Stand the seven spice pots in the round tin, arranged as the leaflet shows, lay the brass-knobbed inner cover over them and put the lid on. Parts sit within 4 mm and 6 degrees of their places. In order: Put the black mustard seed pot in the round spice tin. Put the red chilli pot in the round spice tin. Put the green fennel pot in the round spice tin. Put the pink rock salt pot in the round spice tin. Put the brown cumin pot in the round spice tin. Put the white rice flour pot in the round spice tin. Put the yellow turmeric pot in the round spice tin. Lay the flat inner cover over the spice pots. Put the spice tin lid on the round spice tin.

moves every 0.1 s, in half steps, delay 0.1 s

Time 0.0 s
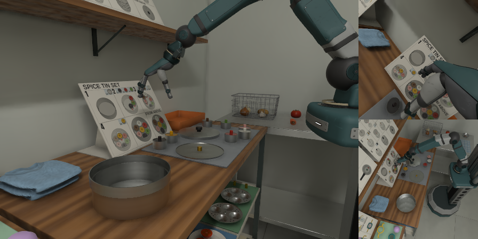C511 R477520467500600501404500526096t515488623i521606624m504606625e581428441

hold
Rm500498500
Ri498500500m500481499
Ri496500500m500456485
Ri495500500m501444462
Ri496500500m502456456
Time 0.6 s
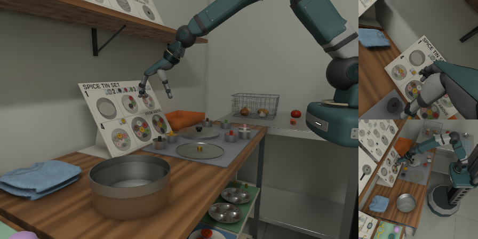C511 R477520467500600501404500526082t515488623i518606624m504564611e581428441

Rm502480467
Rm501495485
Rm501498493
Rm500500495
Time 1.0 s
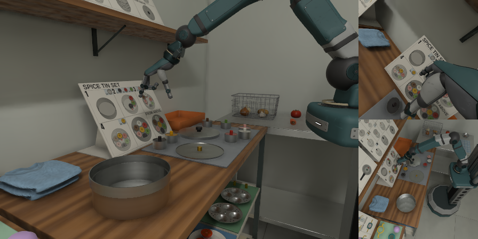C511 R477520467500600501404500526072t515488623i516605624m506544579e581428441

Rm500500496 B495500500
B482500500
B469500500
B465500499
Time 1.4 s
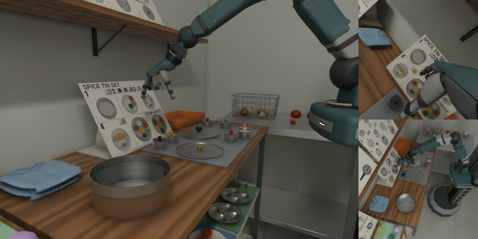C511 R481521466501600501404500526072t515488623i516605624m506544574e584428441

B471500499
B485500500
hold
hold
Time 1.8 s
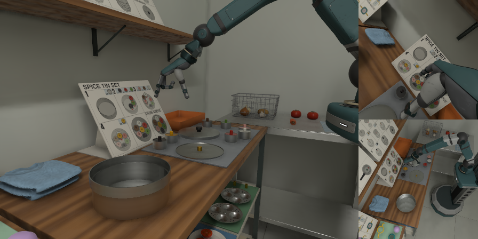C511 R491520464500600501404500526072t515488623i516605624m506544574e596428438

hold
hold
hold
hold
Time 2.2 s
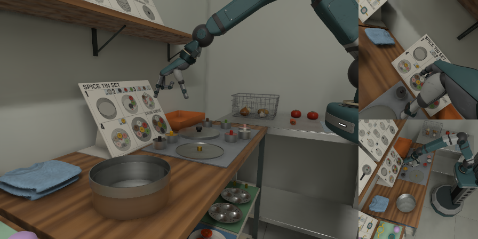C511 R491520464500600501404500526072t515488623i516605624m506544574e596428438

R493524507500502500500t500510501i500485501
R485548514498504501500t500512501i500483501
R475572520497504499500t500513501i500485501
R470586523499504498500t500512500i500487500
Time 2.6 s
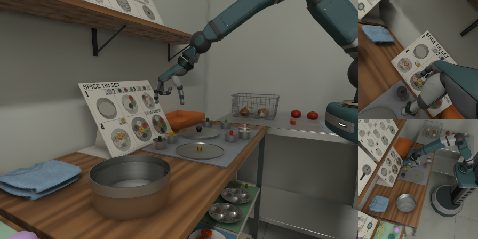C511 R488530466501600500404501529052t515499624i516589625m506544574e590432440

R468592524499502498500t500513500i500487500
R468588524499502498500t500513500i500488500
R473576521t500512500i500488500
R482558516t500511500i500488500
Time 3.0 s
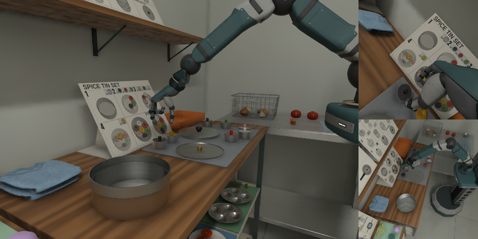C511 R482547471503600499405503530033t515512624i516577625m506544574e580442444

R491530508501500502500t500509500i500489500
R498508504t500509500i500495500
Rt500510500i499497500
R500500500t500503499i500495499
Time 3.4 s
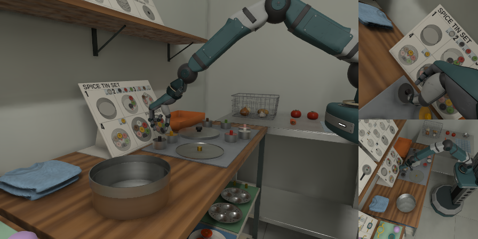C511 R480552472502600499405502530017t515523624i516566625m506544574e576448446

Rt500502500i500499500
R500510500t500506498i501493498
R502522499t501517496i502485495m500500497
R502528499t500501500i500499500m500499500
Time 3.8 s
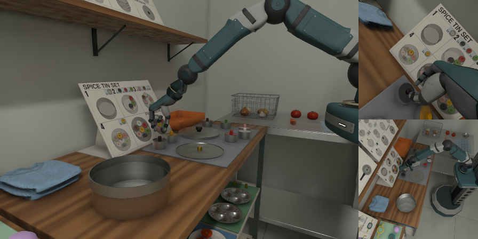C511 R480554472502600499405502530008t515529624i516561624m506544574e576449446

R500526500t501507499i501495499m500500498
R501522502t499493502i498511503m500500502
R501514502
R500508500
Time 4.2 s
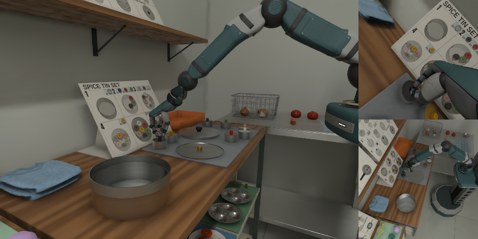C511 R480559472502600499405502530002t515534623i516559624m506544573e574451446

Rt500497501
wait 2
R502498499t500506500i500496500
R503498498
Ri500496500
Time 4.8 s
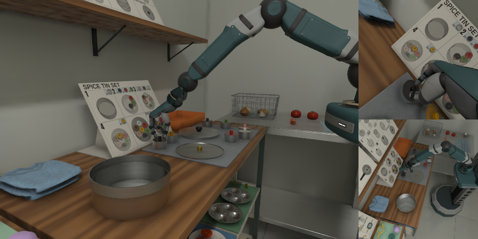C511 R480560472502600499405502530009t515530624i515564625m506544574e574452446

Rt500505500i500495500
Rt500504500i500501500
Rt500502499i500497499m500500499
Rt501506498i501493498m500500497
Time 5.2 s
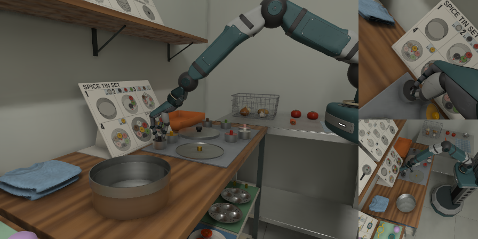C511 R480560472502600499405502530002t515535625i515561626m506544574e574452446

hold
Rt501507498i502492498m500500497
Ri501492498m500500497
Rm500500497
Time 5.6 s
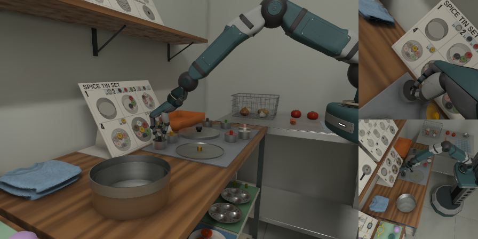C511 R480560472502600499405502530001t515535624i516560626m506544572e574452446

Rm500500497
R500496500m500500497
R500476500
R501448497m500500497
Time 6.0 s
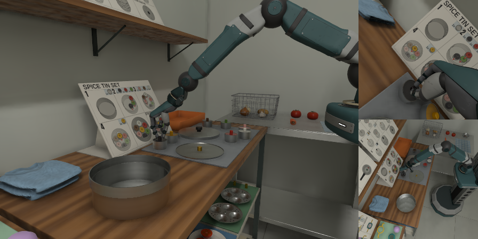C511 R480560472502600499405502530001t515535624i516559626m506544568e574451446

R501424490t500504499m500500497
R499412479500496500500i500498499
R499424456500492500500t499500502i500500502m500499509
R499460461499494498500
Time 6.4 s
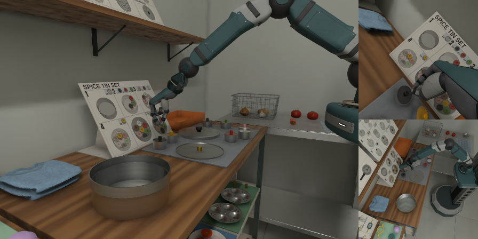C511 R480544470501600499404502529000t516541623i517553624m507544565e579443444

R499488484t499501501i500498501
R499500498t500502499i500496499
Rt500506498i501493498m500501499
R500510504t501504498i501496498
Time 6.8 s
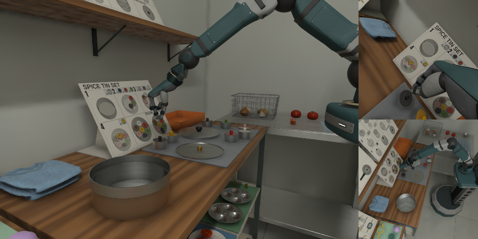C511 R481539465502600499404502527000t515540624i516553626m507543574e581441441

R499524514500502500500t500497500i499504500m500500499
R499540524500504500500t500490500i498513501m500500501
R499554529500504500500t500489500i499512500
R499550529500504500500
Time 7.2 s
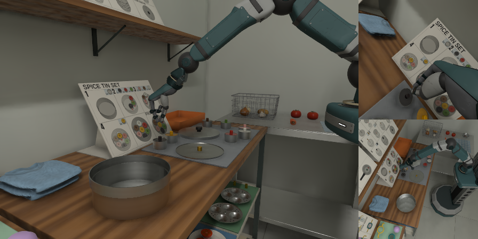C511 R480544468502600499404503528000t515538624i516556626m507544573e579443443

R500540523500504500500i500503499
R501524513
hold
hold
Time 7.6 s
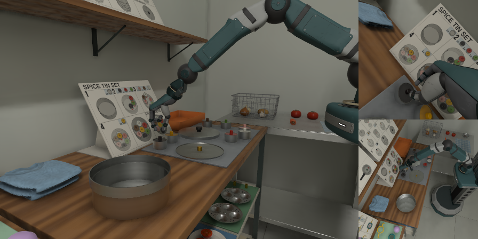C511 R480553472503600499405503531009t515530624i516564625m507544574e576448446

hold
hold
R500512500
R501524502
R499528503
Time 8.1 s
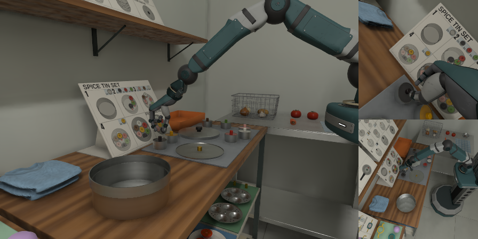C511 R480554472502600499405503531009t515530624i515564625m507544574e575449446

R500526500
R500520500
R500514500
hold
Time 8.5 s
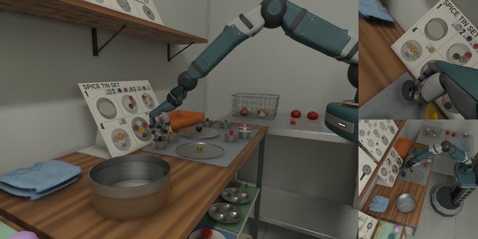C511 R480560473503600499405503531009t515530624i515564625m507544574e574452446

hold
hold
Rt500504500i500496500
hold
Rt500504500i500496500
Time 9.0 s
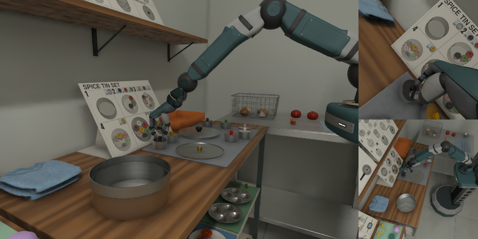C511 R480561473502600499405503531008t515530624i515563625m507544574e573452447

Rt500499500i500496500
Ri501496500
Ri501495500
Rt500501500i500499500
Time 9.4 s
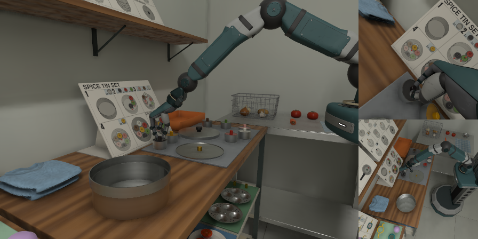C511 R480561473502600499405503531005t515531624i516559626m507544574e573452447

Rt500505499i500496498m500500499
Rt501508498i501494497m500500497
hold
Rm500500497
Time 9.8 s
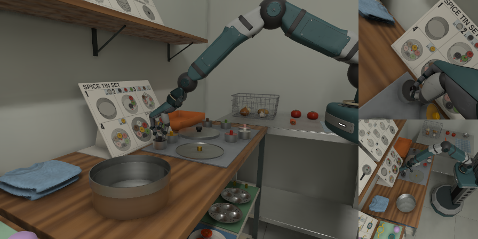C511 R480561473503600499405503531003t515532624i516557625m507544573e573452447

Rm500500497
Rm500500497
Rm500500497
hold
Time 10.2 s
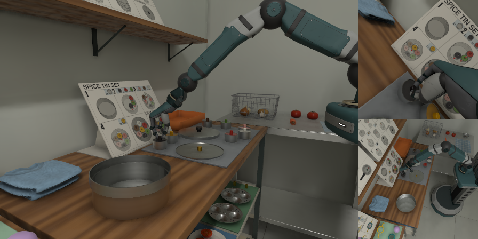C511 R480561473503600499405503531003t515533624i516557625m507544569e573452447

R500486500m500500497
R500460500
R501434494
R501414486500498500500m500500497
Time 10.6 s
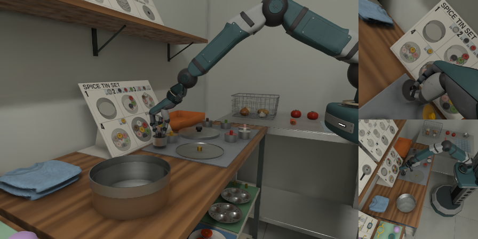C511 R480555472502600499405503531003t515533624i516557625m507544566e575450446

R501414467500494500500
R500432439500490500500
R499458414500486500500
R498482402500484500500
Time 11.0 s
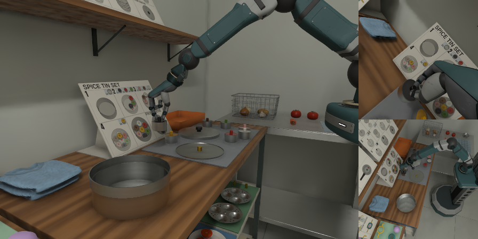C511 R480538460502600500403502524003t515533624i516557625m507544564e582439439

R498496398500482500500
R499498395500482500500
R499498395499482498500
R499500395499482498500
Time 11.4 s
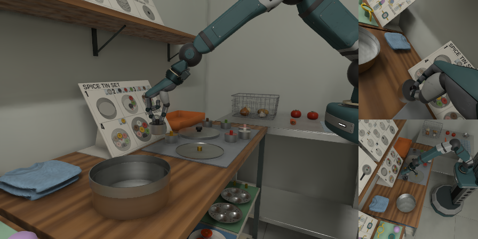C511 R480537441502600500401502512003t515533624i516557625m507544564e583437433

R500500394500482500500
R500500394498482501500
R499498392498482501500
R498498393500482500500
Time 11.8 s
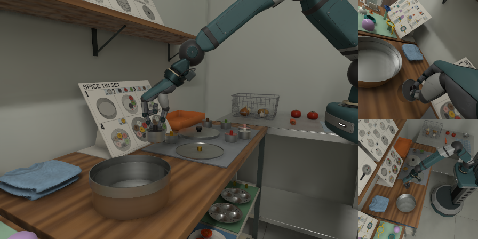C511 R480537415502600500400502496003t515533624i516557625m507544564e582437422

R499500395499482498500
R500504394499484498500
R500506394498484501500
R500508394498482501500
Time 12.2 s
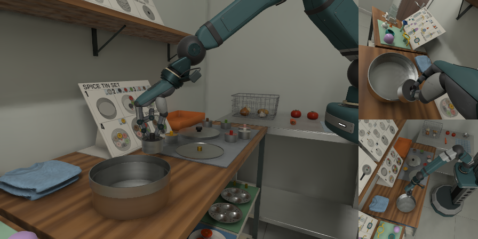C511 R480538396503600500401503485003t515533624i516557625m507544564e581438416

R502510405500484500500
R501512422500488500500
R501506448498492501500
R501502476
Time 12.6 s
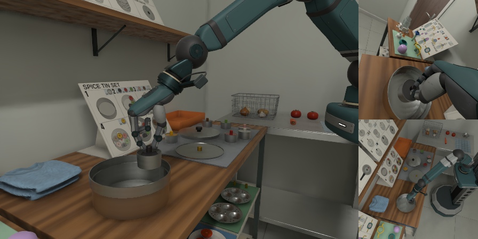C511 R480540377502600501403503474003t515533624i516557625m507544564e580442408

hold
R502500499
hold
R503510498
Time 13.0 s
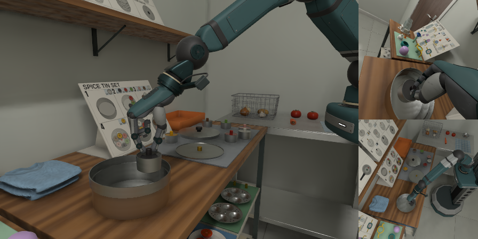C511 R480541375502600500404502473003t515533624i516557625m507544564e579443407

R508528498500498500500
R509544499
R506552501
R501550502
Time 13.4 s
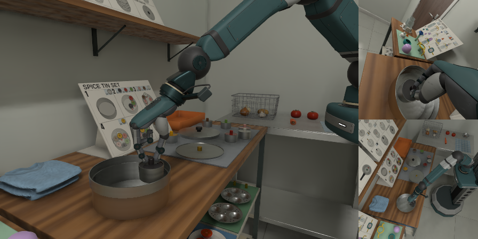C511 R482549375502600501404502473003t515533624i516557625m507544564e577446406

R500544500
R500538500
R500536500
R500530500
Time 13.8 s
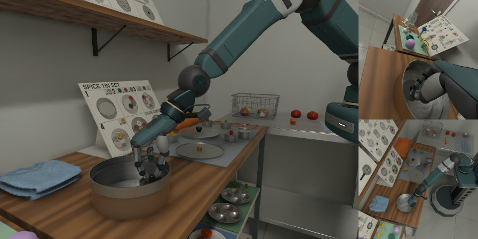C511 R482557375502600501404502473003t515533624i516557625m507544564e575449405

R500522500
R501512502
hold
hold
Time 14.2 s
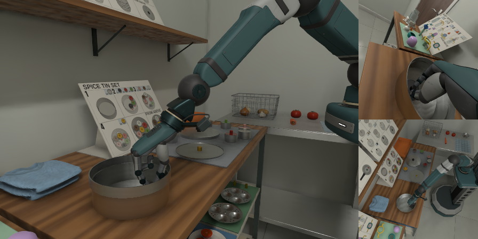C511 R482562375502600501404502473003t515533624i516557625m507544564e573452405

R500500500
hold
Rt500503499i500497499
Rt501500500i500501500
Rt500498500i500502500
Rt500498500i500502500
hold
Rt500499500
Rt500501500i500503500m500499503
Rt500500501i499504500m500500504
Rm500500504
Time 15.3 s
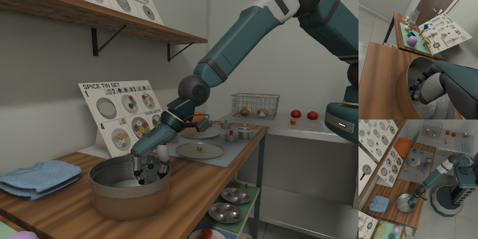C511 R482562375502600501404502473006t515531624i516560625m507544565e573452405

Rt500499500m499500507
hold
R500484500i500501501m500500505
R500458500
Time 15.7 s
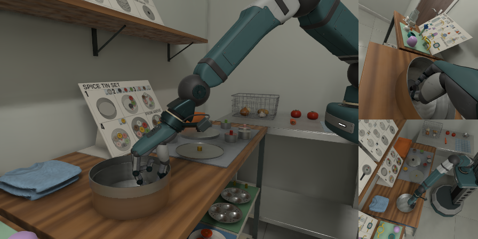C511 R482561375502600501404502473008t515530624i515564625m506543572e573452405

R507436512500502500500m500500502
R519424531500504500500
R534438554500508500500
R546468575500512500500
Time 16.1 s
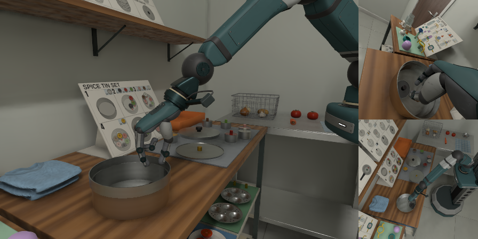C511 R486546382501600500403501476009t515530624i515564626m506543574e581441409

R552492588500514500500
R552500592500514500500
R555500593500516500500
R556500595500516500500
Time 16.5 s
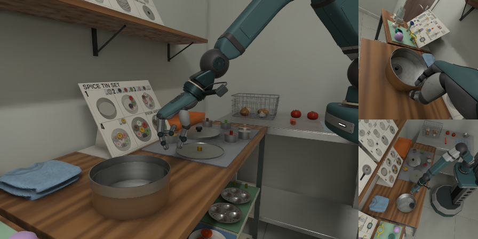C511 R496545398501600500401501485009t515530624i515564626m506543574e587434415

R554500596501516502500
R553500594501518502500
R556500595501518502500
R556500595501520502500
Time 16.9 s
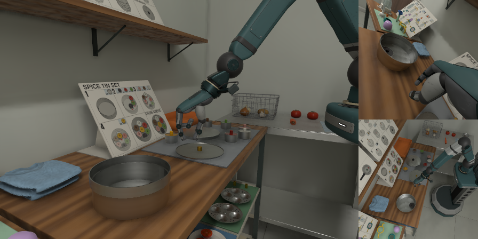C511 R508545418499600500400499499009t515530624i515564626m506543574e594427423

R554500596501522502500
R554500598501522502500
R555500597501522502500
R557500596501524502500
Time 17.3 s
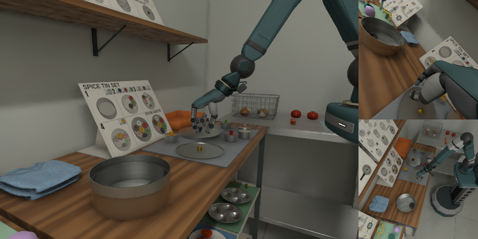C511 R522545441497600500402497517009t515530624i515564626m506543574e603422431

R555500597502524503500
R555502597502524503500
R555504597503526501500
R555508597502526499500
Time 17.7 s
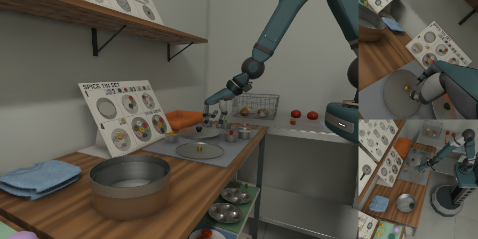C511 R532545458494600501406494533009t515530624i515564626m506543574e608421435

R556512599502526499500
R558514598503528501500
R557518596503528501500
R557522596502526499500
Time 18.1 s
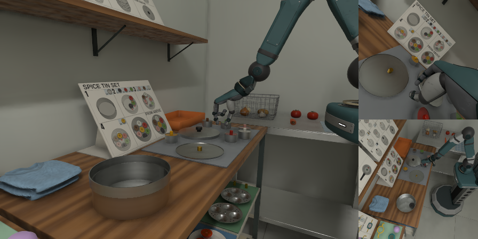C511 R544548478494600503415494551009t515530624i515564626m506543574e611421442

R550524589502524499500
R543522574500520500500
R531516551502514499500
R516508526
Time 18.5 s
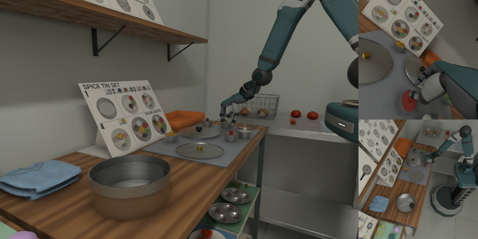C511 R553553494495600504424494565009t515530624i515564626m506543574e611423450

hold
hold
hold
hold
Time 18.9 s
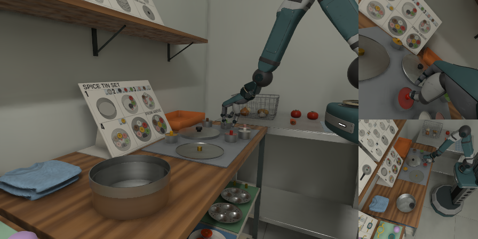C511 R554553496495600504425494566009t515530624i515564626m506543574e610424452

R510508501500502500500
R517518501500504500500
R514526501
R506528499
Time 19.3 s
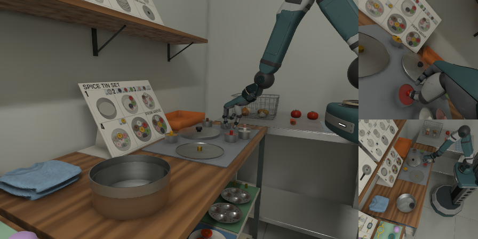C511 R557557496495600504426494567009t515530624i515564626m506543574e609425454

R502524499
R502516499
R500508500
R500502500
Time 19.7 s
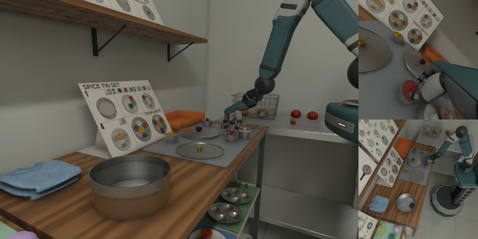C511 R557560496495600504426494567009t515530624i515564626m506543574e607427456

hold
hold
Rt500504500i501493499
hold
Ri500494500
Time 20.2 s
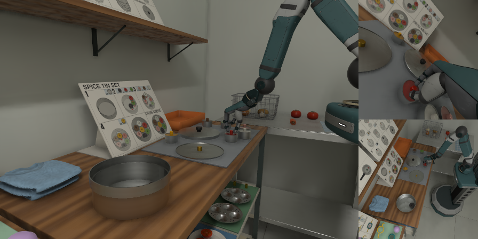C511 R557561496495600504426494567004t515532624i516560625m506543574e607427457

Rt500498500i500496500
Rt500502499i500498499
Rt500505499i501496498m500500497
Rt500504499i500498499
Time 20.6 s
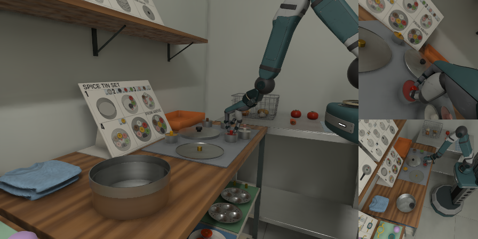C511 R557560496495600504426494567004t515532624i516558625m506543574e607427457

Rt500504499m500500497
Ri500497499m500500497
Rm500500497
Rt500503500
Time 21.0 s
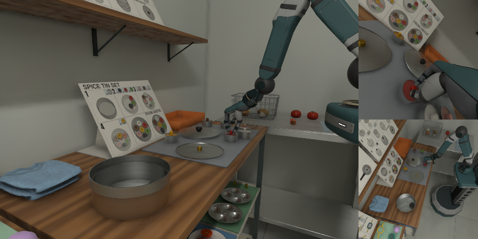C511 R557561496495600504426494567003t515533624i516558625m506544570e606427457

R500494500
R500470500
R499440498
R491414489500496500500t500505499m500500499
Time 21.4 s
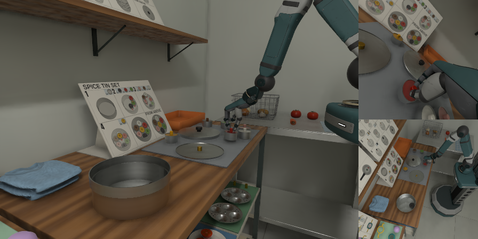C511 R557556496495600504426494567003t515532625i516558625m506544569e608426455

R479406478499492498500i501496499
R458426455499486498500t501506498i501495499m500500498
R438452435500478500500t501506498i501494498
R428478422500474500500t501507498i501493498m500500497
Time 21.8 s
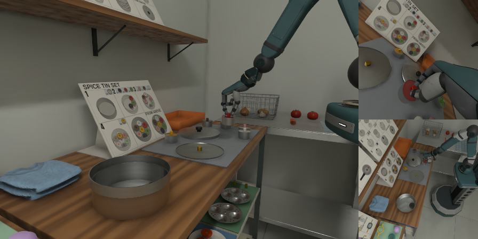C511 R551539489495600504420494560002t515533624i516558625m506544568e620418442

R424494415500472500500
R420502413498472501500m500501498
R419502411498474501500m500501498
R422502412498474501500
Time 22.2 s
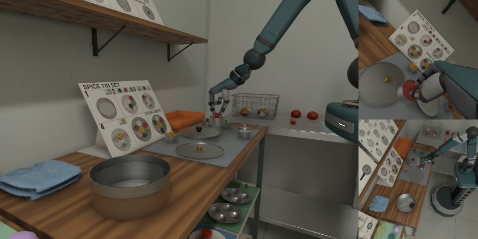C511 R535537472495600503410494543002t515533624i516558625m506544565e616418438

R421500410498476501500
R421500410498476501500
R423502409498476501500
R423502409498478501500
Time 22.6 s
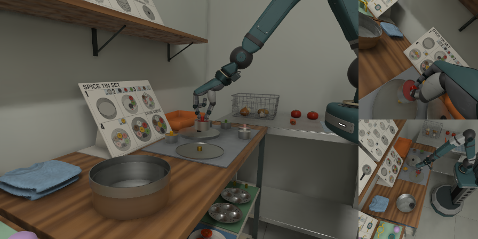C511 R518537454495600502403495525003t515533624i516558625m506545564e608420434

R424502411498480501500
R424502411499480503500
R424502411499480503500
R424502411498482501500
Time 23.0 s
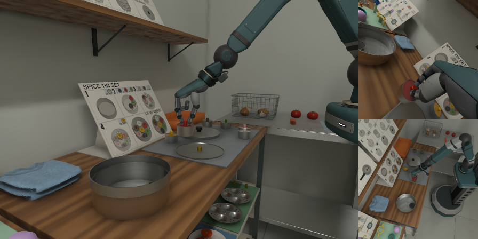C511 R502537435494600501401494510003t515533624i516558625m506545564e599425430

R424502411498484501500
R422502412498484501500
R424506415500484500500
R426510414501486502500
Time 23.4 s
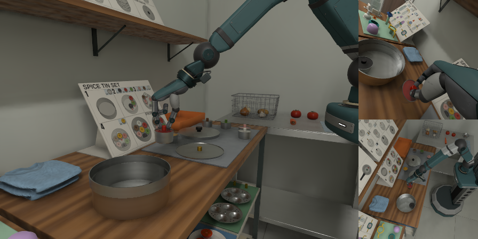C511 R485537417495600500400495497003t515533624i516558625m506545564e588432424

R427512416499486503500
R436514427499490503500
R450514442498492501500
R473508467
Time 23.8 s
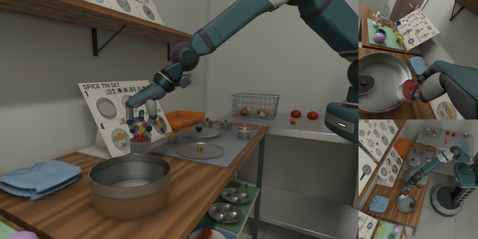C511 R470540399495600500401495487003t515533624i516558625m506545564e576444416

R493504488
hold
hold
R500522500
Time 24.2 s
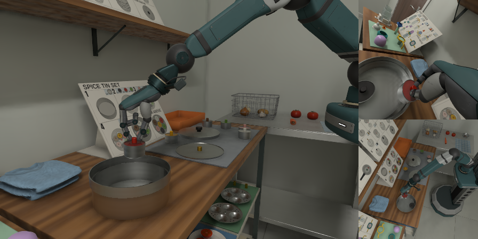C511 R469540397494600499401494487003t515533624i516558625m506545564e575445416

R500542500
R500552500
R500550500
R501546502
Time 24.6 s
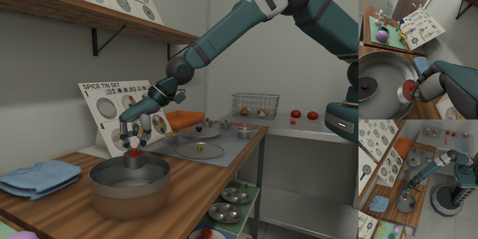C511 R469551397494600499401494487003t515533624i516558625m506545564e572450415

R500540500
R500536500
R500534500
R501526502
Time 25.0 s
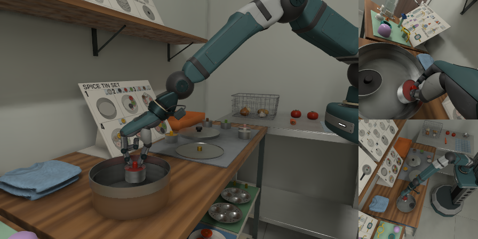C511 R469558397494600499401494487003t515533624i516558625m506545564e570454415

R501518502
hold
hold
R500500500
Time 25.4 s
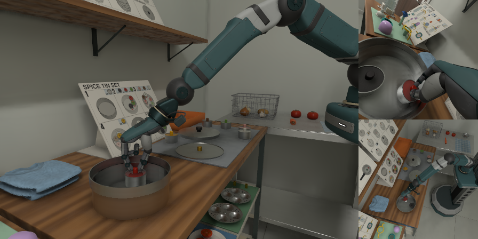C511 R469562397494600499401494487003t515533624i516558625m506545564e568456415

hold
Rt501506499i500496499
Rt500502500i500498500
Rt500499500i500501500
Rt500496500i500503500
hold
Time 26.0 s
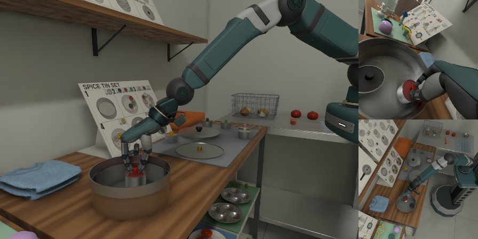C511 R469561397494600499401494487005t515532624i516559626m506545564e568456415

hold
R500500500t500499500i500503500m500500502
Rm500501504
Ri499502500m500499507
Rm500500504
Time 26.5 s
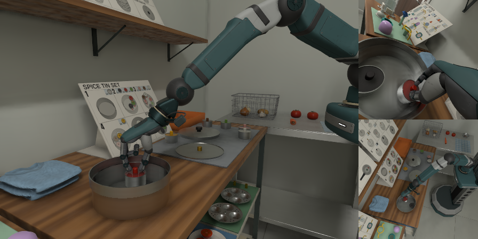C511 R469562397494600499401494487009t515530624i516562625m506545565e568456415

hold
Rm500499504
hold
hold
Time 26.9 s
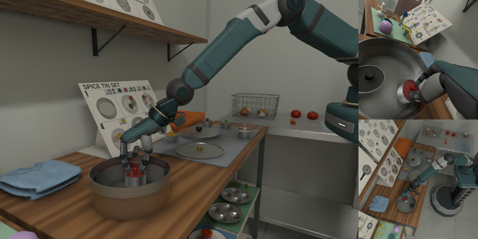C511 R469562397494600499401494487009t515530624i515563626m507544570e568456415

R500470500i500501500m500500502
R503440505
R516424526500502500500
R530430549500508500500
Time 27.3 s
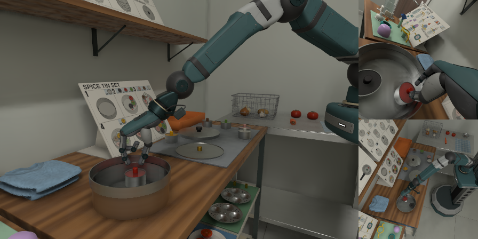C511 R469555398494600499401494487009t515530624i515564626m507543574e571452415

R542456573500512500500
R552484588500514500500
R556498595501516497500
R557500596501516497500
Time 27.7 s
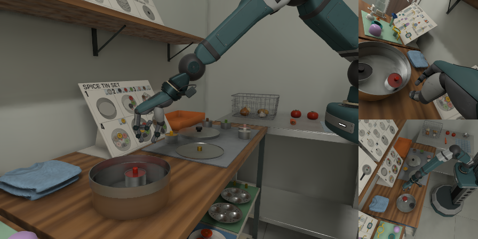C511 R478545412493600500400493495009t515530624i515564626m507543574e579440421

R555500597501518497500
R556500599501518497500
R556502599501518497500
R556500599500520496500
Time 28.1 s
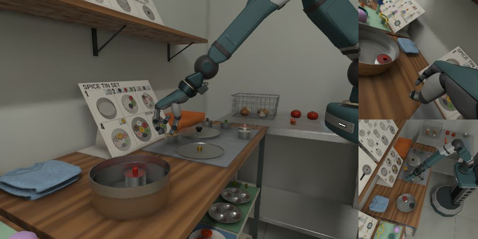C511 R491545435495600500401495510009t515530624i515564626m507543574e587433431

R556500599500520496500
R556500599500520496500
R556500602500522496500
R556500602500522496500
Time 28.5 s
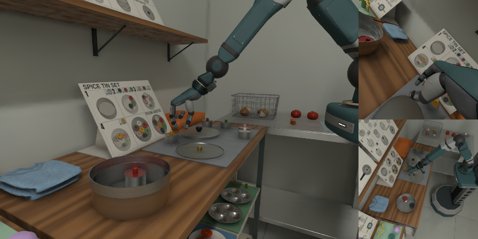C511 R502545454497600500403497524009t515530624i515564626m507543574e592430436

R557500601500522496500
R559500600500522496500
R557500601500522496500
R557500601500522496500
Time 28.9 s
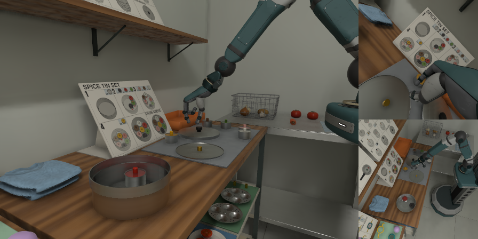C511 R514545475500600500408500540009t515530624i515564626m507543574e597428443

R560500601500524496500
R560500601498524497500
R560500601498524497500
R559502600498522497500
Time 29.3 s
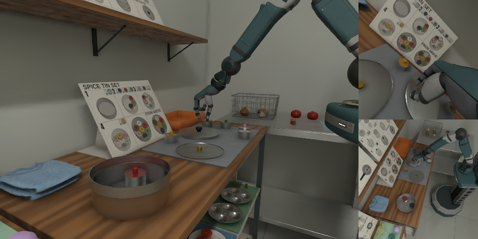C511 R528545498502600498418503557009t515530624i515564626m507543574e603428453

R559500600501522497500
R560500601499522498500
R559504600499522498500
R561508599500522500500
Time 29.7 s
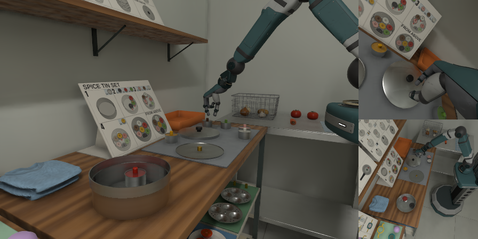C511 R539545517504600496428505569009t515530624i515564626m507543574e606429459

R561512599502520499500
R560516597502520499500
R560520597500520500500
R559524593500518500500
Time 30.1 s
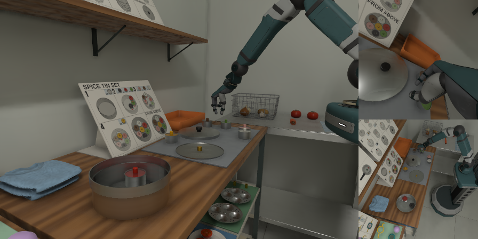C511 R551548538503600495440506580009t515530624i515564626m507543574e609433469

R552522581502514499500
R539518563503512501500
R524512535
R510504513
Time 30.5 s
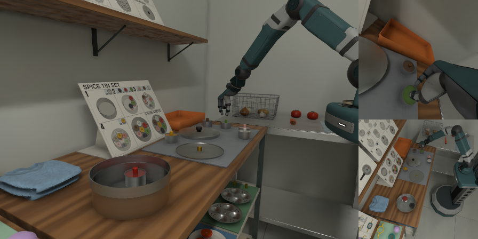C511 R562553556503600495451506587009t515530624i515564626m507543574e611440479

hold
hold
R504512500
R509522499500502500500
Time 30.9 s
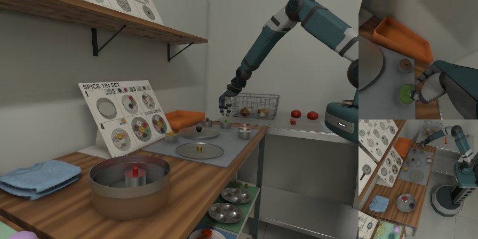C511 R563553557503600495451505587009t515530624i515564626m507543574e611440479

R509528499
R504526500
R500522500
R500514500
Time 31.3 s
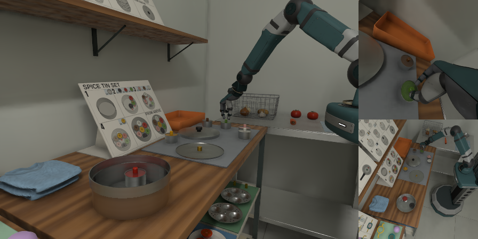C511 R564559556503600495451506587009t515530624i515564626m507543574e611442481

R500508500
hold
hold
Rt500505500i501495500
hold
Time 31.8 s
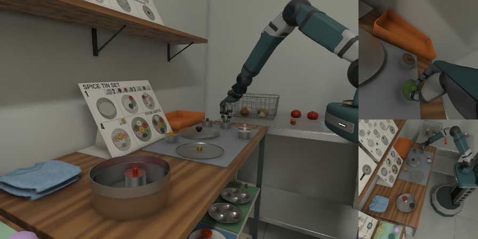C511 R564561557503600495451505587009t515530624i515564625m507543574e610444482

R500498500t500505500i501494500
Rt500499500i500494500
R500500500t500501500i500498500
Rt500505498i500496498m500500499
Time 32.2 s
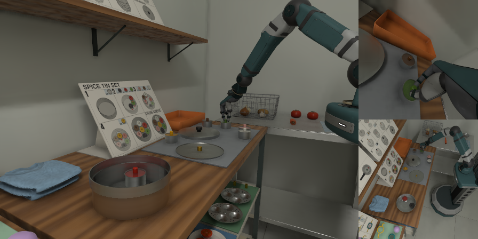C511 R564560557503600495451506587004t515532625i516559626m507543574e610443482

Rt501511497i501494497m500500497
Rt501510497
Ri501493498m500500497
Rm500500497
Rm500500497
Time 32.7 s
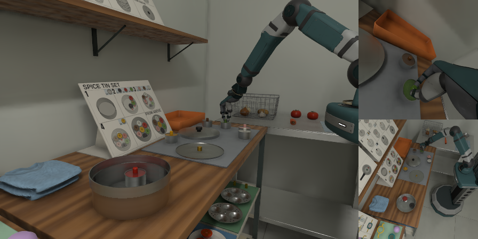C511 R564561557503600495451506587002t515534624i516559625m507543571e610443482

Rm500500497
hold
Rm500500497
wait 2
R500472500t500507498m500500497
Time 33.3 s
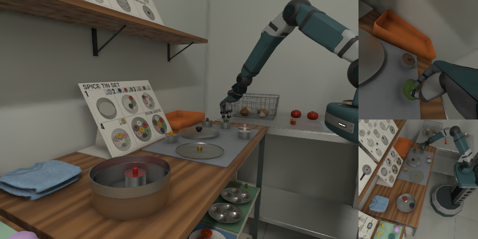C511 R564561557503600495451506587002t515534624i516559625m507544566e610443482

R499440498
R495416489500498500500
R488408477500496500500
R474422450499492498500
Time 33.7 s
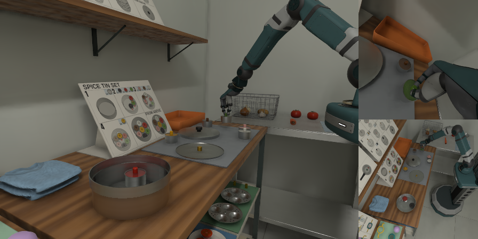C511 R564549556503600495451505587002t515534624i516559625m507544564e612437477

R463448424499486498500
R455474412500484500500
R451492406500482500500
R447500403499480498500
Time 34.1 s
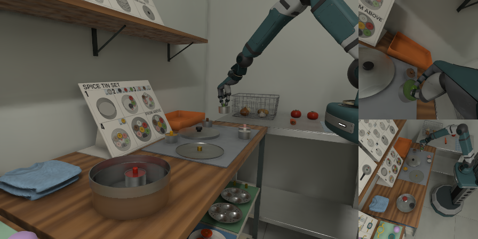C511 R557537541503600496443505582002t515534624i516559625m507544564e614428465

R447502403497480499500
R449500402498480501500
R448500400498480501500
R448500400500478500500
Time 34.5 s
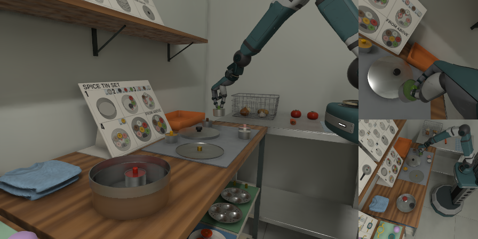C511 R547537520504600496431505572002t515534624i516559625m507544564e612425456

R446500402500476500500
R445500400498478501500
R447500399497478499500
R447498399500476500500
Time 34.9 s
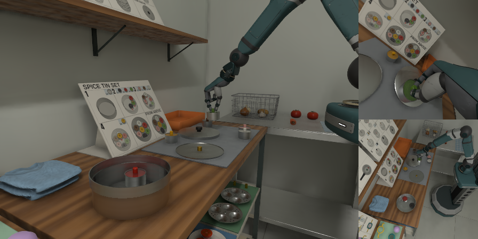C511 R536537499505600497420505559002t515534624i516559625m507544564e610423448

R447498399500476500500
R449500398498476501500
R449500398498476501500
R449500398498476501500
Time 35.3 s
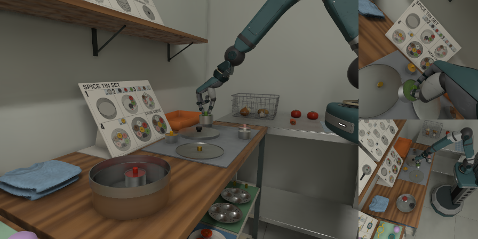C511 R525537478505600498410506544002t515534624i516559625m507544564e607422442

R447500399498476501500
R447500399498478501500
R449500398498478501500
R450500397500478500500
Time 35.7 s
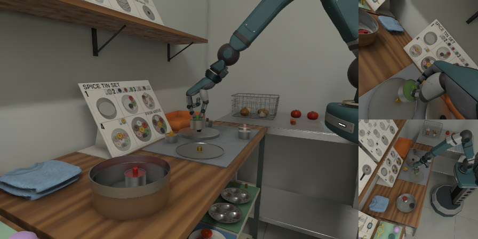C511 R513537455505600499403506525002t515534624i516559625m507544564e601424434

R449500398500478500500
R450500399500478500500
R451500398500480500500
R449500398498480501500
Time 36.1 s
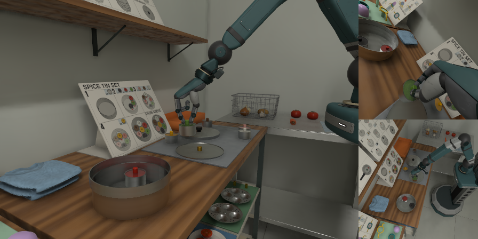C511 R503537433506600500401506508002t515534624i516559625m507544564e595427428

R450500397498482501500
R451502398498482501500
R452502400500482500500
R451506401498482501500
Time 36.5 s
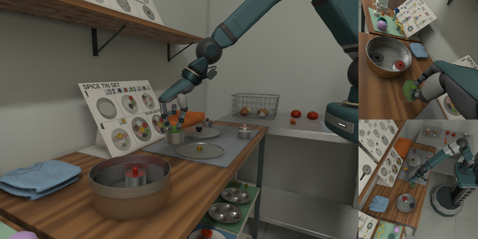C511 R492538412506600501400506494002t515534624i516559625m507544564e588432420

R453510405498484501500
R460512416498488501500
R469510435499490503500
R485506465
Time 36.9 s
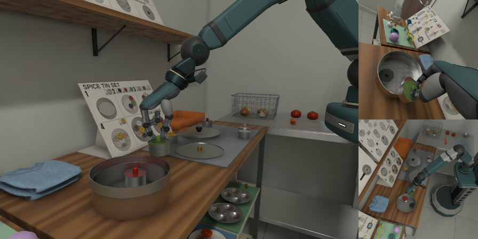C511 R483540393506600501402507483002t515534624i516559625m507544564e581440413

R497500488
R501498497
R500500500500500500500
R500500500
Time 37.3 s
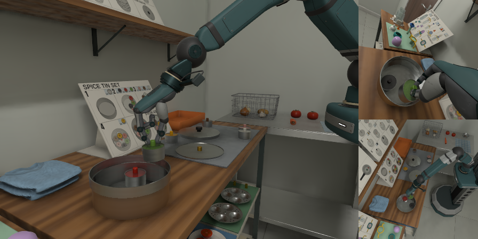C511 R482540390505600501402506481002t515534624i516559625m507544564e580440413

hold
hold
hold
R502520499
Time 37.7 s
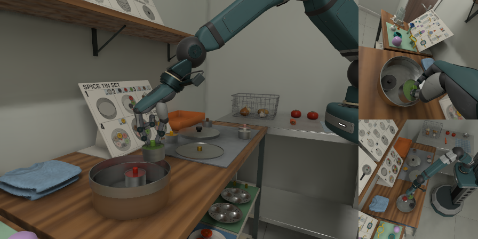C511 R482540390506600501402506481002t515534624i516559625m507544564e580440413

R502542499
R502552499
R500552500
R500546500
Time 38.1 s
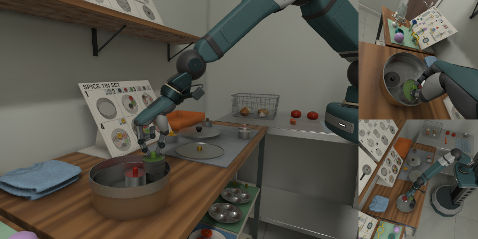C511 R482549390506600501402506481002t515534624i516559625m507544564e578443412

R500538500
R500536500
R500534500
R500526500
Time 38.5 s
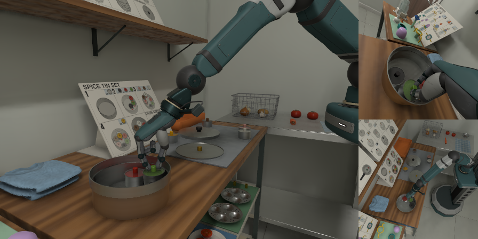C511 R482558390506600501402506481002t515534624i516559625m507544564e574448411

R500516500
R501508502
hold
hold
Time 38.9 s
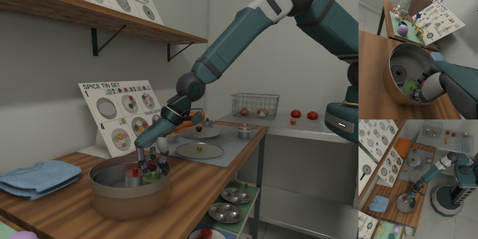C511 R482561390506600501402506481002t515534624i516559625m507544564e573450411

hold
R500500500t501503500i501496499
Rt500500499i500499500
Rt500498500i500502500
Rt500497500i499504500
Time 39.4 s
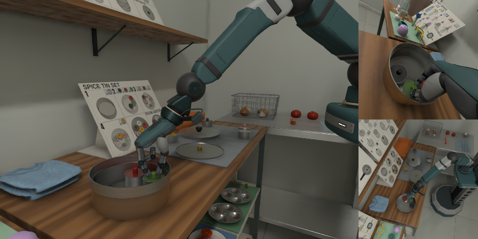C511 R482561390506600501402506481003t515533624i516559626m507544564e572450411

hold
Rt500498500
Rt500499500i500502500m500500504
hold
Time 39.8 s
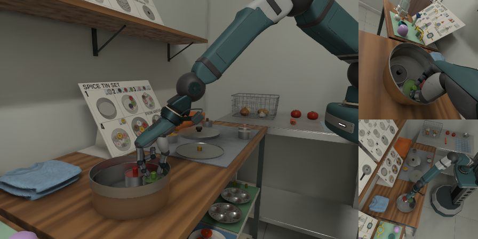C511 R482561390506600501402506481008t515531624i515563626m507544564e572450411

Rm500498505
Rm499500506
hold
hold
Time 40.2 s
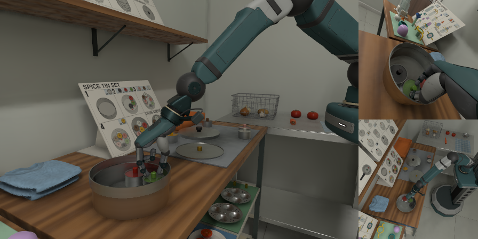C511 R482561390506600501402506481008t515530624i515564626m507542569e572450411

R500472500t501499500m500500502
R504442502m500500502
R518426522500504500500
R532428544500508500500
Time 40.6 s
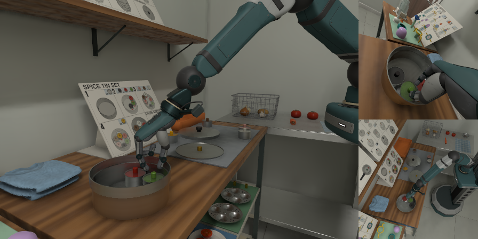C511 R482555390506600501402506481009t515530624i515564626m506543573e575447412

R547454565500510500500
R558484579500512500500
R562498586501514497500
R563500590501516497500
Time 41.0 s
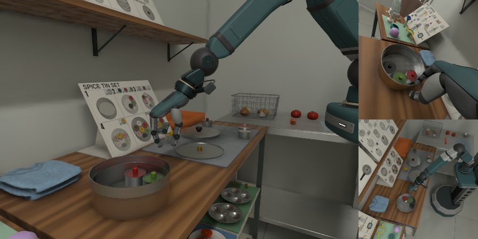C511 R492545403505600500401505489009t515529624i515564626m506543574e585435418

R563500590500518500500
R565500589501518502500
R566500591501518502500
R564500592500520500500
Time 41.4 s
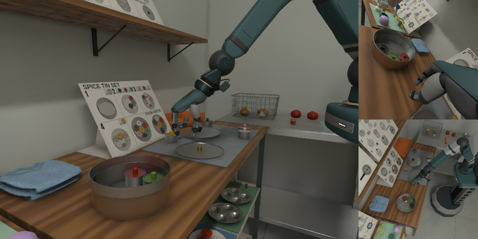C511 R507545424504600499400504503009t515529624i515564626m506543574e596426427

R564500592500520500500
R564500592501520502500
R565500594501522502500
R565502594501524502500
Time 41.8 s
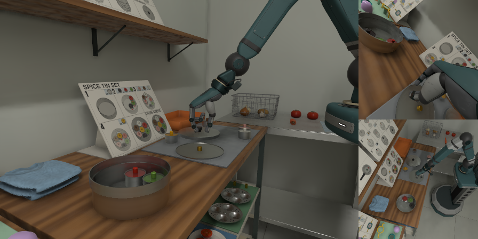C511 R520545441502600499402503517009t515529624i515564626m506543574e602423431

R565502594501524502500
R565500594501524502500
R565500594501526502500
R565500594501526502500
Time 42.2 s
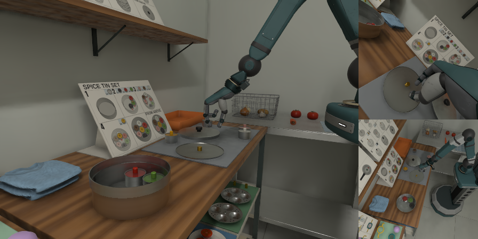C511 R534545460500600499406501535009t515529624i515564626m506543574e609420437

R566500596503528501500
R568500595503528501500
R568500595503528501500
R568502595503528501500
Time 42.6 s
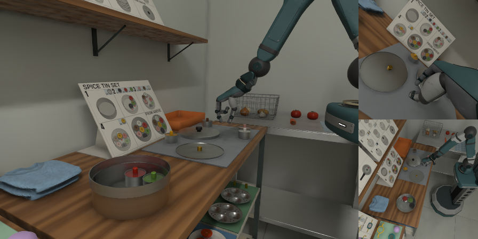C511 R547545479499600500416499554009t515529624i515564626m506543574e615419441

R568506595503528501500
R569508596502528499500
R568512595502528499500
R568516595502528499500
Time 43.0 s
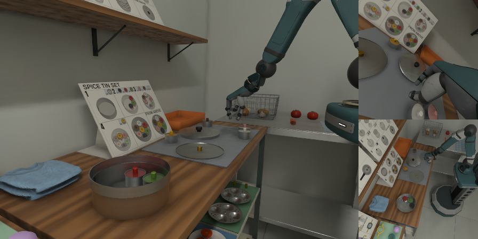C511 R561546498498600501429498570009t515529624i515564626m506543574e618419448

R569520593502526499500
R566522588502524499500
R557524578502522499500
R545520562502516499500
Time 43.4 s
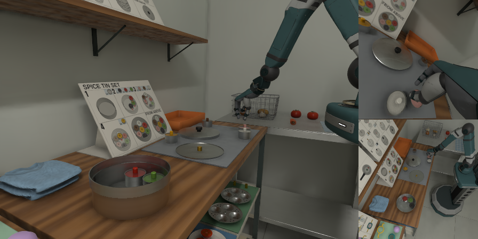C511 R575550517499600501444498583009t515529624i515564626m506543574e620423457

R528512537502508499500
R514504515
hold
hold
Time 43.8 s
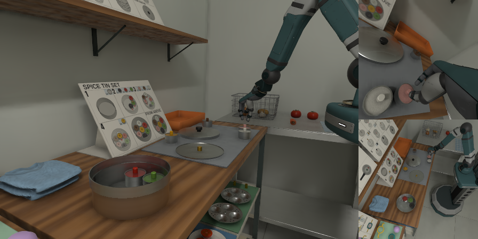C511 R581553525499600502451498587009t515529624i515564626m506543574e620425463

hold
hold
R500512500
R500524500
R500528500
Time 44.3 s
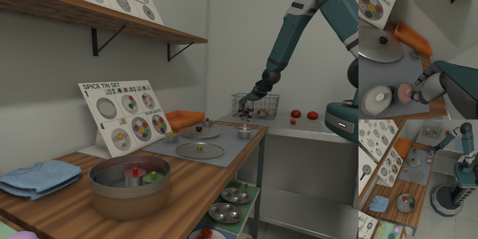C511 R581554525499600502451498587009t515529624i515564626m506543574e620425464

R500526500
R500520500
R500514500
hold
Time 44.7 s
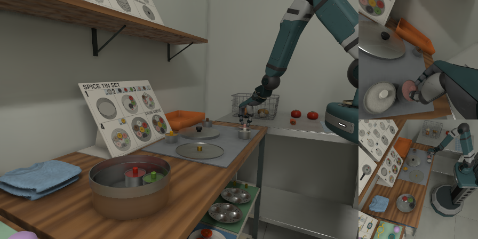C511 R581560525499600502451498587009t515529624i515564626m506543574e618429468

R500502500
hold
hold
Rt499505500i500494500
hold
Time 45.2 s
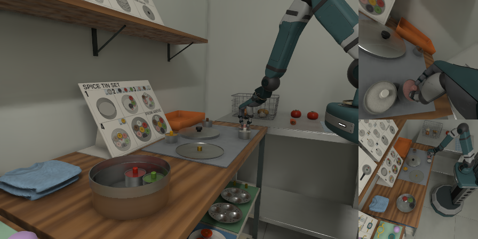C511 R581561526499600502451498587009t515529624i515564626m506543574e617429468

Rt500505500i501494500
Rt500505500i501494500
Rt500502499i500497499
Rt501505498i501494497m500500498
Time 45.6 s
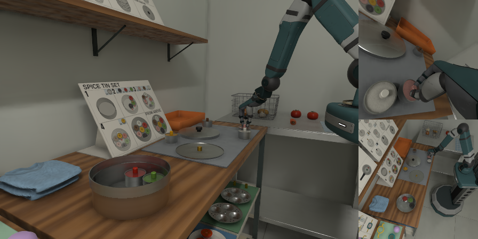C511 R581561526499600502451498587003t515533625i516559626m506543574e617429468

Ri501494497m500500497
Rt501508498i501493498
Rm500500497
Rm500500497
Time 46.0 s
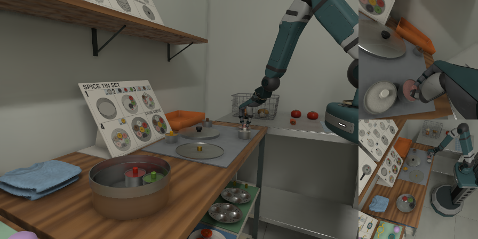C511 R581561526499600502451498587002t515534624i516558625m506543571e617429468

Ri501492498m500500497
R500494500m500500497
R500470500m500500497
R498440497
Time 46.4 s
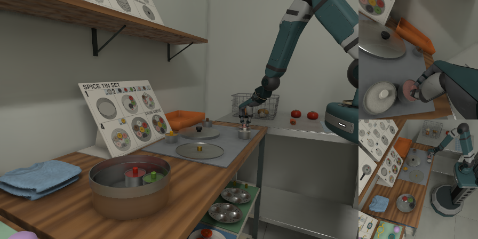C511 R581558526499600502451498587002t515533624i516557626m506544567e618428466

R493414488t500508498m500501498
R483408476500494500500t500509498i501492498m500501498
R464426449500486500500t501509498
R448454427500480500500i501491497
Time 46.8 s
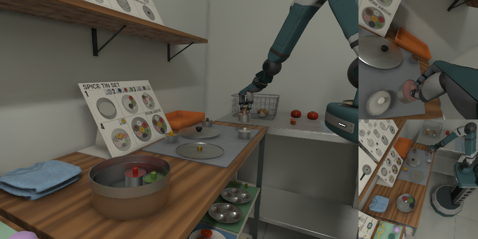C511 R577540519498600502446497584002t515534625i516558626m506545565e625419451

R438478414497476499500m500500499
R433494410497474499500
R431500407500472500500
R428500406500470500500
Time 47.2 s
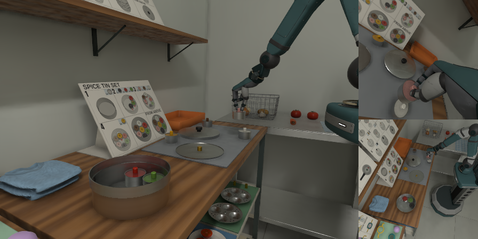C511 R565537503499600502433498574002t515534625i516557626m506545564e625417444

R428500403498470501500
R428502403498470501500
R428502403498470501500
R428502403498470501500
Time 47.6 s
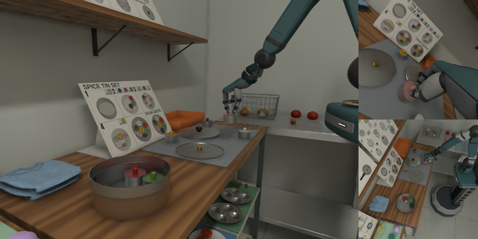C511 R550537481499600502416498555002t515534625i516557626m506545564e622416438

R429500400498470501500
R429500400498472501500
R429502400498472501500
R431502399498472501500
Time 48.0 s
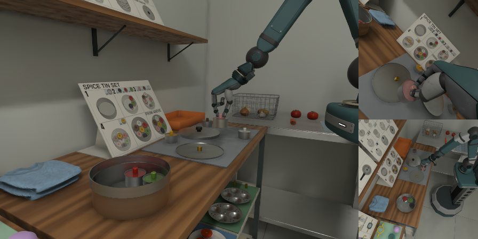C511 R535537461498600501406498535002t515534625i516557626m506545564e616417434

R432500401498474501500
R432500401498474501500
R432502401498476501500
R432502401498476501500
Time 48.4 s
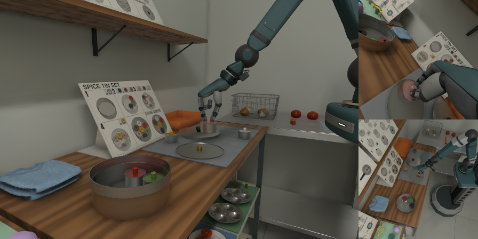C511 R523537444498600501402498518002t515534625i516557626m506545564e611419431

R432502401498478501500
R432500401498478501500
R435500402498480501500
R435502402499480503500
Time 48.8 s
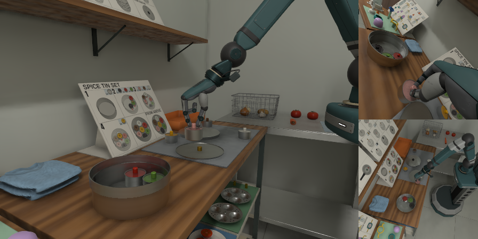C511 R508537424499600500400499502002t515534625i516557626m506545564e602423426

R435502402499482503500
R433502403498484501500
R434502404498484501500
R434502404498484501500
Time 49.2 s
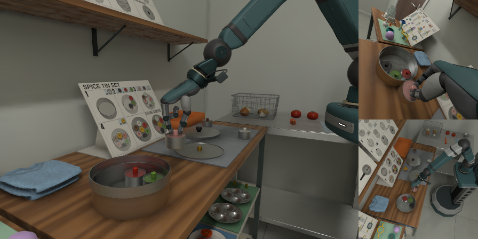C511 R494537403498600500401498489002t515534625i516557626m506545564e592429419

R434502404498486501500
R435504406498486501500
R437508405499486503500
R438512407499488503500
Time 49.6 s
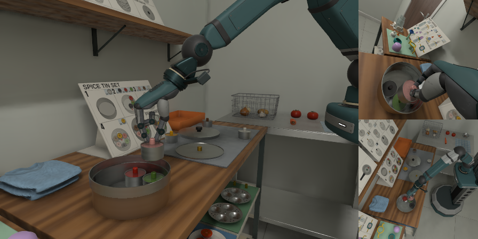C511 R478538381498600499403498477002t515534625i516557626m506545564e580441409

R446514420498490501500
R458514439498492501500
R476510465
R493504488
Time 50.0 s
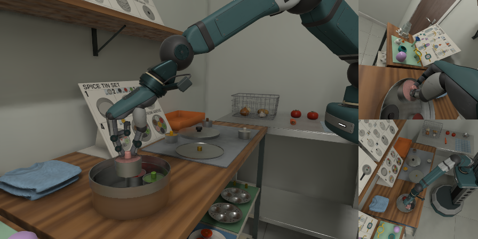C511 R469540368499600499404498471002t515534625i516557626m506545564e574450404

hold
hold
R499522498
R499542498500498500500
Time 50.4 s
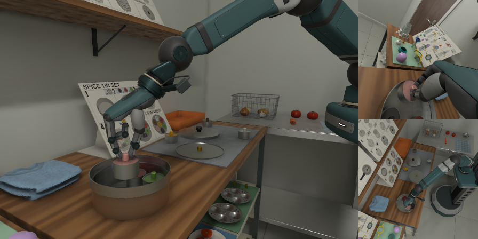C511 R469541367498600499404498471002t515534625i516557626m506545564e573452403

R500552500
R500550500
R500546500
R500540500
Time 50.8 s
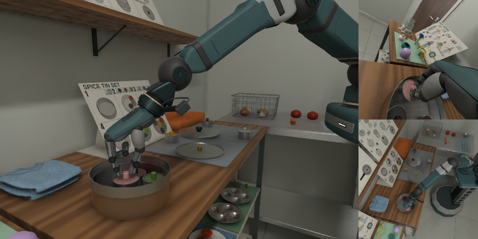C511 R469553367498600499404498471002t515534625i516557626m506545564e570458402

R500536500
R501534502
R501526502
R500516500
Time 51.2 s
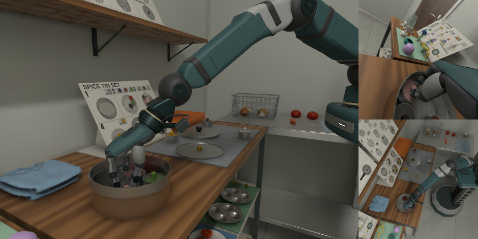C511 R469560367498600499404498471002t515534625i516557626m506545564e568461402

R500508500
hold
R500500500500500500500
hold
Rt500507498i501494498
Rt500502499i500498499
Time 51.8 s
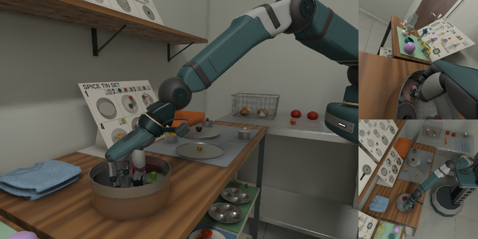C511 R469562367498600499404498471003t515533625i516558626m506545564e568463401

Rt500499500i500501500
Rt500497500i499503500
Rt500495500i499505500
Rt500495500i499507500m500501503
Rt500498500i499505500m500499507
Rt500501500i500502500m500500505
hold
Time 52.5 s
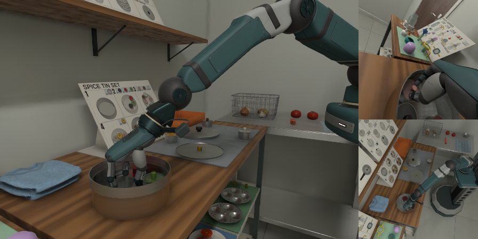C511 R469562367498600499404498471011t515528625i515564626m506545567e568463401

Rm500500502
Rm500500502
hold
Rm500500502
R501496502m500500502
R501472502
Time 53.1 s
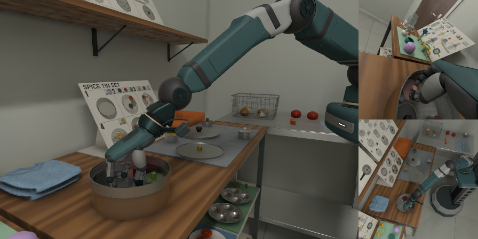C511 R469562367498600499404498471009t515530625i515564626m506544571e568463401

R500446504m500500502
R509428523500502500500
R517428546500506500500m500499501
R526452573500510500500
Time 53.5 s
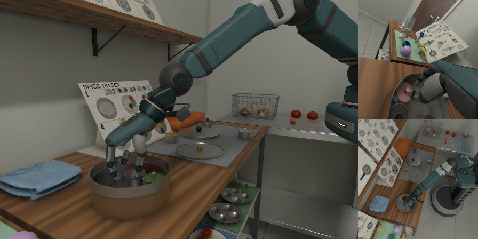C511 R470552369498600499404497471009t515530625i515564626m507544574e571456403

R533480592499514498500
R535496598499516498500
R534500601502514499500
R535500603502514499500
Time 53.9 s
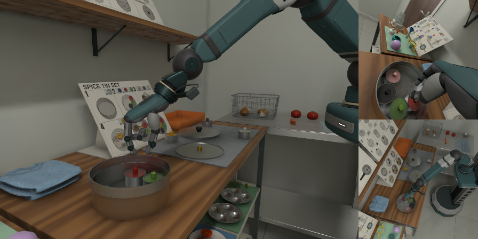C511 R476545387497600499402497481009t515530625i515564626m507543574e577444411

R535500603500516500500
R538500603500518500500
R538500603500518500500
R535500603500518500500
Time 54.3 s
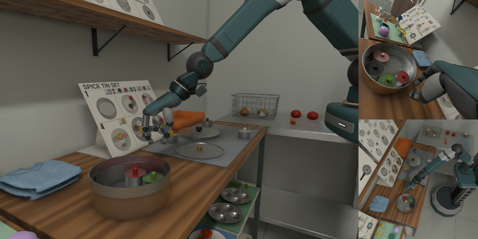C511 R484545409497600499400497493009t515530625i515564626m507543574e582437420

R535500603500518500500
R536502605501518502500
R536500605501520502500
R536500605501520502500
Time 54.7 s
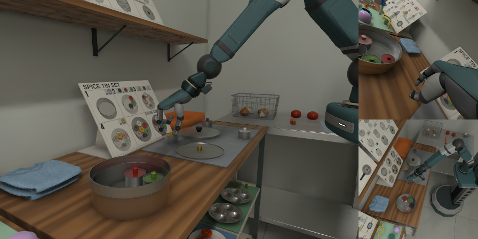C511 R493545434495600500401495509009t515530625i515564626m507543574e588432430

R536500605501520502500
R536500605501520502500
R538500603500520500500
R539500605500520500500
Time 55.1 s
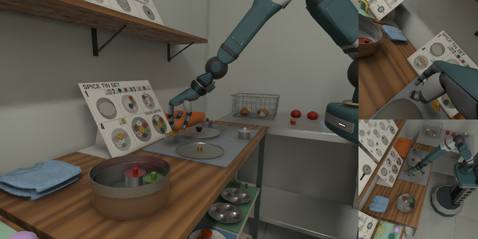C511 R500545453494600501403494523009t515530625i515564626m507543574e591431436

R539500605501520502500
R538500603501520502500
R538500603501520502500
R539500605501522502500
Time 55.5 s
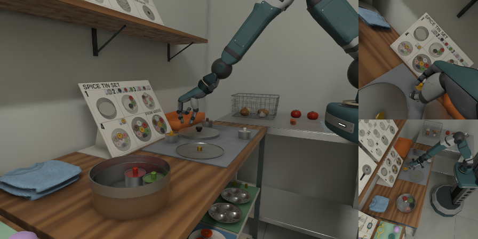C511 R508545475493600502408493538009t515530625i515564626m507543574e594430444

R539500605501522502500
R538500603503520501500
R539500605503520501500
R539500605503520501500
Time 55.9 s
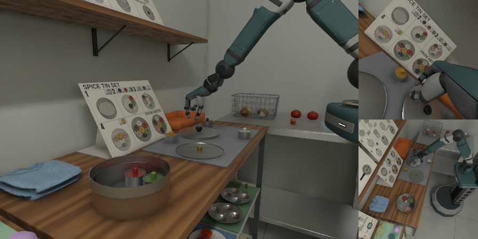C511 R515545497493600504415492552009t515530625i515564626m507543574e597431452

R540500602503520501500
R540500602503520501500
R540502602500518500500
R540504602500518500500
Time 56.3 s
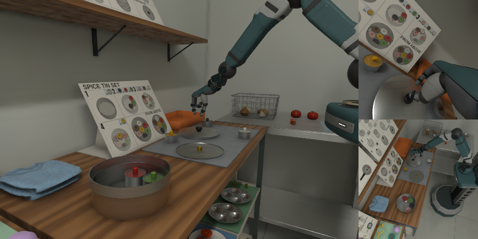C511 R523545519493600506424491565009t515530625i515564626m507543574e599434460

R540508602503518501500
R539512601503516501500
R539516601502516499500
R540520600500516500500
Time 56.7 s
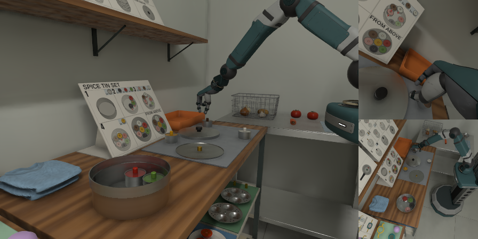C511 R531547541493600507433490574009t515530625i515564626m507543574e601439470

R538522596501514502500
R532522582503512501500
R524518562500508500500
R515510535500506500500
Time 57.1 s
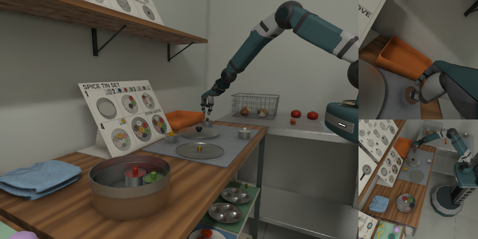C511 R538552562494600508442491581009t515530625i515564626m507543574e602448480

hold
R503500501
hold
R501502502
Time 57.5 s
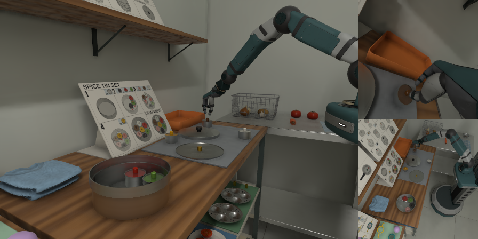C511 R540553566494600507444491582009t515530625i515564626m507543574e602450483

R500512500
R500522500
R500526500
R500526500
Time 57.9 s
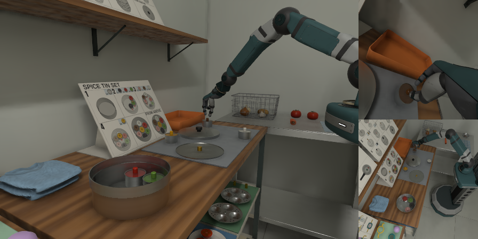C511 R540556566494600508444491582009t515530625i515564626m507543574e602452483

R501520497
R500514500
R500508500
hold
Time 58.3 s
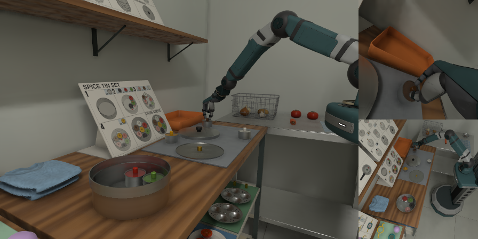C511 R540560566494600508444491582009t515530625i515564626m507543574e601454485

Rt500499500
hold
R500500500502498499500t501506500i501493500
Rt500505500
Rt500506500i500493500
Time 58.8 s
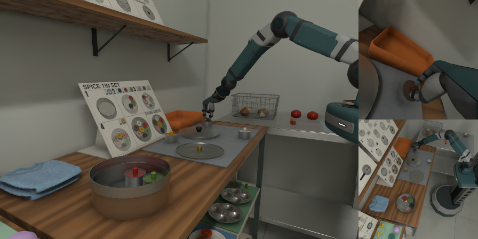C511 R540560566495600508443490582004t515533625i516560626m507543574e601454485

R500498500t500500499i501493499
Rt501505498i501494498
R500500500t501509497i502491496m500500497
Rt501511497i501493497
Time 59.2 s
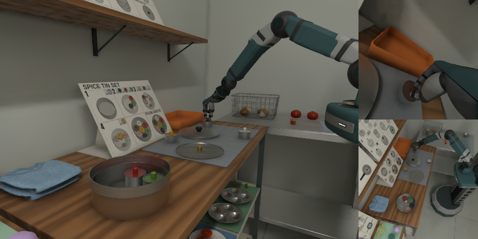C511 R540560566495600508443490582003t515532624i516557626m507543574e601454485

Rm500500497
Rt501509498m500500497
Rt501508498m500500497
hold
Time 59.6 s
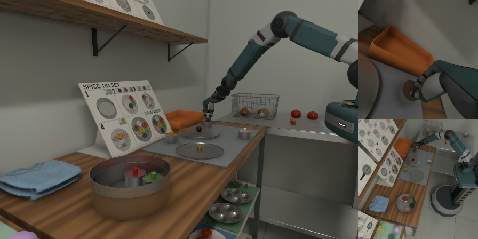C511 R540560566495600508443490582002t515533624i516558626m507544569e601454485

Rm500500497
hold
R500494500
R500470500m500500497
R499444498
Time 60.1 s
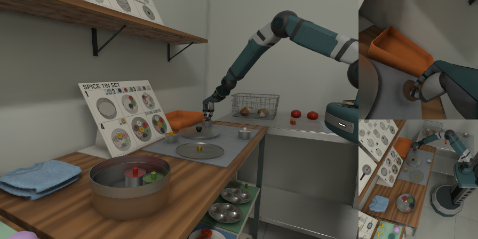C511 R540559566495600508443490582002t515533624i516558626m507544567e601454485

R495418489
R490408476500498500500m500501498
R477424448500492500500
R465450425500488500500
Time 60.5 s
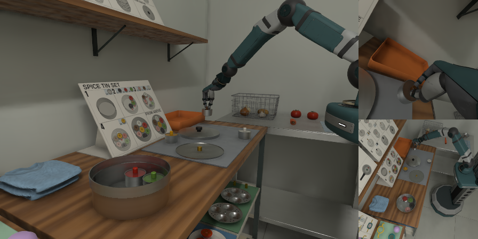C511 R539542562494599509442489581002t515533624i516558626m507544564e604444479

R459476410499486498500
R455492403499484498500
R454498402500482500500
R454500399500482500500
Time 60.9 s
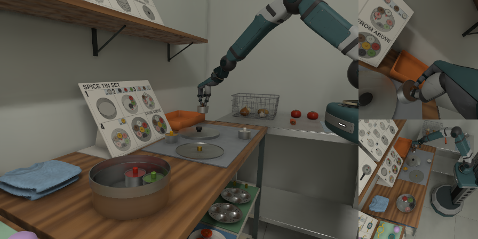C511 R530537542493599508433490573002t515533624i516558626m507545563e603436468

R454500399497482499500
R454500402497482499500
R454500402500482500500
R454500399500480500500
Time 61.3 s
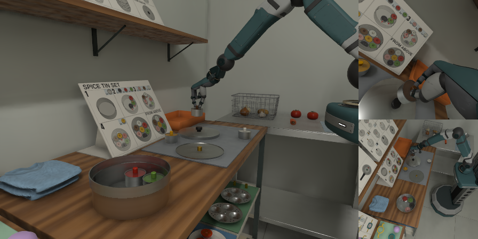C511 R519537518492599507422490562003t515533624i516558626m507545563e601431458

R454498399500480500500
R454500399498482501500
R453500397498480501500
R452500400500480500500
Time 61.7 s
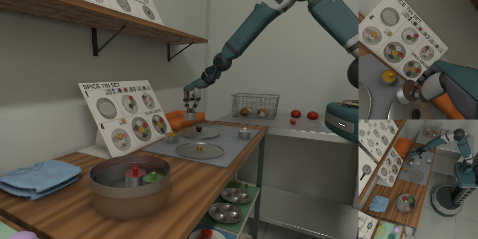C511 R511537499491599506415490551003t515533624i516558626m507545563e599429452

R454500399499480498500
R454500399497480499500
R454498399498480501500
R456500398500480500500
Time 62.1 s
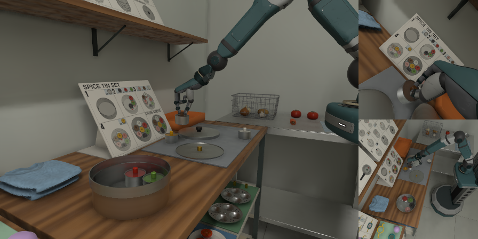C511 R501537478491600504408490537003t515533624i516558626m507545563e596429444

R456500398500480500500
R453498397498480501500
R454498399498480501500
R456500398500480500500
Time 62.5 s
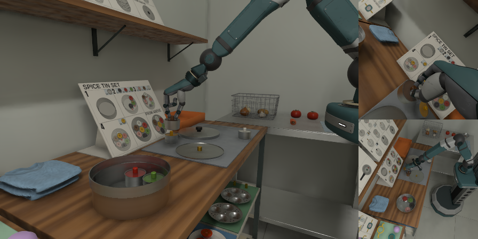C511 R491537454491600502403490521003t515533624i516558626m507545563e590431436

R456500398500480500500
R456498398498482501500
R456500398498482501500
R456500398498482501500
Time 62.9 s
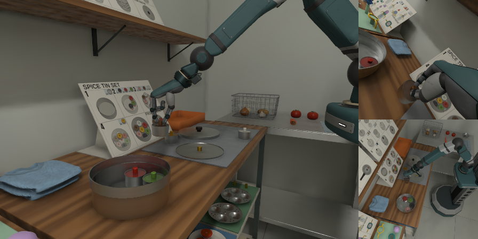C511 R482537435491600501401491508003t515533624i516558626m507545563e587433430

R456500398498482501500
R457498400498484501500
R457498400498484501500
R459500399500484500500
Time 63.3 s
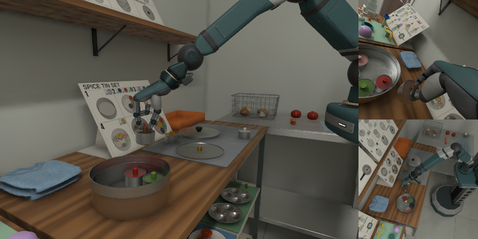C511 R471537410491600499401491494002t515533624i516558626m507545563e579440421

R459502399501484502500
R457502400499484503500
R458506401498486501500
R459510403498488501500
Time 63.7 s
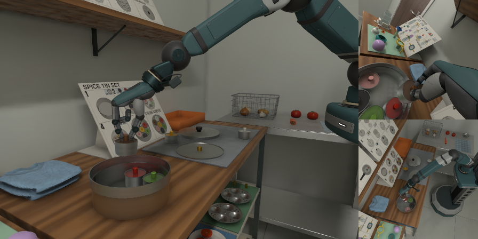C511 R462538389491600499402491482003t515533624i516558626m507545563e573450412

R465510416498488501500
R473510437499492503500
R485506465499496503500
hold
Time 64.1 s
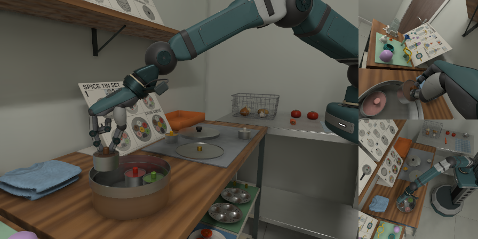C511 R456540375491600498403490476003t515533624i516558626m507545563e569458407

R501498497500500500500
hold
hold
R503520501
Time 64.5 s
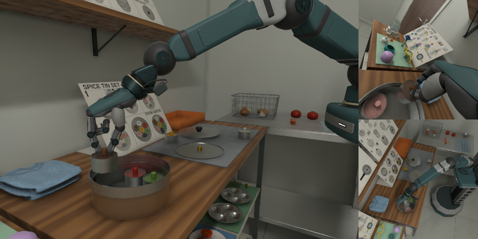C511 R456540374491600498403490476003t515533624i516558626m507545563e568459406

R503542501
R500552500
R500550500
R502546499
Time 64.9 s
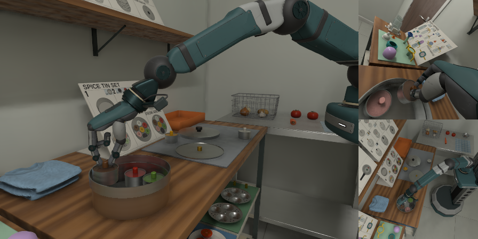C511 R456551374491600498403491476003t515533624i516558626m507545563e566464406

R500540500
R500536500
R501534502
R500526500
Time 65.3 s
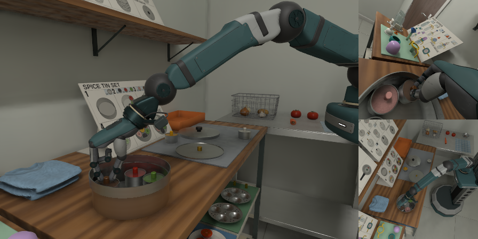C511 R456559374491600498403490476003t515533624i516558626m507545563e564469405

R500516500
R500508500
hold
hold
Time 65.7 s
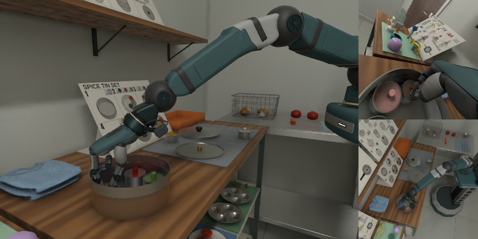C511 R456562374491600498403490476002t515533624i516558626m507545563e564470405

Rt501506498i501495498
Rt500502500i500498500
Rt500499500i500501500
Rt500496500i500503500
Rt500495500i500504500
hold
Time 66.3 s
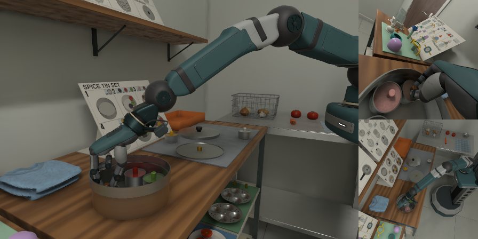C511 R456561374491600498403490476006t515531624i516560626m507545563e564470405

Rt500499500i499503500m500500501
hold
hold
hold
R500472500i500501500
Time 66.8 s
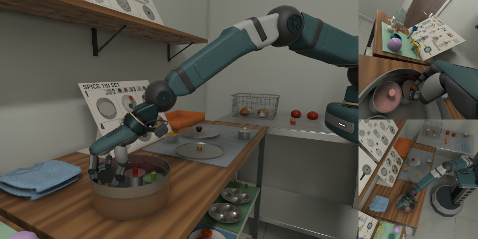C511 R456561374491600498403490476010t515529624i515563626m507545564e564470405

R505442504
R520426521500502500500m500499505
R536428539500504500500m500500504
R553454559500508500500m500500505
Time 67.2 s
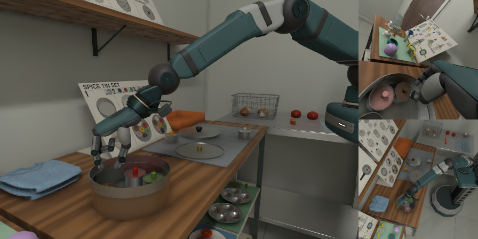C511 R460547379490599498403490478010t515529624i515565626m507544567e569457408

R567482574500510500500m499501504
R570498579501510497500
R572500582501510497500
R572500582502512499500m500500502
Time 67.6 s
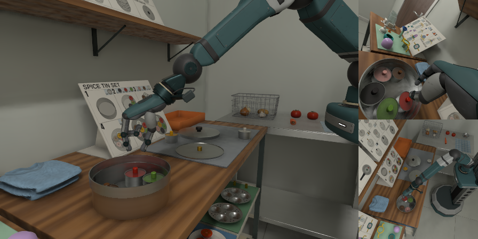C511 R473545393490599498402490484010t515529624i515565626m506545571e576446413

R572502582499512498500
R572502582501514497500m500500502
R572502582501514497500
R573500584502514499500m500499501
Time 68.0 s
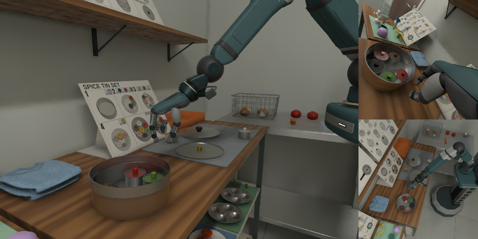C511 R491545413490599499401490495010t515529624i515565626m506545573e587433422

R571500585502516499500m500499501
R570502584499516498500
R570502584501518497500m500500501
R571500585502518499500
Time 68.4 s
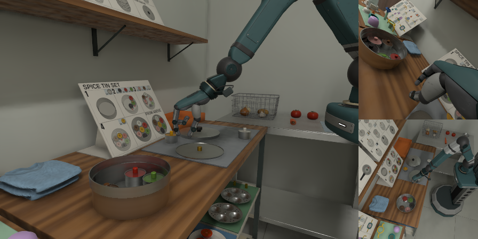C511 R505545428490599500401490506009t515529624i515565626m506544574e593428426

R574500586500520500500
R573502584500520500500
R571502585501522497500
R572500587501522497500
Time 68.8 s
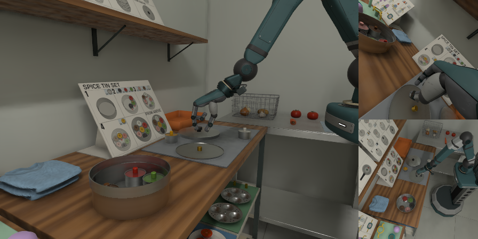C511 R521545446490599502403489521010t515529624i515565626m506544574e602423432

R572500587502524499500
R572500587502524499500
R572500587502526499500
R575502588502528499500
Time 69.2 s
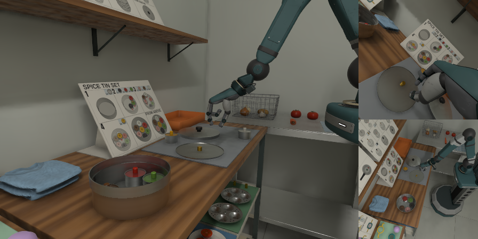C511 R538545465490599504409490540010t515529624i515565626m506544574e611419438

R575504588502528499500
R575504588502528499500
R575508588501530497500
R575514588501530497500
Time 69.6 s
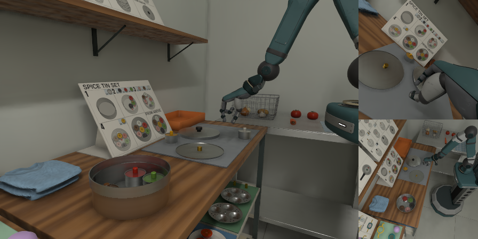C511 R552546481491599505418490556010t515529624i515565626m506544574e616419441

R575518588502530499500
R575520588502530499500
R573522584502528499500
R563524572502524499500
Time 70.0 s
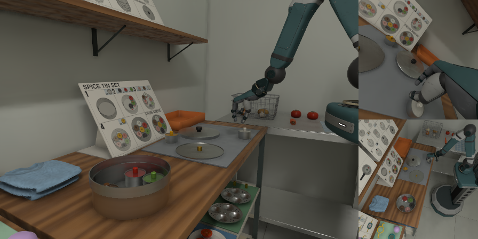C511 R567550498493600507432490573010t515529624i515565626m506544574e618420449

R552520557502518499500
R531512535502510499500
R514504515
hold
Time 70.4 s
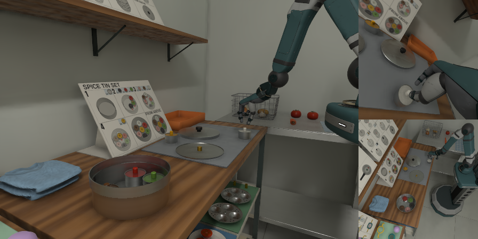C511 R575553508494600508441490580010t515529624i515565626m506544574e619422456

hold
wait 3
R501500502
hold
hold
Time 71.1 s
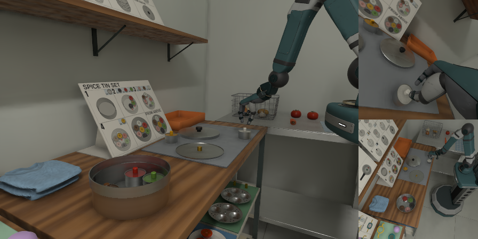C511 R576553508494599508441490580010t515529624i515565626m506544574e619422456

hold
R500512500
R500524500
R498526501
R500524500
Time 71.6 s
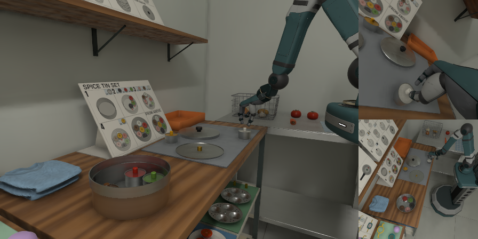C511 R576557508494600508441490580010t515529624i515565626m506544574e616425460

R502520499
R501514502500502500500
hold
R500502500500500500500
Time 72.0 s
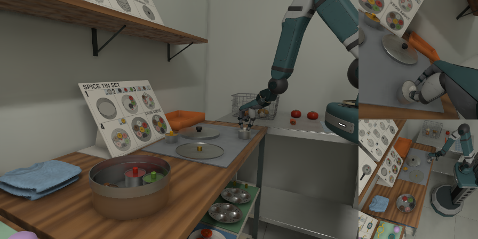C511 R576560508494600508441490580010t515529624i515565626m506544574e614427462

hold
hold
R500498500t500505500i500494500
hold
Rt500505500i501493500
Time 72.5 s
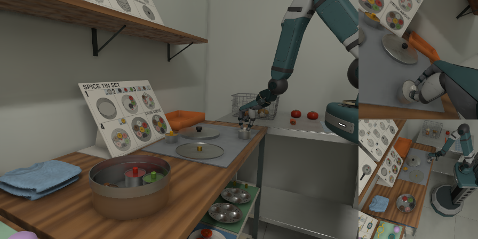C511 R576560508494600508441490580006t515531624i515562626m506544574e614427462

Rt500500499i501493500
Rt500501499i500497499
Rt501505499i501494498m500500499
Rt501509498i501493497m500500497
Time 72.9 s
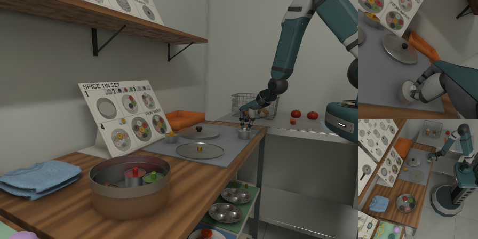C511 R576560508494600508441490580003t515532624i516557626m506544574e614427462

hold
Rt501509498i501493498m500500497
Rm500500497
Rm500500497
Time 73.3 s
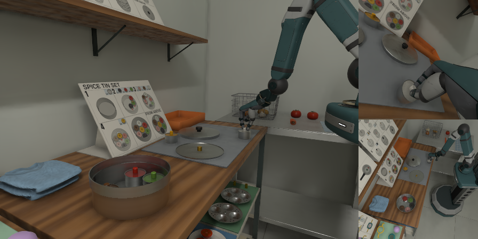C511 R576560508494600508441490580001t515534624i516558626m506544571e614427462

Rt500507498i501492497m500500497
R498494501
R498470501m500500497
R499440498
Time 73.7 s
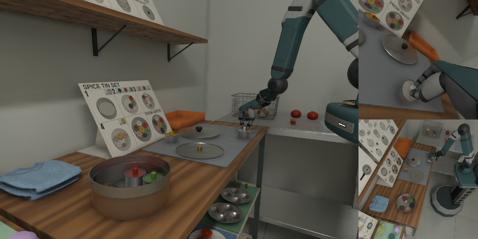C511 R576559508494600508441490580002t515534624i516557626m506544568e615426462

R491416489500496500500
R479408478500492500500t501508498i501493498m500500497
R457426456500484500500
R436454438499476498500
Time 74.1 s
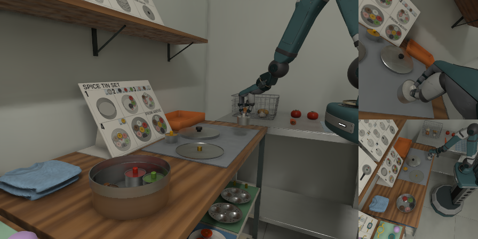C511 R572541505494599508438490577002t515534624i516557626m506544565e624418447

R423478428499472498500
R418492421498472501500
R416500418498470501500
R415502416498470501500
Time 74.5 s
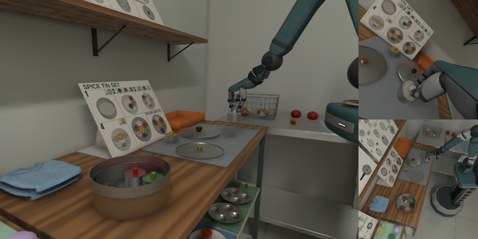C511 R557537490493600506423490563002t515534624i516558626m506544564e626415439

R414500417498472501500
R415500416498472501500
R414502414499472503500
R414502414499474503500
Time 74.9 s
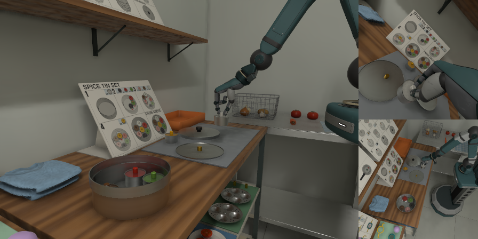C511 R539537473492600505411491545002t515534624i516558626m506544564e619417437

R417502415498474501500
R417502415498476501500
R416500413498476501500
R417500415498478501500
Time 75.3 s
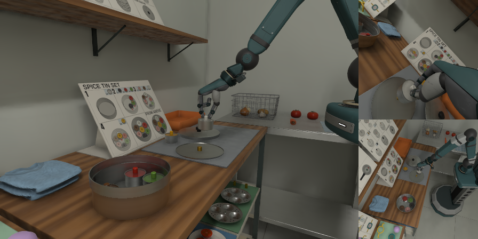C511 R522537456491600503404491527002t515534624i516558626m506544564e611419434

R417502415498480501500
R417502415498480501500
R420502416498480501500
R420502416499482503500
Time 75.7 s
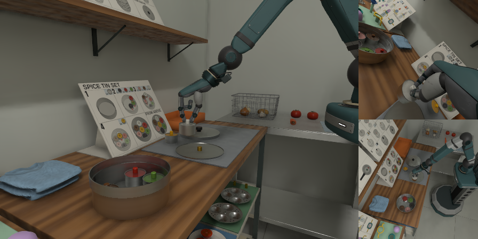C511 R504537438491600501401491512002t515534624i516558626m506544564e601424430

R418502417499484503500
R419502418498484501500
R419502418498486501500
R419502418498486501500
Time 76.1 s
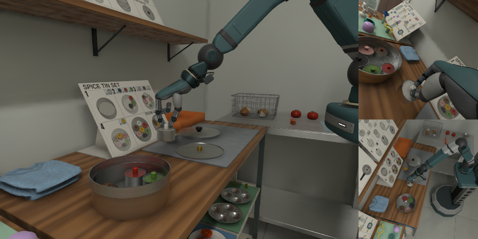C511 R487537421491600500400491500002t515534624i516558626m506544564e590430425

R419504418499486503500
R421506417499486503500
R422508419498488501500
R422512423498490501500
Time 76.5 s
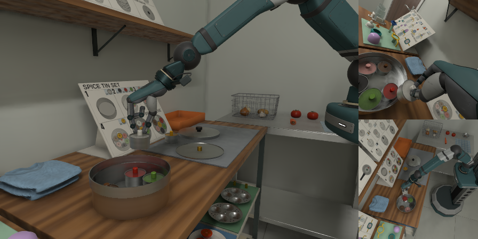C511 R469537403491600499401491490002t515534624i516558626m506544564e579441419

R433514433499490503500
R449514447499492503500
R471510468
hold
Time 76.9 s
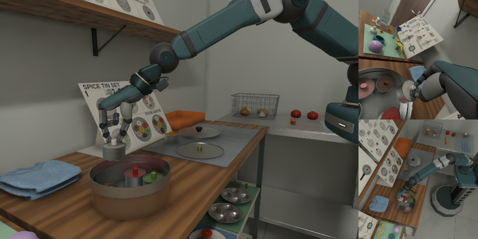C511 R456540390491600499402491484002t515534624i516558626m506544564e570454413

hold
Rt502508498
R500504500
R500520500
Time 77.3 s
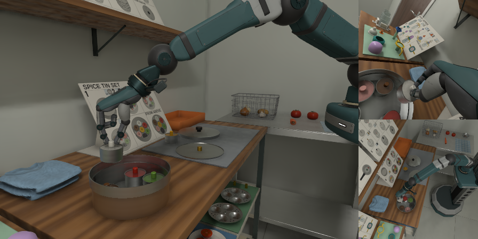C511 R456540390490600498402490484002t515534624i516558626m506544564e569456412

R501540502
R500552500
R500552500
R500544500
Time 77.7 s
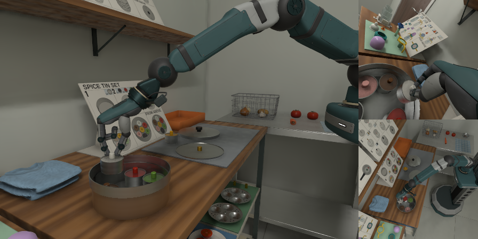C511 R456550390490600498402490484002t516534624i516558626m506544564e566461412

R501540502
R500536500
R500534500
R500526500
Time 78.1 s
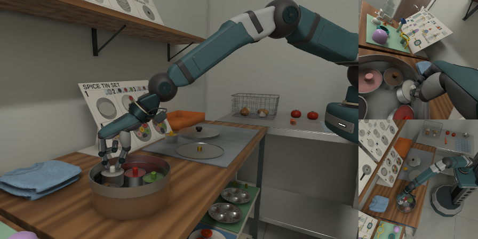C511 R456558390490600498402490484002t516534624i516558626m506544564e565464412

R501516502
R501508502
hold
hold
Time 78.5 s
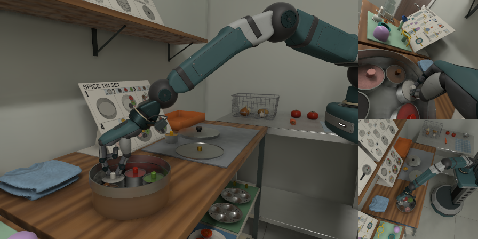C511 R456561390490600498402490484001t516534624i516558626m506544564e564467412

Rt501505498i501494498
Rt500502499i500498499
Rt500499500i500501500
Rt500497500i500503500
R500500500t500495500i499505500
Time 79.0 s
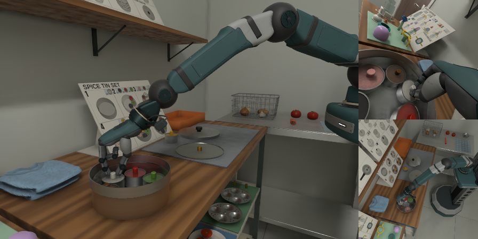C511 R456561390490600498402490484003t516533624i516559626m506544564e564467412

Rt500495500i499506500m500500502
Rt499498500i499504500m500499507
hold
Rm500500504
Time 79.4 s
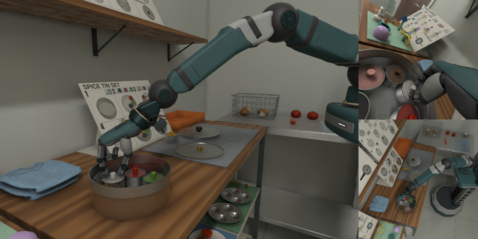C511 R456561390490600498402490484010t515529624i515565626m507543568e564467411

Rt500501500m500500502
Ri500499500m500500502
hold
Rm500500502
R500496500m500500502
R500472500m500500502
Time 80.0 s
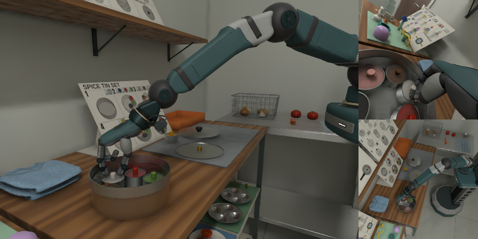C511 R456561390490600498402490484009t515530624i515564626m507543572e564467411

R503444505t500499500
R510428527500504500500
R518430552500508500500
R527456578501512497500
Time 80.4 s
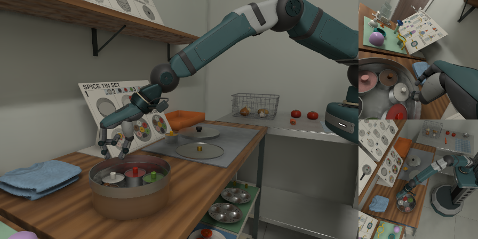C511 R457549394490599498402490486009t515529624i515564626m507543574e567460413

R532482593501514497500
R534498601501516497500
R535500603501516497500
R536500605501516494500
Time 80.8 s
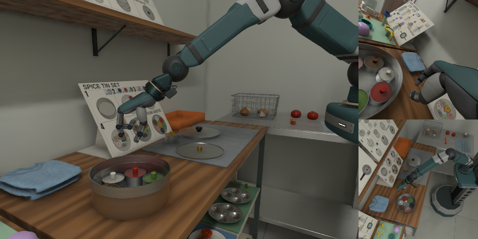C511 R465545417491600499400491498009t515529624i515564626m507543574e573448423

R535500606501516494500
R535500606501518494500
R536500607499518494500
R536500607499518494500
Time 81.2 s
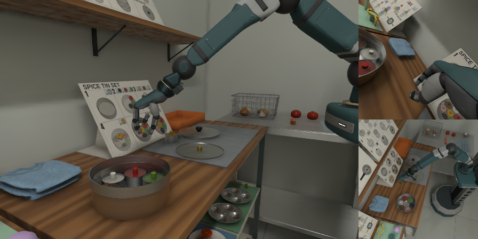C511 R472545436495600500401495510009t515529624i515564626m507543574e576444429

R535502606500518496500
R535504606500518496500
R536508607500518496500
R535512606501518497500
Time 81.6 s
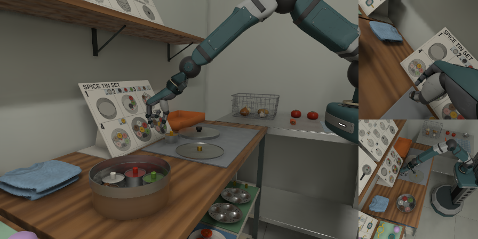C511 R481546462498600500403499525009t515529624i515564626m507543574e579442441

R536516605501518497500
R536518605500518500500
R534522601500518500500
R532524586500514500500
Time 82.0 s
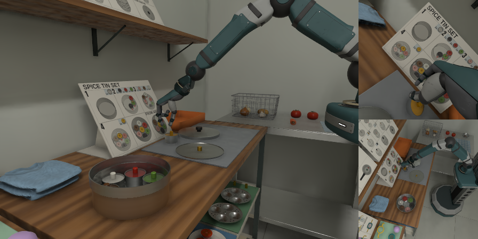C511 R488550484499600500408499539009t515529624i515564626m507543574e581444450

R526520569500512500500
R515510540
hold
R502500503
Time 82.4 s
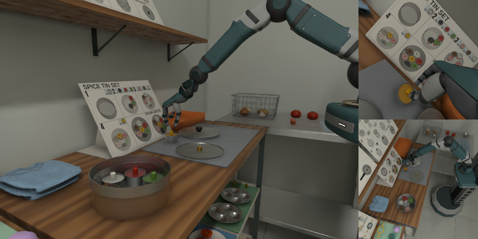C511 R491553493499600500410499544009t515529624i515564626m507543574e581446454

hold
R501502502
R500512500
R500522500
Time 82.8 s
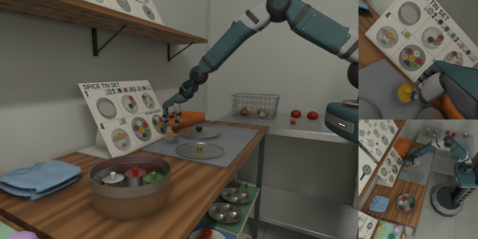C511 R492554493499600500410499544009t515529624i515564626m507543574e581446454

R500528500
R500526500
R500520500
R500514500
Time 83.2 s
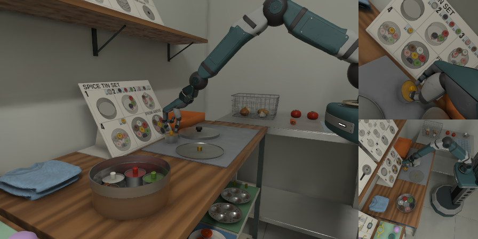C511 R491559493499600500410499544009t515529624i515564626m507543574e579449455

hold
R500502500500500500500
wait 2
Rt500505500i501493500
hold
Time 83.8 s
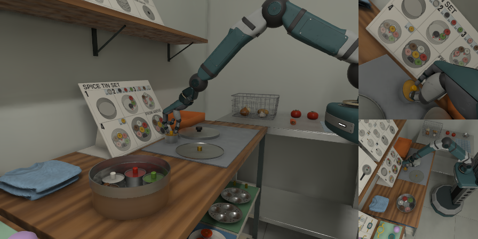C511 R491561493499600500410499544009t515529624i515564626m507543574e579450455

Rt500505500i501493500
Rt500505500i501493499
Rt501503499i501494498
Rt501507498i502491497m500500497
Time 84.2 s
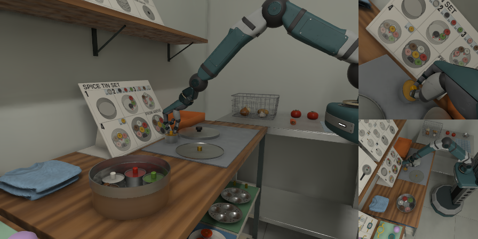C511 R491560493499600500410499544003t515533625i516558626m507543574e579450455

Ri501492497
Rt501509497i501491497m500500497
Rm500500497
Rm500500497
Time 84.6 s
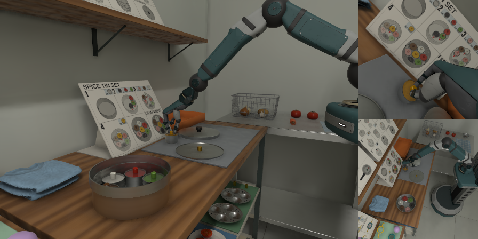C511 R491561493499600500410499544002t515533624i516557626m507543571e579450455

hold
R500484500m500500497
R500458500
R499430494500498500500t500508498m500500497
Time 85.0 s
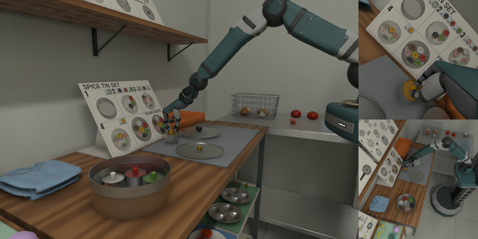C511 R491558493499600500410499544002t515533624i516557626m507543567e579449455

R498410485500496500500
R491414463500494500500
R485436434500488500500m500501498
R480460411500484500500
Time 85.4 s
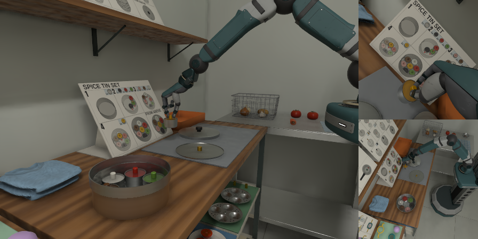C511 R490539485499600501408499539002t515533624i516557626m507544565e586438448

R479484400500482500500
R478496396499482498500
R478500396499482498500
R477500394500482500500
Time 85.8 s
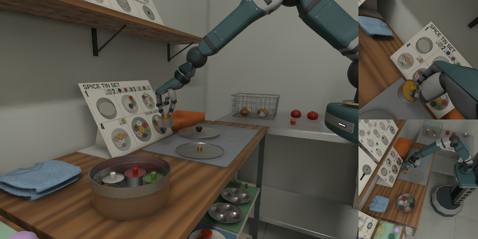C511 R485537463500600501403499525003t515533624i516557626m507544564e585436440

R476500393498482501500
R476500393500482500500
R479500393500482500500
R479498393500482500500
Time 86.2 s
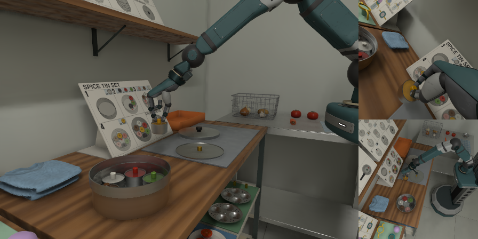C511 R481538443499600501401499513003t515533624i516557626m507544564e584436434

R478498392500482500500
R476500393500482500500
R479500393500482500500
R479500393498482501500
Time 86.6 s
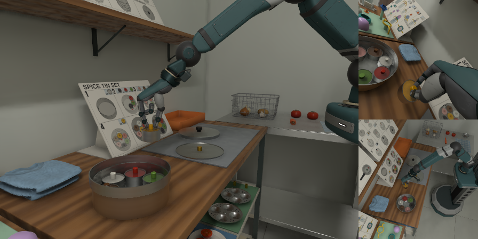C511 R476538420500600501400500499003t515533624i516557626m507544564e581438425

R479500393498484501500
R479506393498484501500
R479508393500484500500
R481510404500484500500
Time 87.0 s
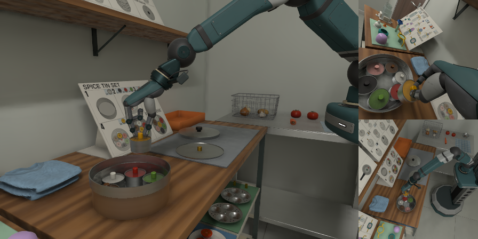C511 R471538397499600500401499486003t515533624i516557626m507544564e577443417

R486512420498488501500
R491508447498492501500
R497502476
hold
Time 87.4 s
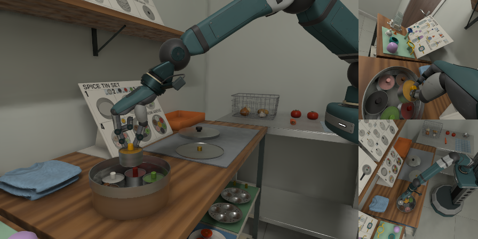C511 R469540383500600500402500478003t515533624i516557626m507544564e574449410

hold
hold
R499520498
R501542497
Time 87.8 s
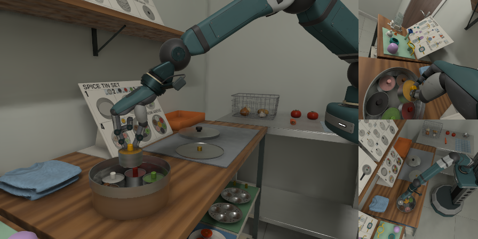C511 R469541382499600500402499478003t515533624i516557626m507544564e574449409

R502552499
R501552502
R501546502
R500540500t501509498
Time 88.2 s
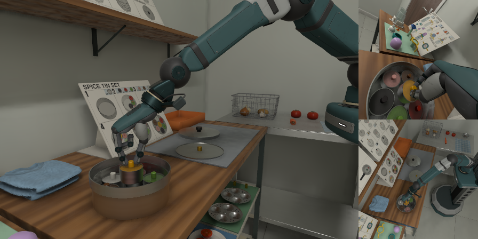C511 R469552382499600500402499478003t515533624i516557626m507544564e571454409

R500536500
R500534500
R501526502
R500516500
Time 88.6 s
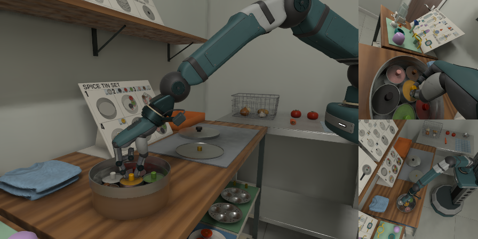C511 R469560382499600500402499478002t515533624i516557626m507544564e568459408

R500508500
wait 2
R501500502t501506498i501494498
Rt500502499i500498499
Rt500499500i500501500
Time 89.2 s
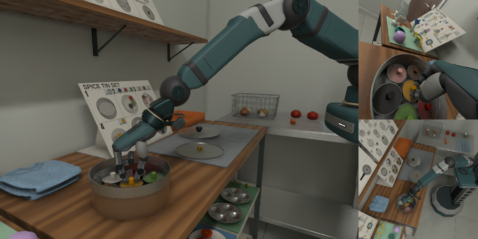C511 R469562382499600500402499478003t515532624i516558626m507544564e568460408

Rt500497500i500503500
Rt500495500i499505500
Rt500492500i499510499m500500502
Rt500496500i499508500m500499507
Rt500499500i500504500
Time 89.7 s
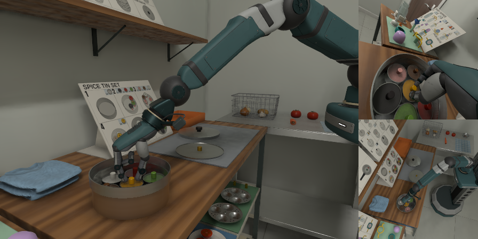C511 R469562382499600500402499478013t515526624i515564625m507544565e568459408

Rm499500504
Rm499500502
Rm500500502
Rm500500502
Rm500500502
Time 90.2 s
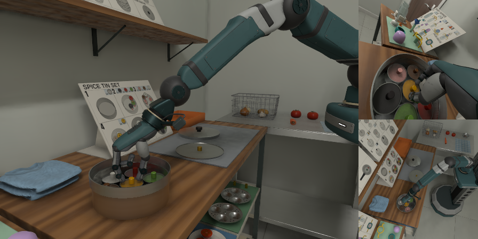C511 R469562382499600500402499478013t515527624i515567626m506543571e568460408

R500494500t500499500i500502500m500500502
R500470500m500500502
R502444503
R515428524500504500500t500499500
R528428546500506500500
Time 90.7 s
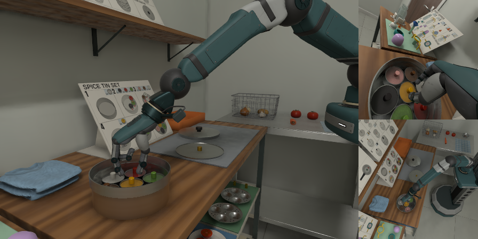C511 R469555382499600500402499478015t515526624i515569626m506543574e570456408

R544452567500510500500m500500501
R554482584499512498500
R557498592499514498500
R557500596500516500500
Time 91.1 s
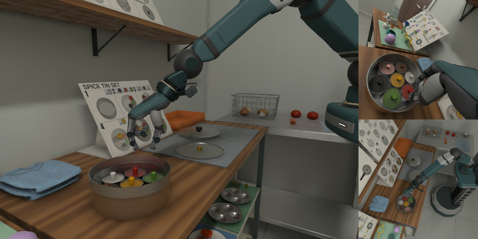C511 R478545396499600500401499486015t515525624i515569626m506543574e578442415

R557500596502516499500
R556502595501516497500
R556502595502516499500
R557504596502518499500
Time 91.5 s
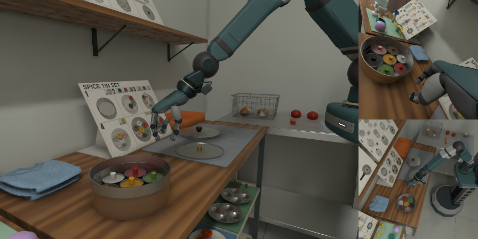C511 R492545419499600500400499499015t515525624i515569626m506543574e587433425

R557510596500520500500
R556516595500520500500
R556524595501520497500
R556530595501520497500
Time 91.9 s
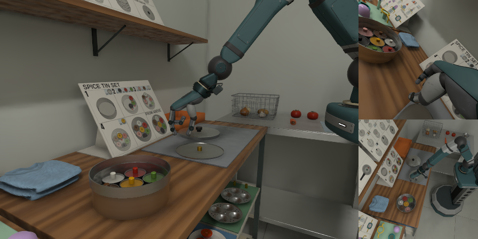C511 R503547437498600500401498512015t515525624i515569626m506543574e591430430

R554538591502520499500
R554542587502520499500
R546540575502516499500
R534534559502512499500
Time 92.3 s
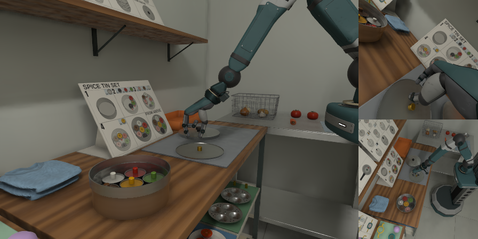C511 R514555455499600500404499527015t515525624i515569626m506543574e592430438

R519520535500508500500
hold
hold
hold
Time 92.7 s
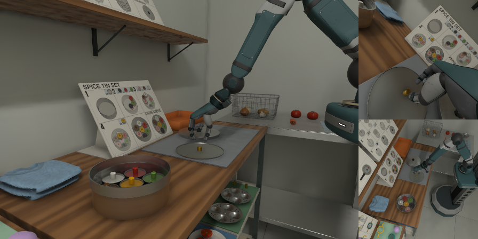C511 R519560463499600500406499533015t515525624i515569626m506543574e591432442

hold
R500514500
R500528500
R500534500
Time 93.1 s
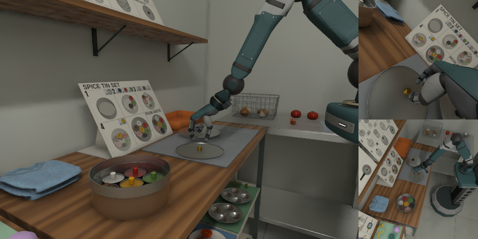C511 R519562463499600500406499533015t515525624i515569626m506543574e590433443

R500530500
R500524500
R500516500
R501508502
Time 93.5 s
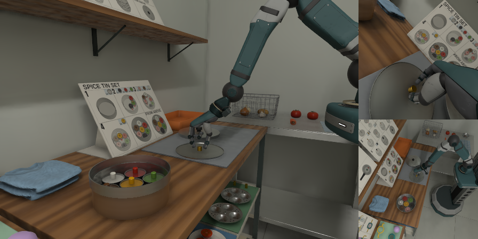C511 R519568463499600500406499533015t515525624i515569626m506543574e586437444

hold
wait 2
Rt500505500i500494500
hold
Rt500505500i500494500
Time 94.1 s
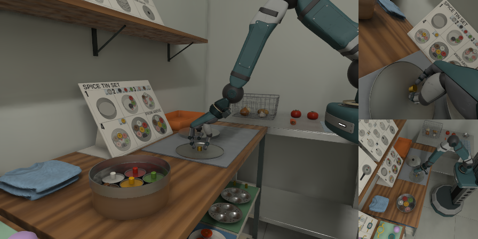C511 R519568464499600500406499533012t515527624i515567626m506543574e585437444

Rt500504500i500494500
Rt500499500i500494500
Rt500499500i500494500
Rt500502499i500497499
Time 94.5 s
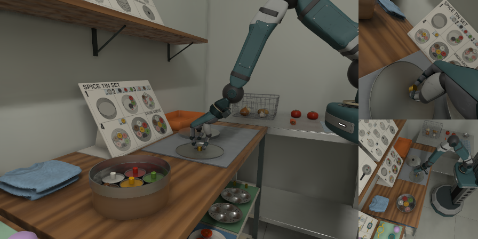C511 R519568464499600500406499533007t515529625i515560626m506543574e585437444

Rt501507499i501494498m500500499
Rt501510498i502491497m500500497
hold
Rm500500497
Ri501491497m500500497
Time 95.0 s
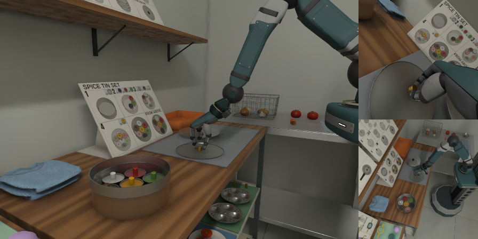C511 R519568464499600500406499533005t515531624i516559626m506543572e585437444

Rm500500497
hold
Rt501509498m500500497
R500484500
R500454500
R496426493500498500500m500500497
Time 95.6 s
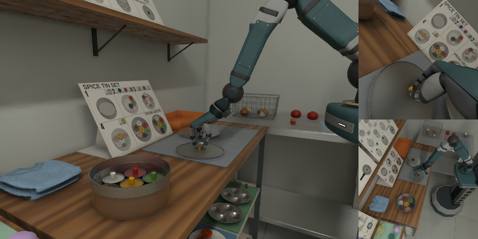C511 R519567464499600500406499533005t515531625i516558626m507544568e586437444

R491404485500496500500
R478410464500490500500
R460436435500484500500m500501498
R446464416500480500500
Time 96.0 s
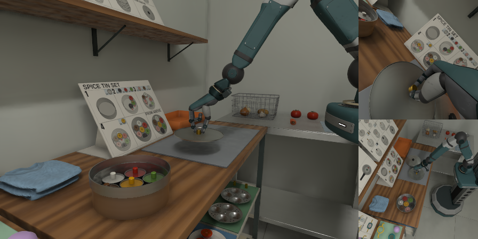C511 R517549460499600501404499530005t515531625i516558626m507544565e597427439

R441486407500478500500
R440498403500478500500
R439500401500480500500
R441500400498480501500
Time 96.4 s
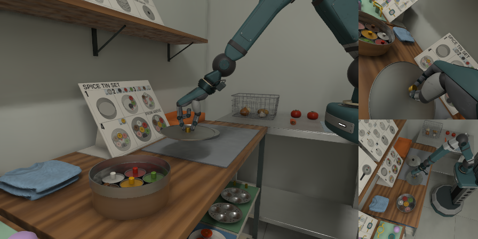C511 R505545441499600501401499514006t515531625i516558626m507545564e594428432

R441500400498480501500
R442500402498482501500
R439500401498482501500
R439500401498482501500
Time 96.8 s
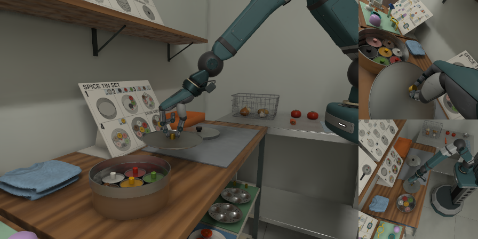C511 R490545417499600500400499497006t515531625i516558626m507545564e584435422

R441500400498484501500
R442502402498484501500
R443504404499486503500
R445506411499488503500
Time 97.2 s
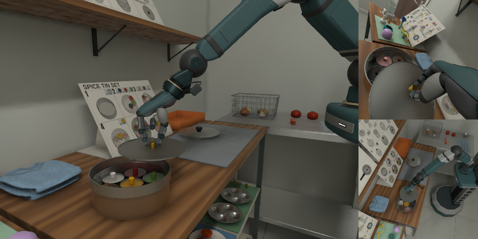C511 R477545396500600500401500485006t515531625i516558626m507545564e576444414

R454506425500490500500
R470504448500492500500
R488500477
R499498494
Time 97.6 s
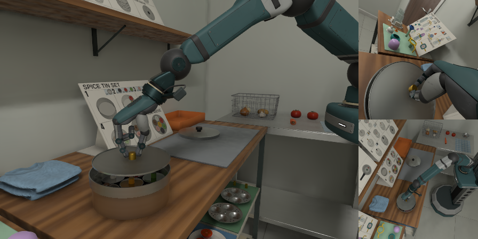C511 R469546383500600500402500478006t515531625i516558626m507545564e572451409

hold
hold
hold
R501512502
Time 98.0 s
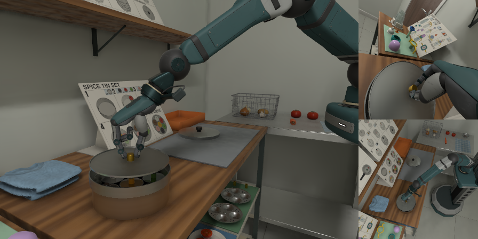C511 R469546382499600500402499478006t515531625i516558626m507545564e572452409

R501522502
R500522500
R500518500
R500514500
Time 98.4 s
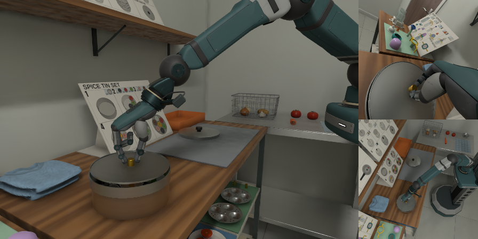C511 R469550382499600500402499478006t515531625i516558626m507545564e571453409

R500512500
hold
hold
hold
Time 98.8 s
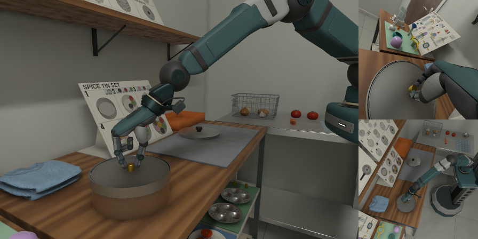C511 R468553382499600500402499478006t515531625i516558626m507545564e570455409

R501506502
R501512502
R500514500
R500512500i501493497m500500499
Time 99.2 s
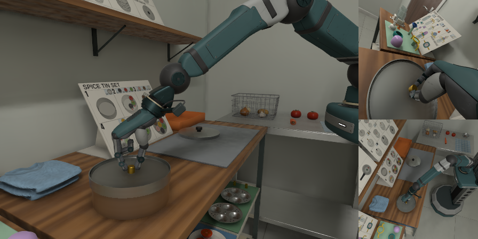C511 R469555382499600500402499478006t515531625i516558626m507545564e570455409

R502508499
R502506499
R500504500
hold
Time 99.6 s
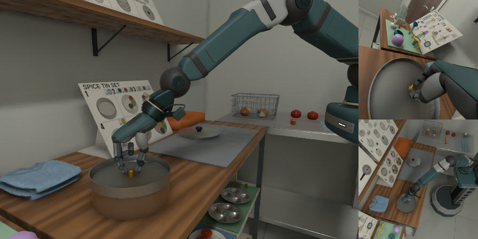C511 R469557382499600500402499478005t515531625i516559625m507545563e569457408

hold
Rt500507498i501494498
Rt500502500i500498500
Rt500499500i500501500
Rt500496500i500503500
Rt500495500i500505500
Rt500494500i499507500m500499505
Rt500497500m500499504
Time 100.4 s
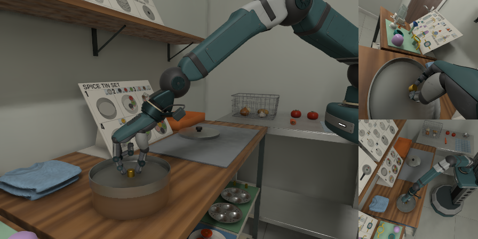C511 R469557382499600500402499478011t515527625i516563626m507545563e569457408

Rt500499500i500503500m500499508
Rt500501500
hold
Rm499501503
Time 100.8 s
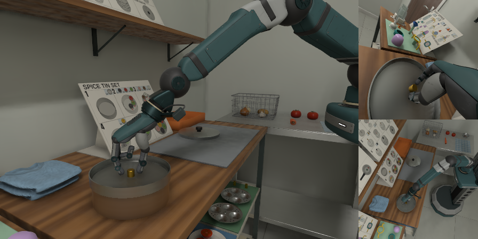C511 R469557382499600500402499478015t515526625i515568626m507543571e569457408

Rm499500502
Rm500500502
Rm500500502
hold
R501496502t500495500i499505500
R503472505498502501500t500492500i499507500
R507446515498504501500i500507500
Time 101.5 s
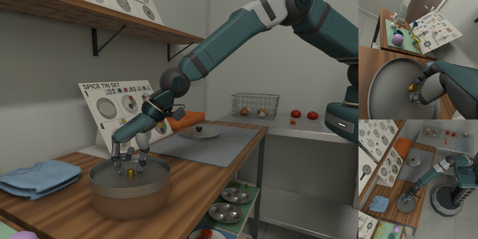C511 R469556382499600500402499478015t515525625i515569626m506544574e569456408

R518444548500508500500
R530460580500512500500
R537478595500514500500
R541492601502516499500
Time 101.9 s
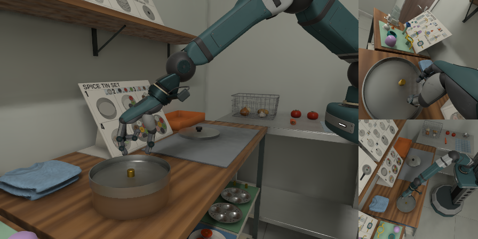C511 R472546392498600499401498484026t515518625i515575626m506544574e575447413

R541500604501516497500
R540502607501518497500
R540500607500518500500
R542500606500518500500
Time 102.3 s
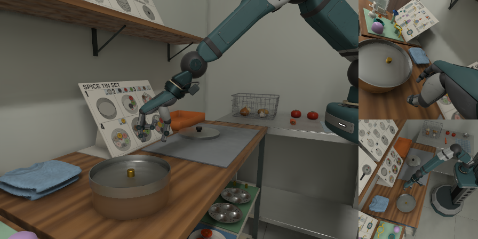C511 R481545414499600499400499497026t515518625i515575626m506544574e580439422

R542500606502518499500
R540500607502520499500
R540500607500520500500
R541498609500520500500
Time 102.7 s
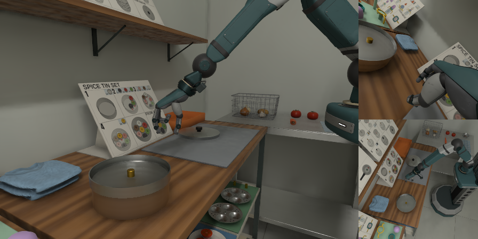C511 R490545437499600500401499511026t515518625i515575626m506544574e585434430

R541500609501520497500
R541500609500522500500
R543500608500522500500
R543500608502520499500
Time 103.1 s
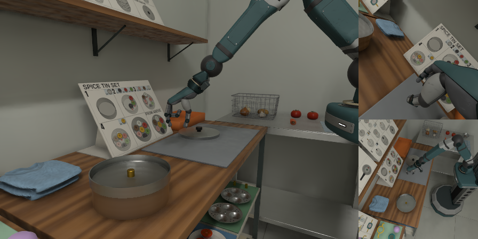C511 R499545460498600500404498527026t515518625i515575626m506544574e590432439

R543500608502520499500
R543502608500522500500
R543506608500522500500
R543512608500522500500
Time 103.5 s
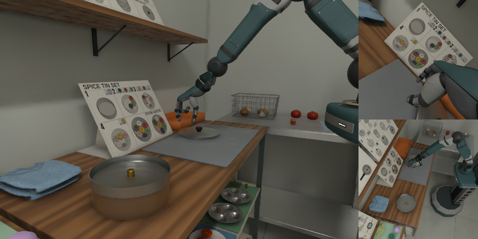C511 R509545485498600500411499545026t515518625i515575626m506544574e594432449

R542518606500520500500
R542524606502520499500
R542528603502520499500
R542532599500518500500
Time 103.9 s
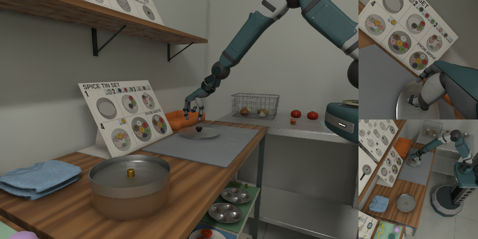C511 R516549505499600500418499557026t515518625i515575626m506544574e595435457

R536532586500516500500
R528528568501512502500
R517516539503506501500
hold
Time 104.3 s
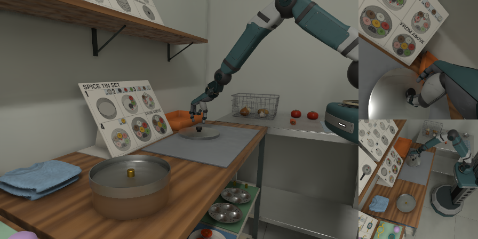C511 R523556523499600500425499566026t515518625i515575626m506544574e595440466

hold
R501498502500500500500
R501500502
R500502500
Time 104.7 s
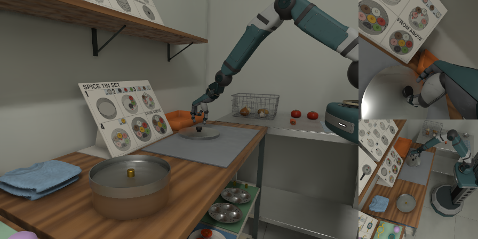C511 R524556525499600501426499567026t515518625i515575626m506544574e595441467

R501514497
R499526498
R500532500
R500530500
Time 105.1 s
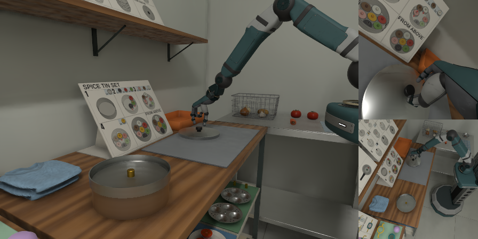C511 R524560525499600501426499567026t515518625i515575626m506544574e593444468

R502524499
R500516500
R500508500
hold
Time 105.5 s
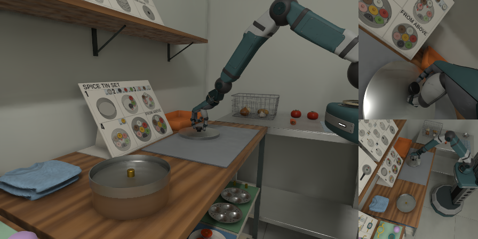C511 R524565525499600501426499567026t515518625i515575626m506544574e592446470

hold
hold
Rt500507500i499494500
hold
Rt500507500i500494500
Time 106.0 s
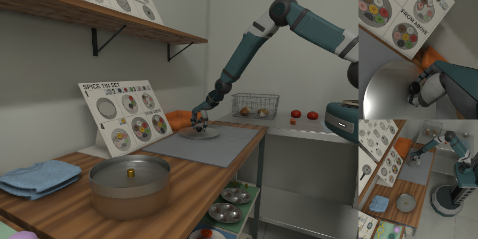C511 R525565525499600501426499567022t515521625i515573626m506544574e592446469

Rt500506500i500493500
Rt500501500i500493500
Ri500493499
Rt501505499i501496499
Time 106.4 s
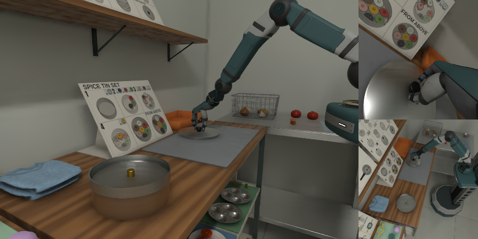C511 R524565525499600501426499567017t515524625i515567626m506544574e592446469

Rt501511498i501493498m500500498
Rt501514497i501491498m500500497
Ri501490497
Rm500500497
Ri502489497m500500497
Rm500500497
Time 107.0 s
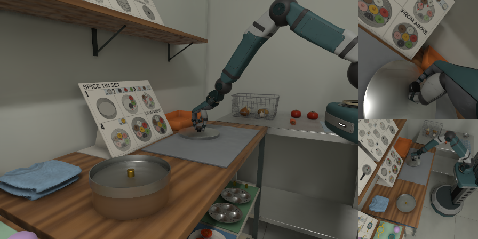C511 R525565524499600501426499567015t515525625i515567625m506544570e592446470

hold
Rm500500497
R500486500
R500460500
R497430495500498500500m500500497
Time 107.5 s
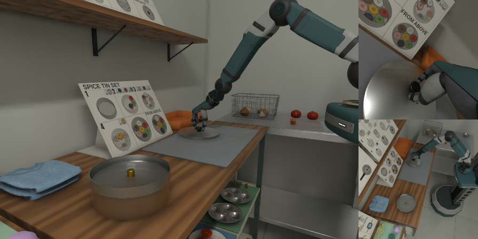C511 R525564525499600501426499567015t515526625i515567626m506544567e592445469

R493408485
R486412466500494500500
R477434439500488500500m500501498
R467460417499484498500
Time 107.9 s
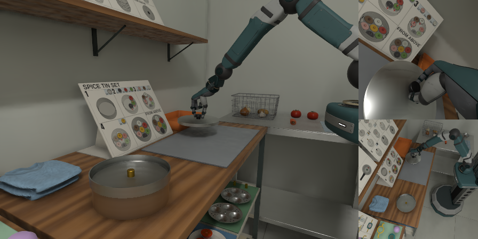C511 R523547521499600501424498565014t515526625i515567626m506544564e598436462

R461482406499482498500
R459494403500480500500
R460500400500480500500
R459498399500480500500
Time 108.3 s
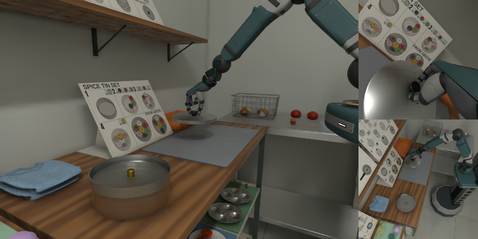C511 R515542499499600501415499552015t515526625i515567626m506545563e597430451

R459500399498480501500
R459500399498480501500
R460498400500480500500
R460498400500480500500
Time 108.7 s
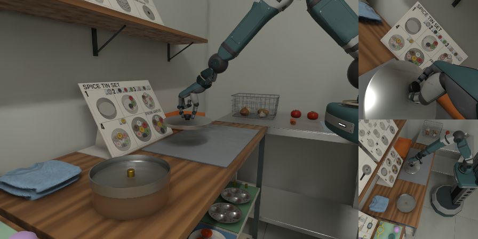C511 R507542480499600501409499540015t515526625i515567626m506545563e595430445

R460498398499480498500
R460500398499480498500
R459498399498480501500
R460500398498480501500
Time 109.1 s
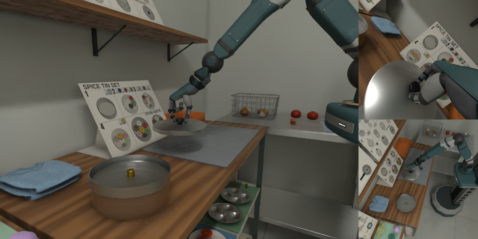C511 R498542456500600501403500524015t515526625i515567626m506545563e590431436

R460498398498480501500
R460498398498480501500
R461498399498482501500
R461498399500482500500
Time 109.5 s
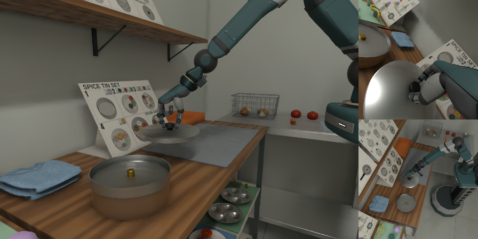C511 R490542437499600500401499511015t515526625i515567626m506545563e587433430

R463500398500482500500
R461500399498482501500
R461500399498484501500
R461500399498484501500
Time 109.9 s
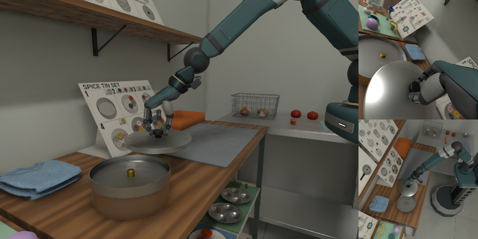C511 R482542416500600500400500497015t515526625i515567626m506545563e582437423

R462502401501484502500
R467504408501484502500
R474504424498488501500
R483502449498494501500
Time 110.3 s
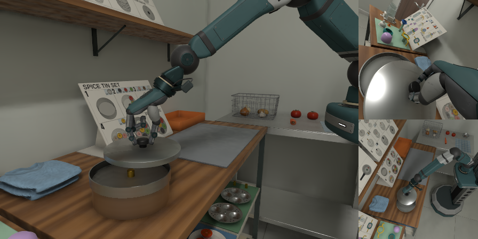C511 R474543395500600500401500484015t515526625i515567626m506545563e576444414

R493500476
hold
hold
hold
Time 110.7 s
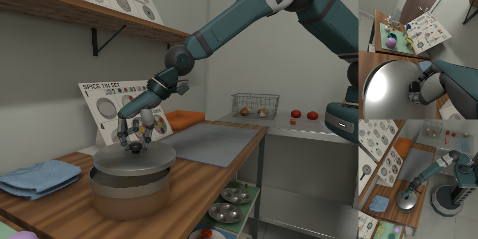C511 R471543388499600500402499482015t515526625i515567626m506545563e575447412

R495502484500498500500
R489504471500494500500
R489508471
R494512478500496500500
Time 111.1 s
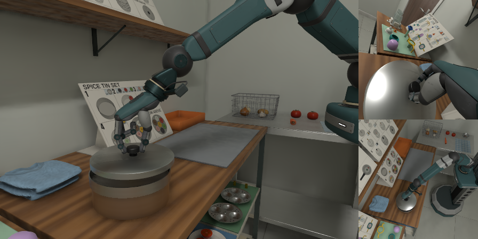C511 R469545384499600500402499479015t515526625i515567626m506545563e573450410

R497516488
R500516496
R500514500
R500516500
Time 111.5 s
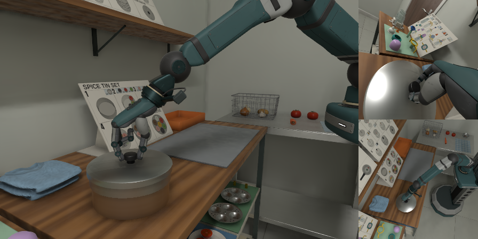C511 R469548382500600500402500478015t515526625i515567626m506545563e572452409

R500516500
R500514500
hold
hold
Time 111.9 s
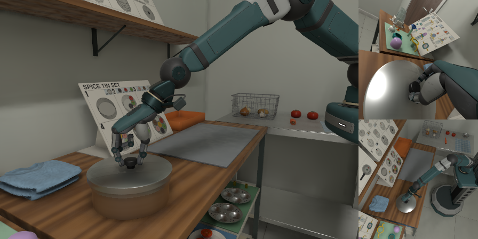C511 R469551382499600500402499478015t515526625i515567626m506545563e571454409

R500504500
hold
R500498500
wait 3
R500500500t502510498i501491498
Rt501504499i500496499
Rt500499500i500501500
Rt500497500i500503500
Rt500496500i500505500
Rt500490500i500511500m500499504
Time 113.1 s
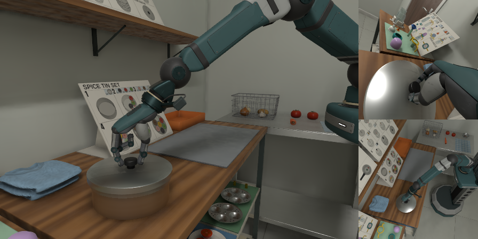C511 R469551382499600500402499478018t515523625i515569626m506545563e571454409

Rt500492500i500508500m500499506
Rt500495500
Rm500500506
Rm500500506
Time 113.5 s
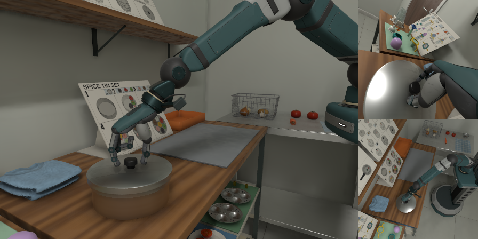C511 R469551382499600500402499478030t515516625i515577626m506544568e571454409

hold
R500478500m500500503
R503448501
R517422504
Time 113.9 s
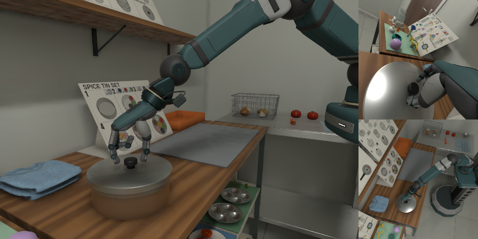C511 R469546382499600500402499478030t515516625i515577626m506544574e573451409

R533410508
R558420514
R582438518
R582454518
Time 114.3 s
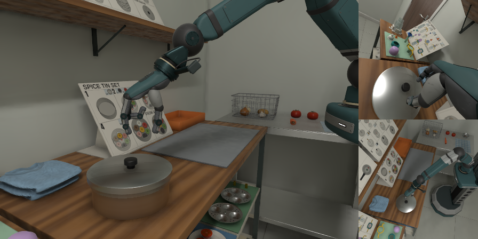C511 R481529385499600500402499478030t515516625i515578626m506544574e585435412

R571466515
R543482509
hold
hold
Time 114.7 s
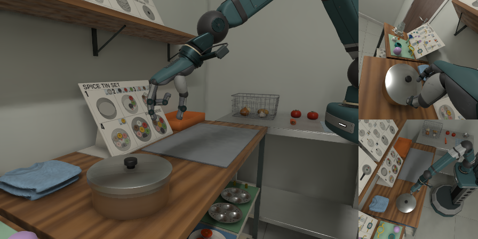C511 R491524387499600500402499478030t515516625i515578626m506544574e594428414

hold
hold
R501500502
hold
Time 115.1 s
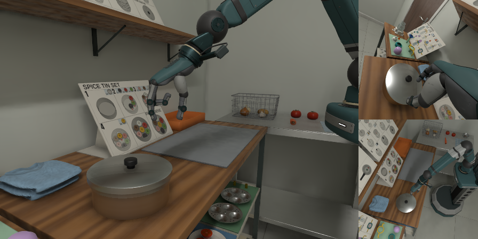C511 R491524387499600500402499478030t515516625i515578626m506544574e594428414

hold
hold
hold
hold
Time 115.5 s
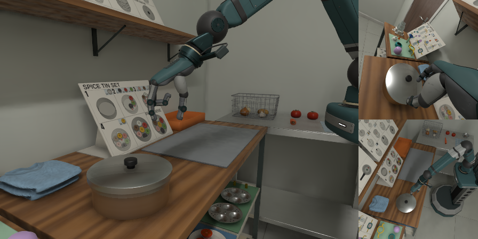C511 R491524387499600500402499478030t515516625i515578626m506544574e594428414

done
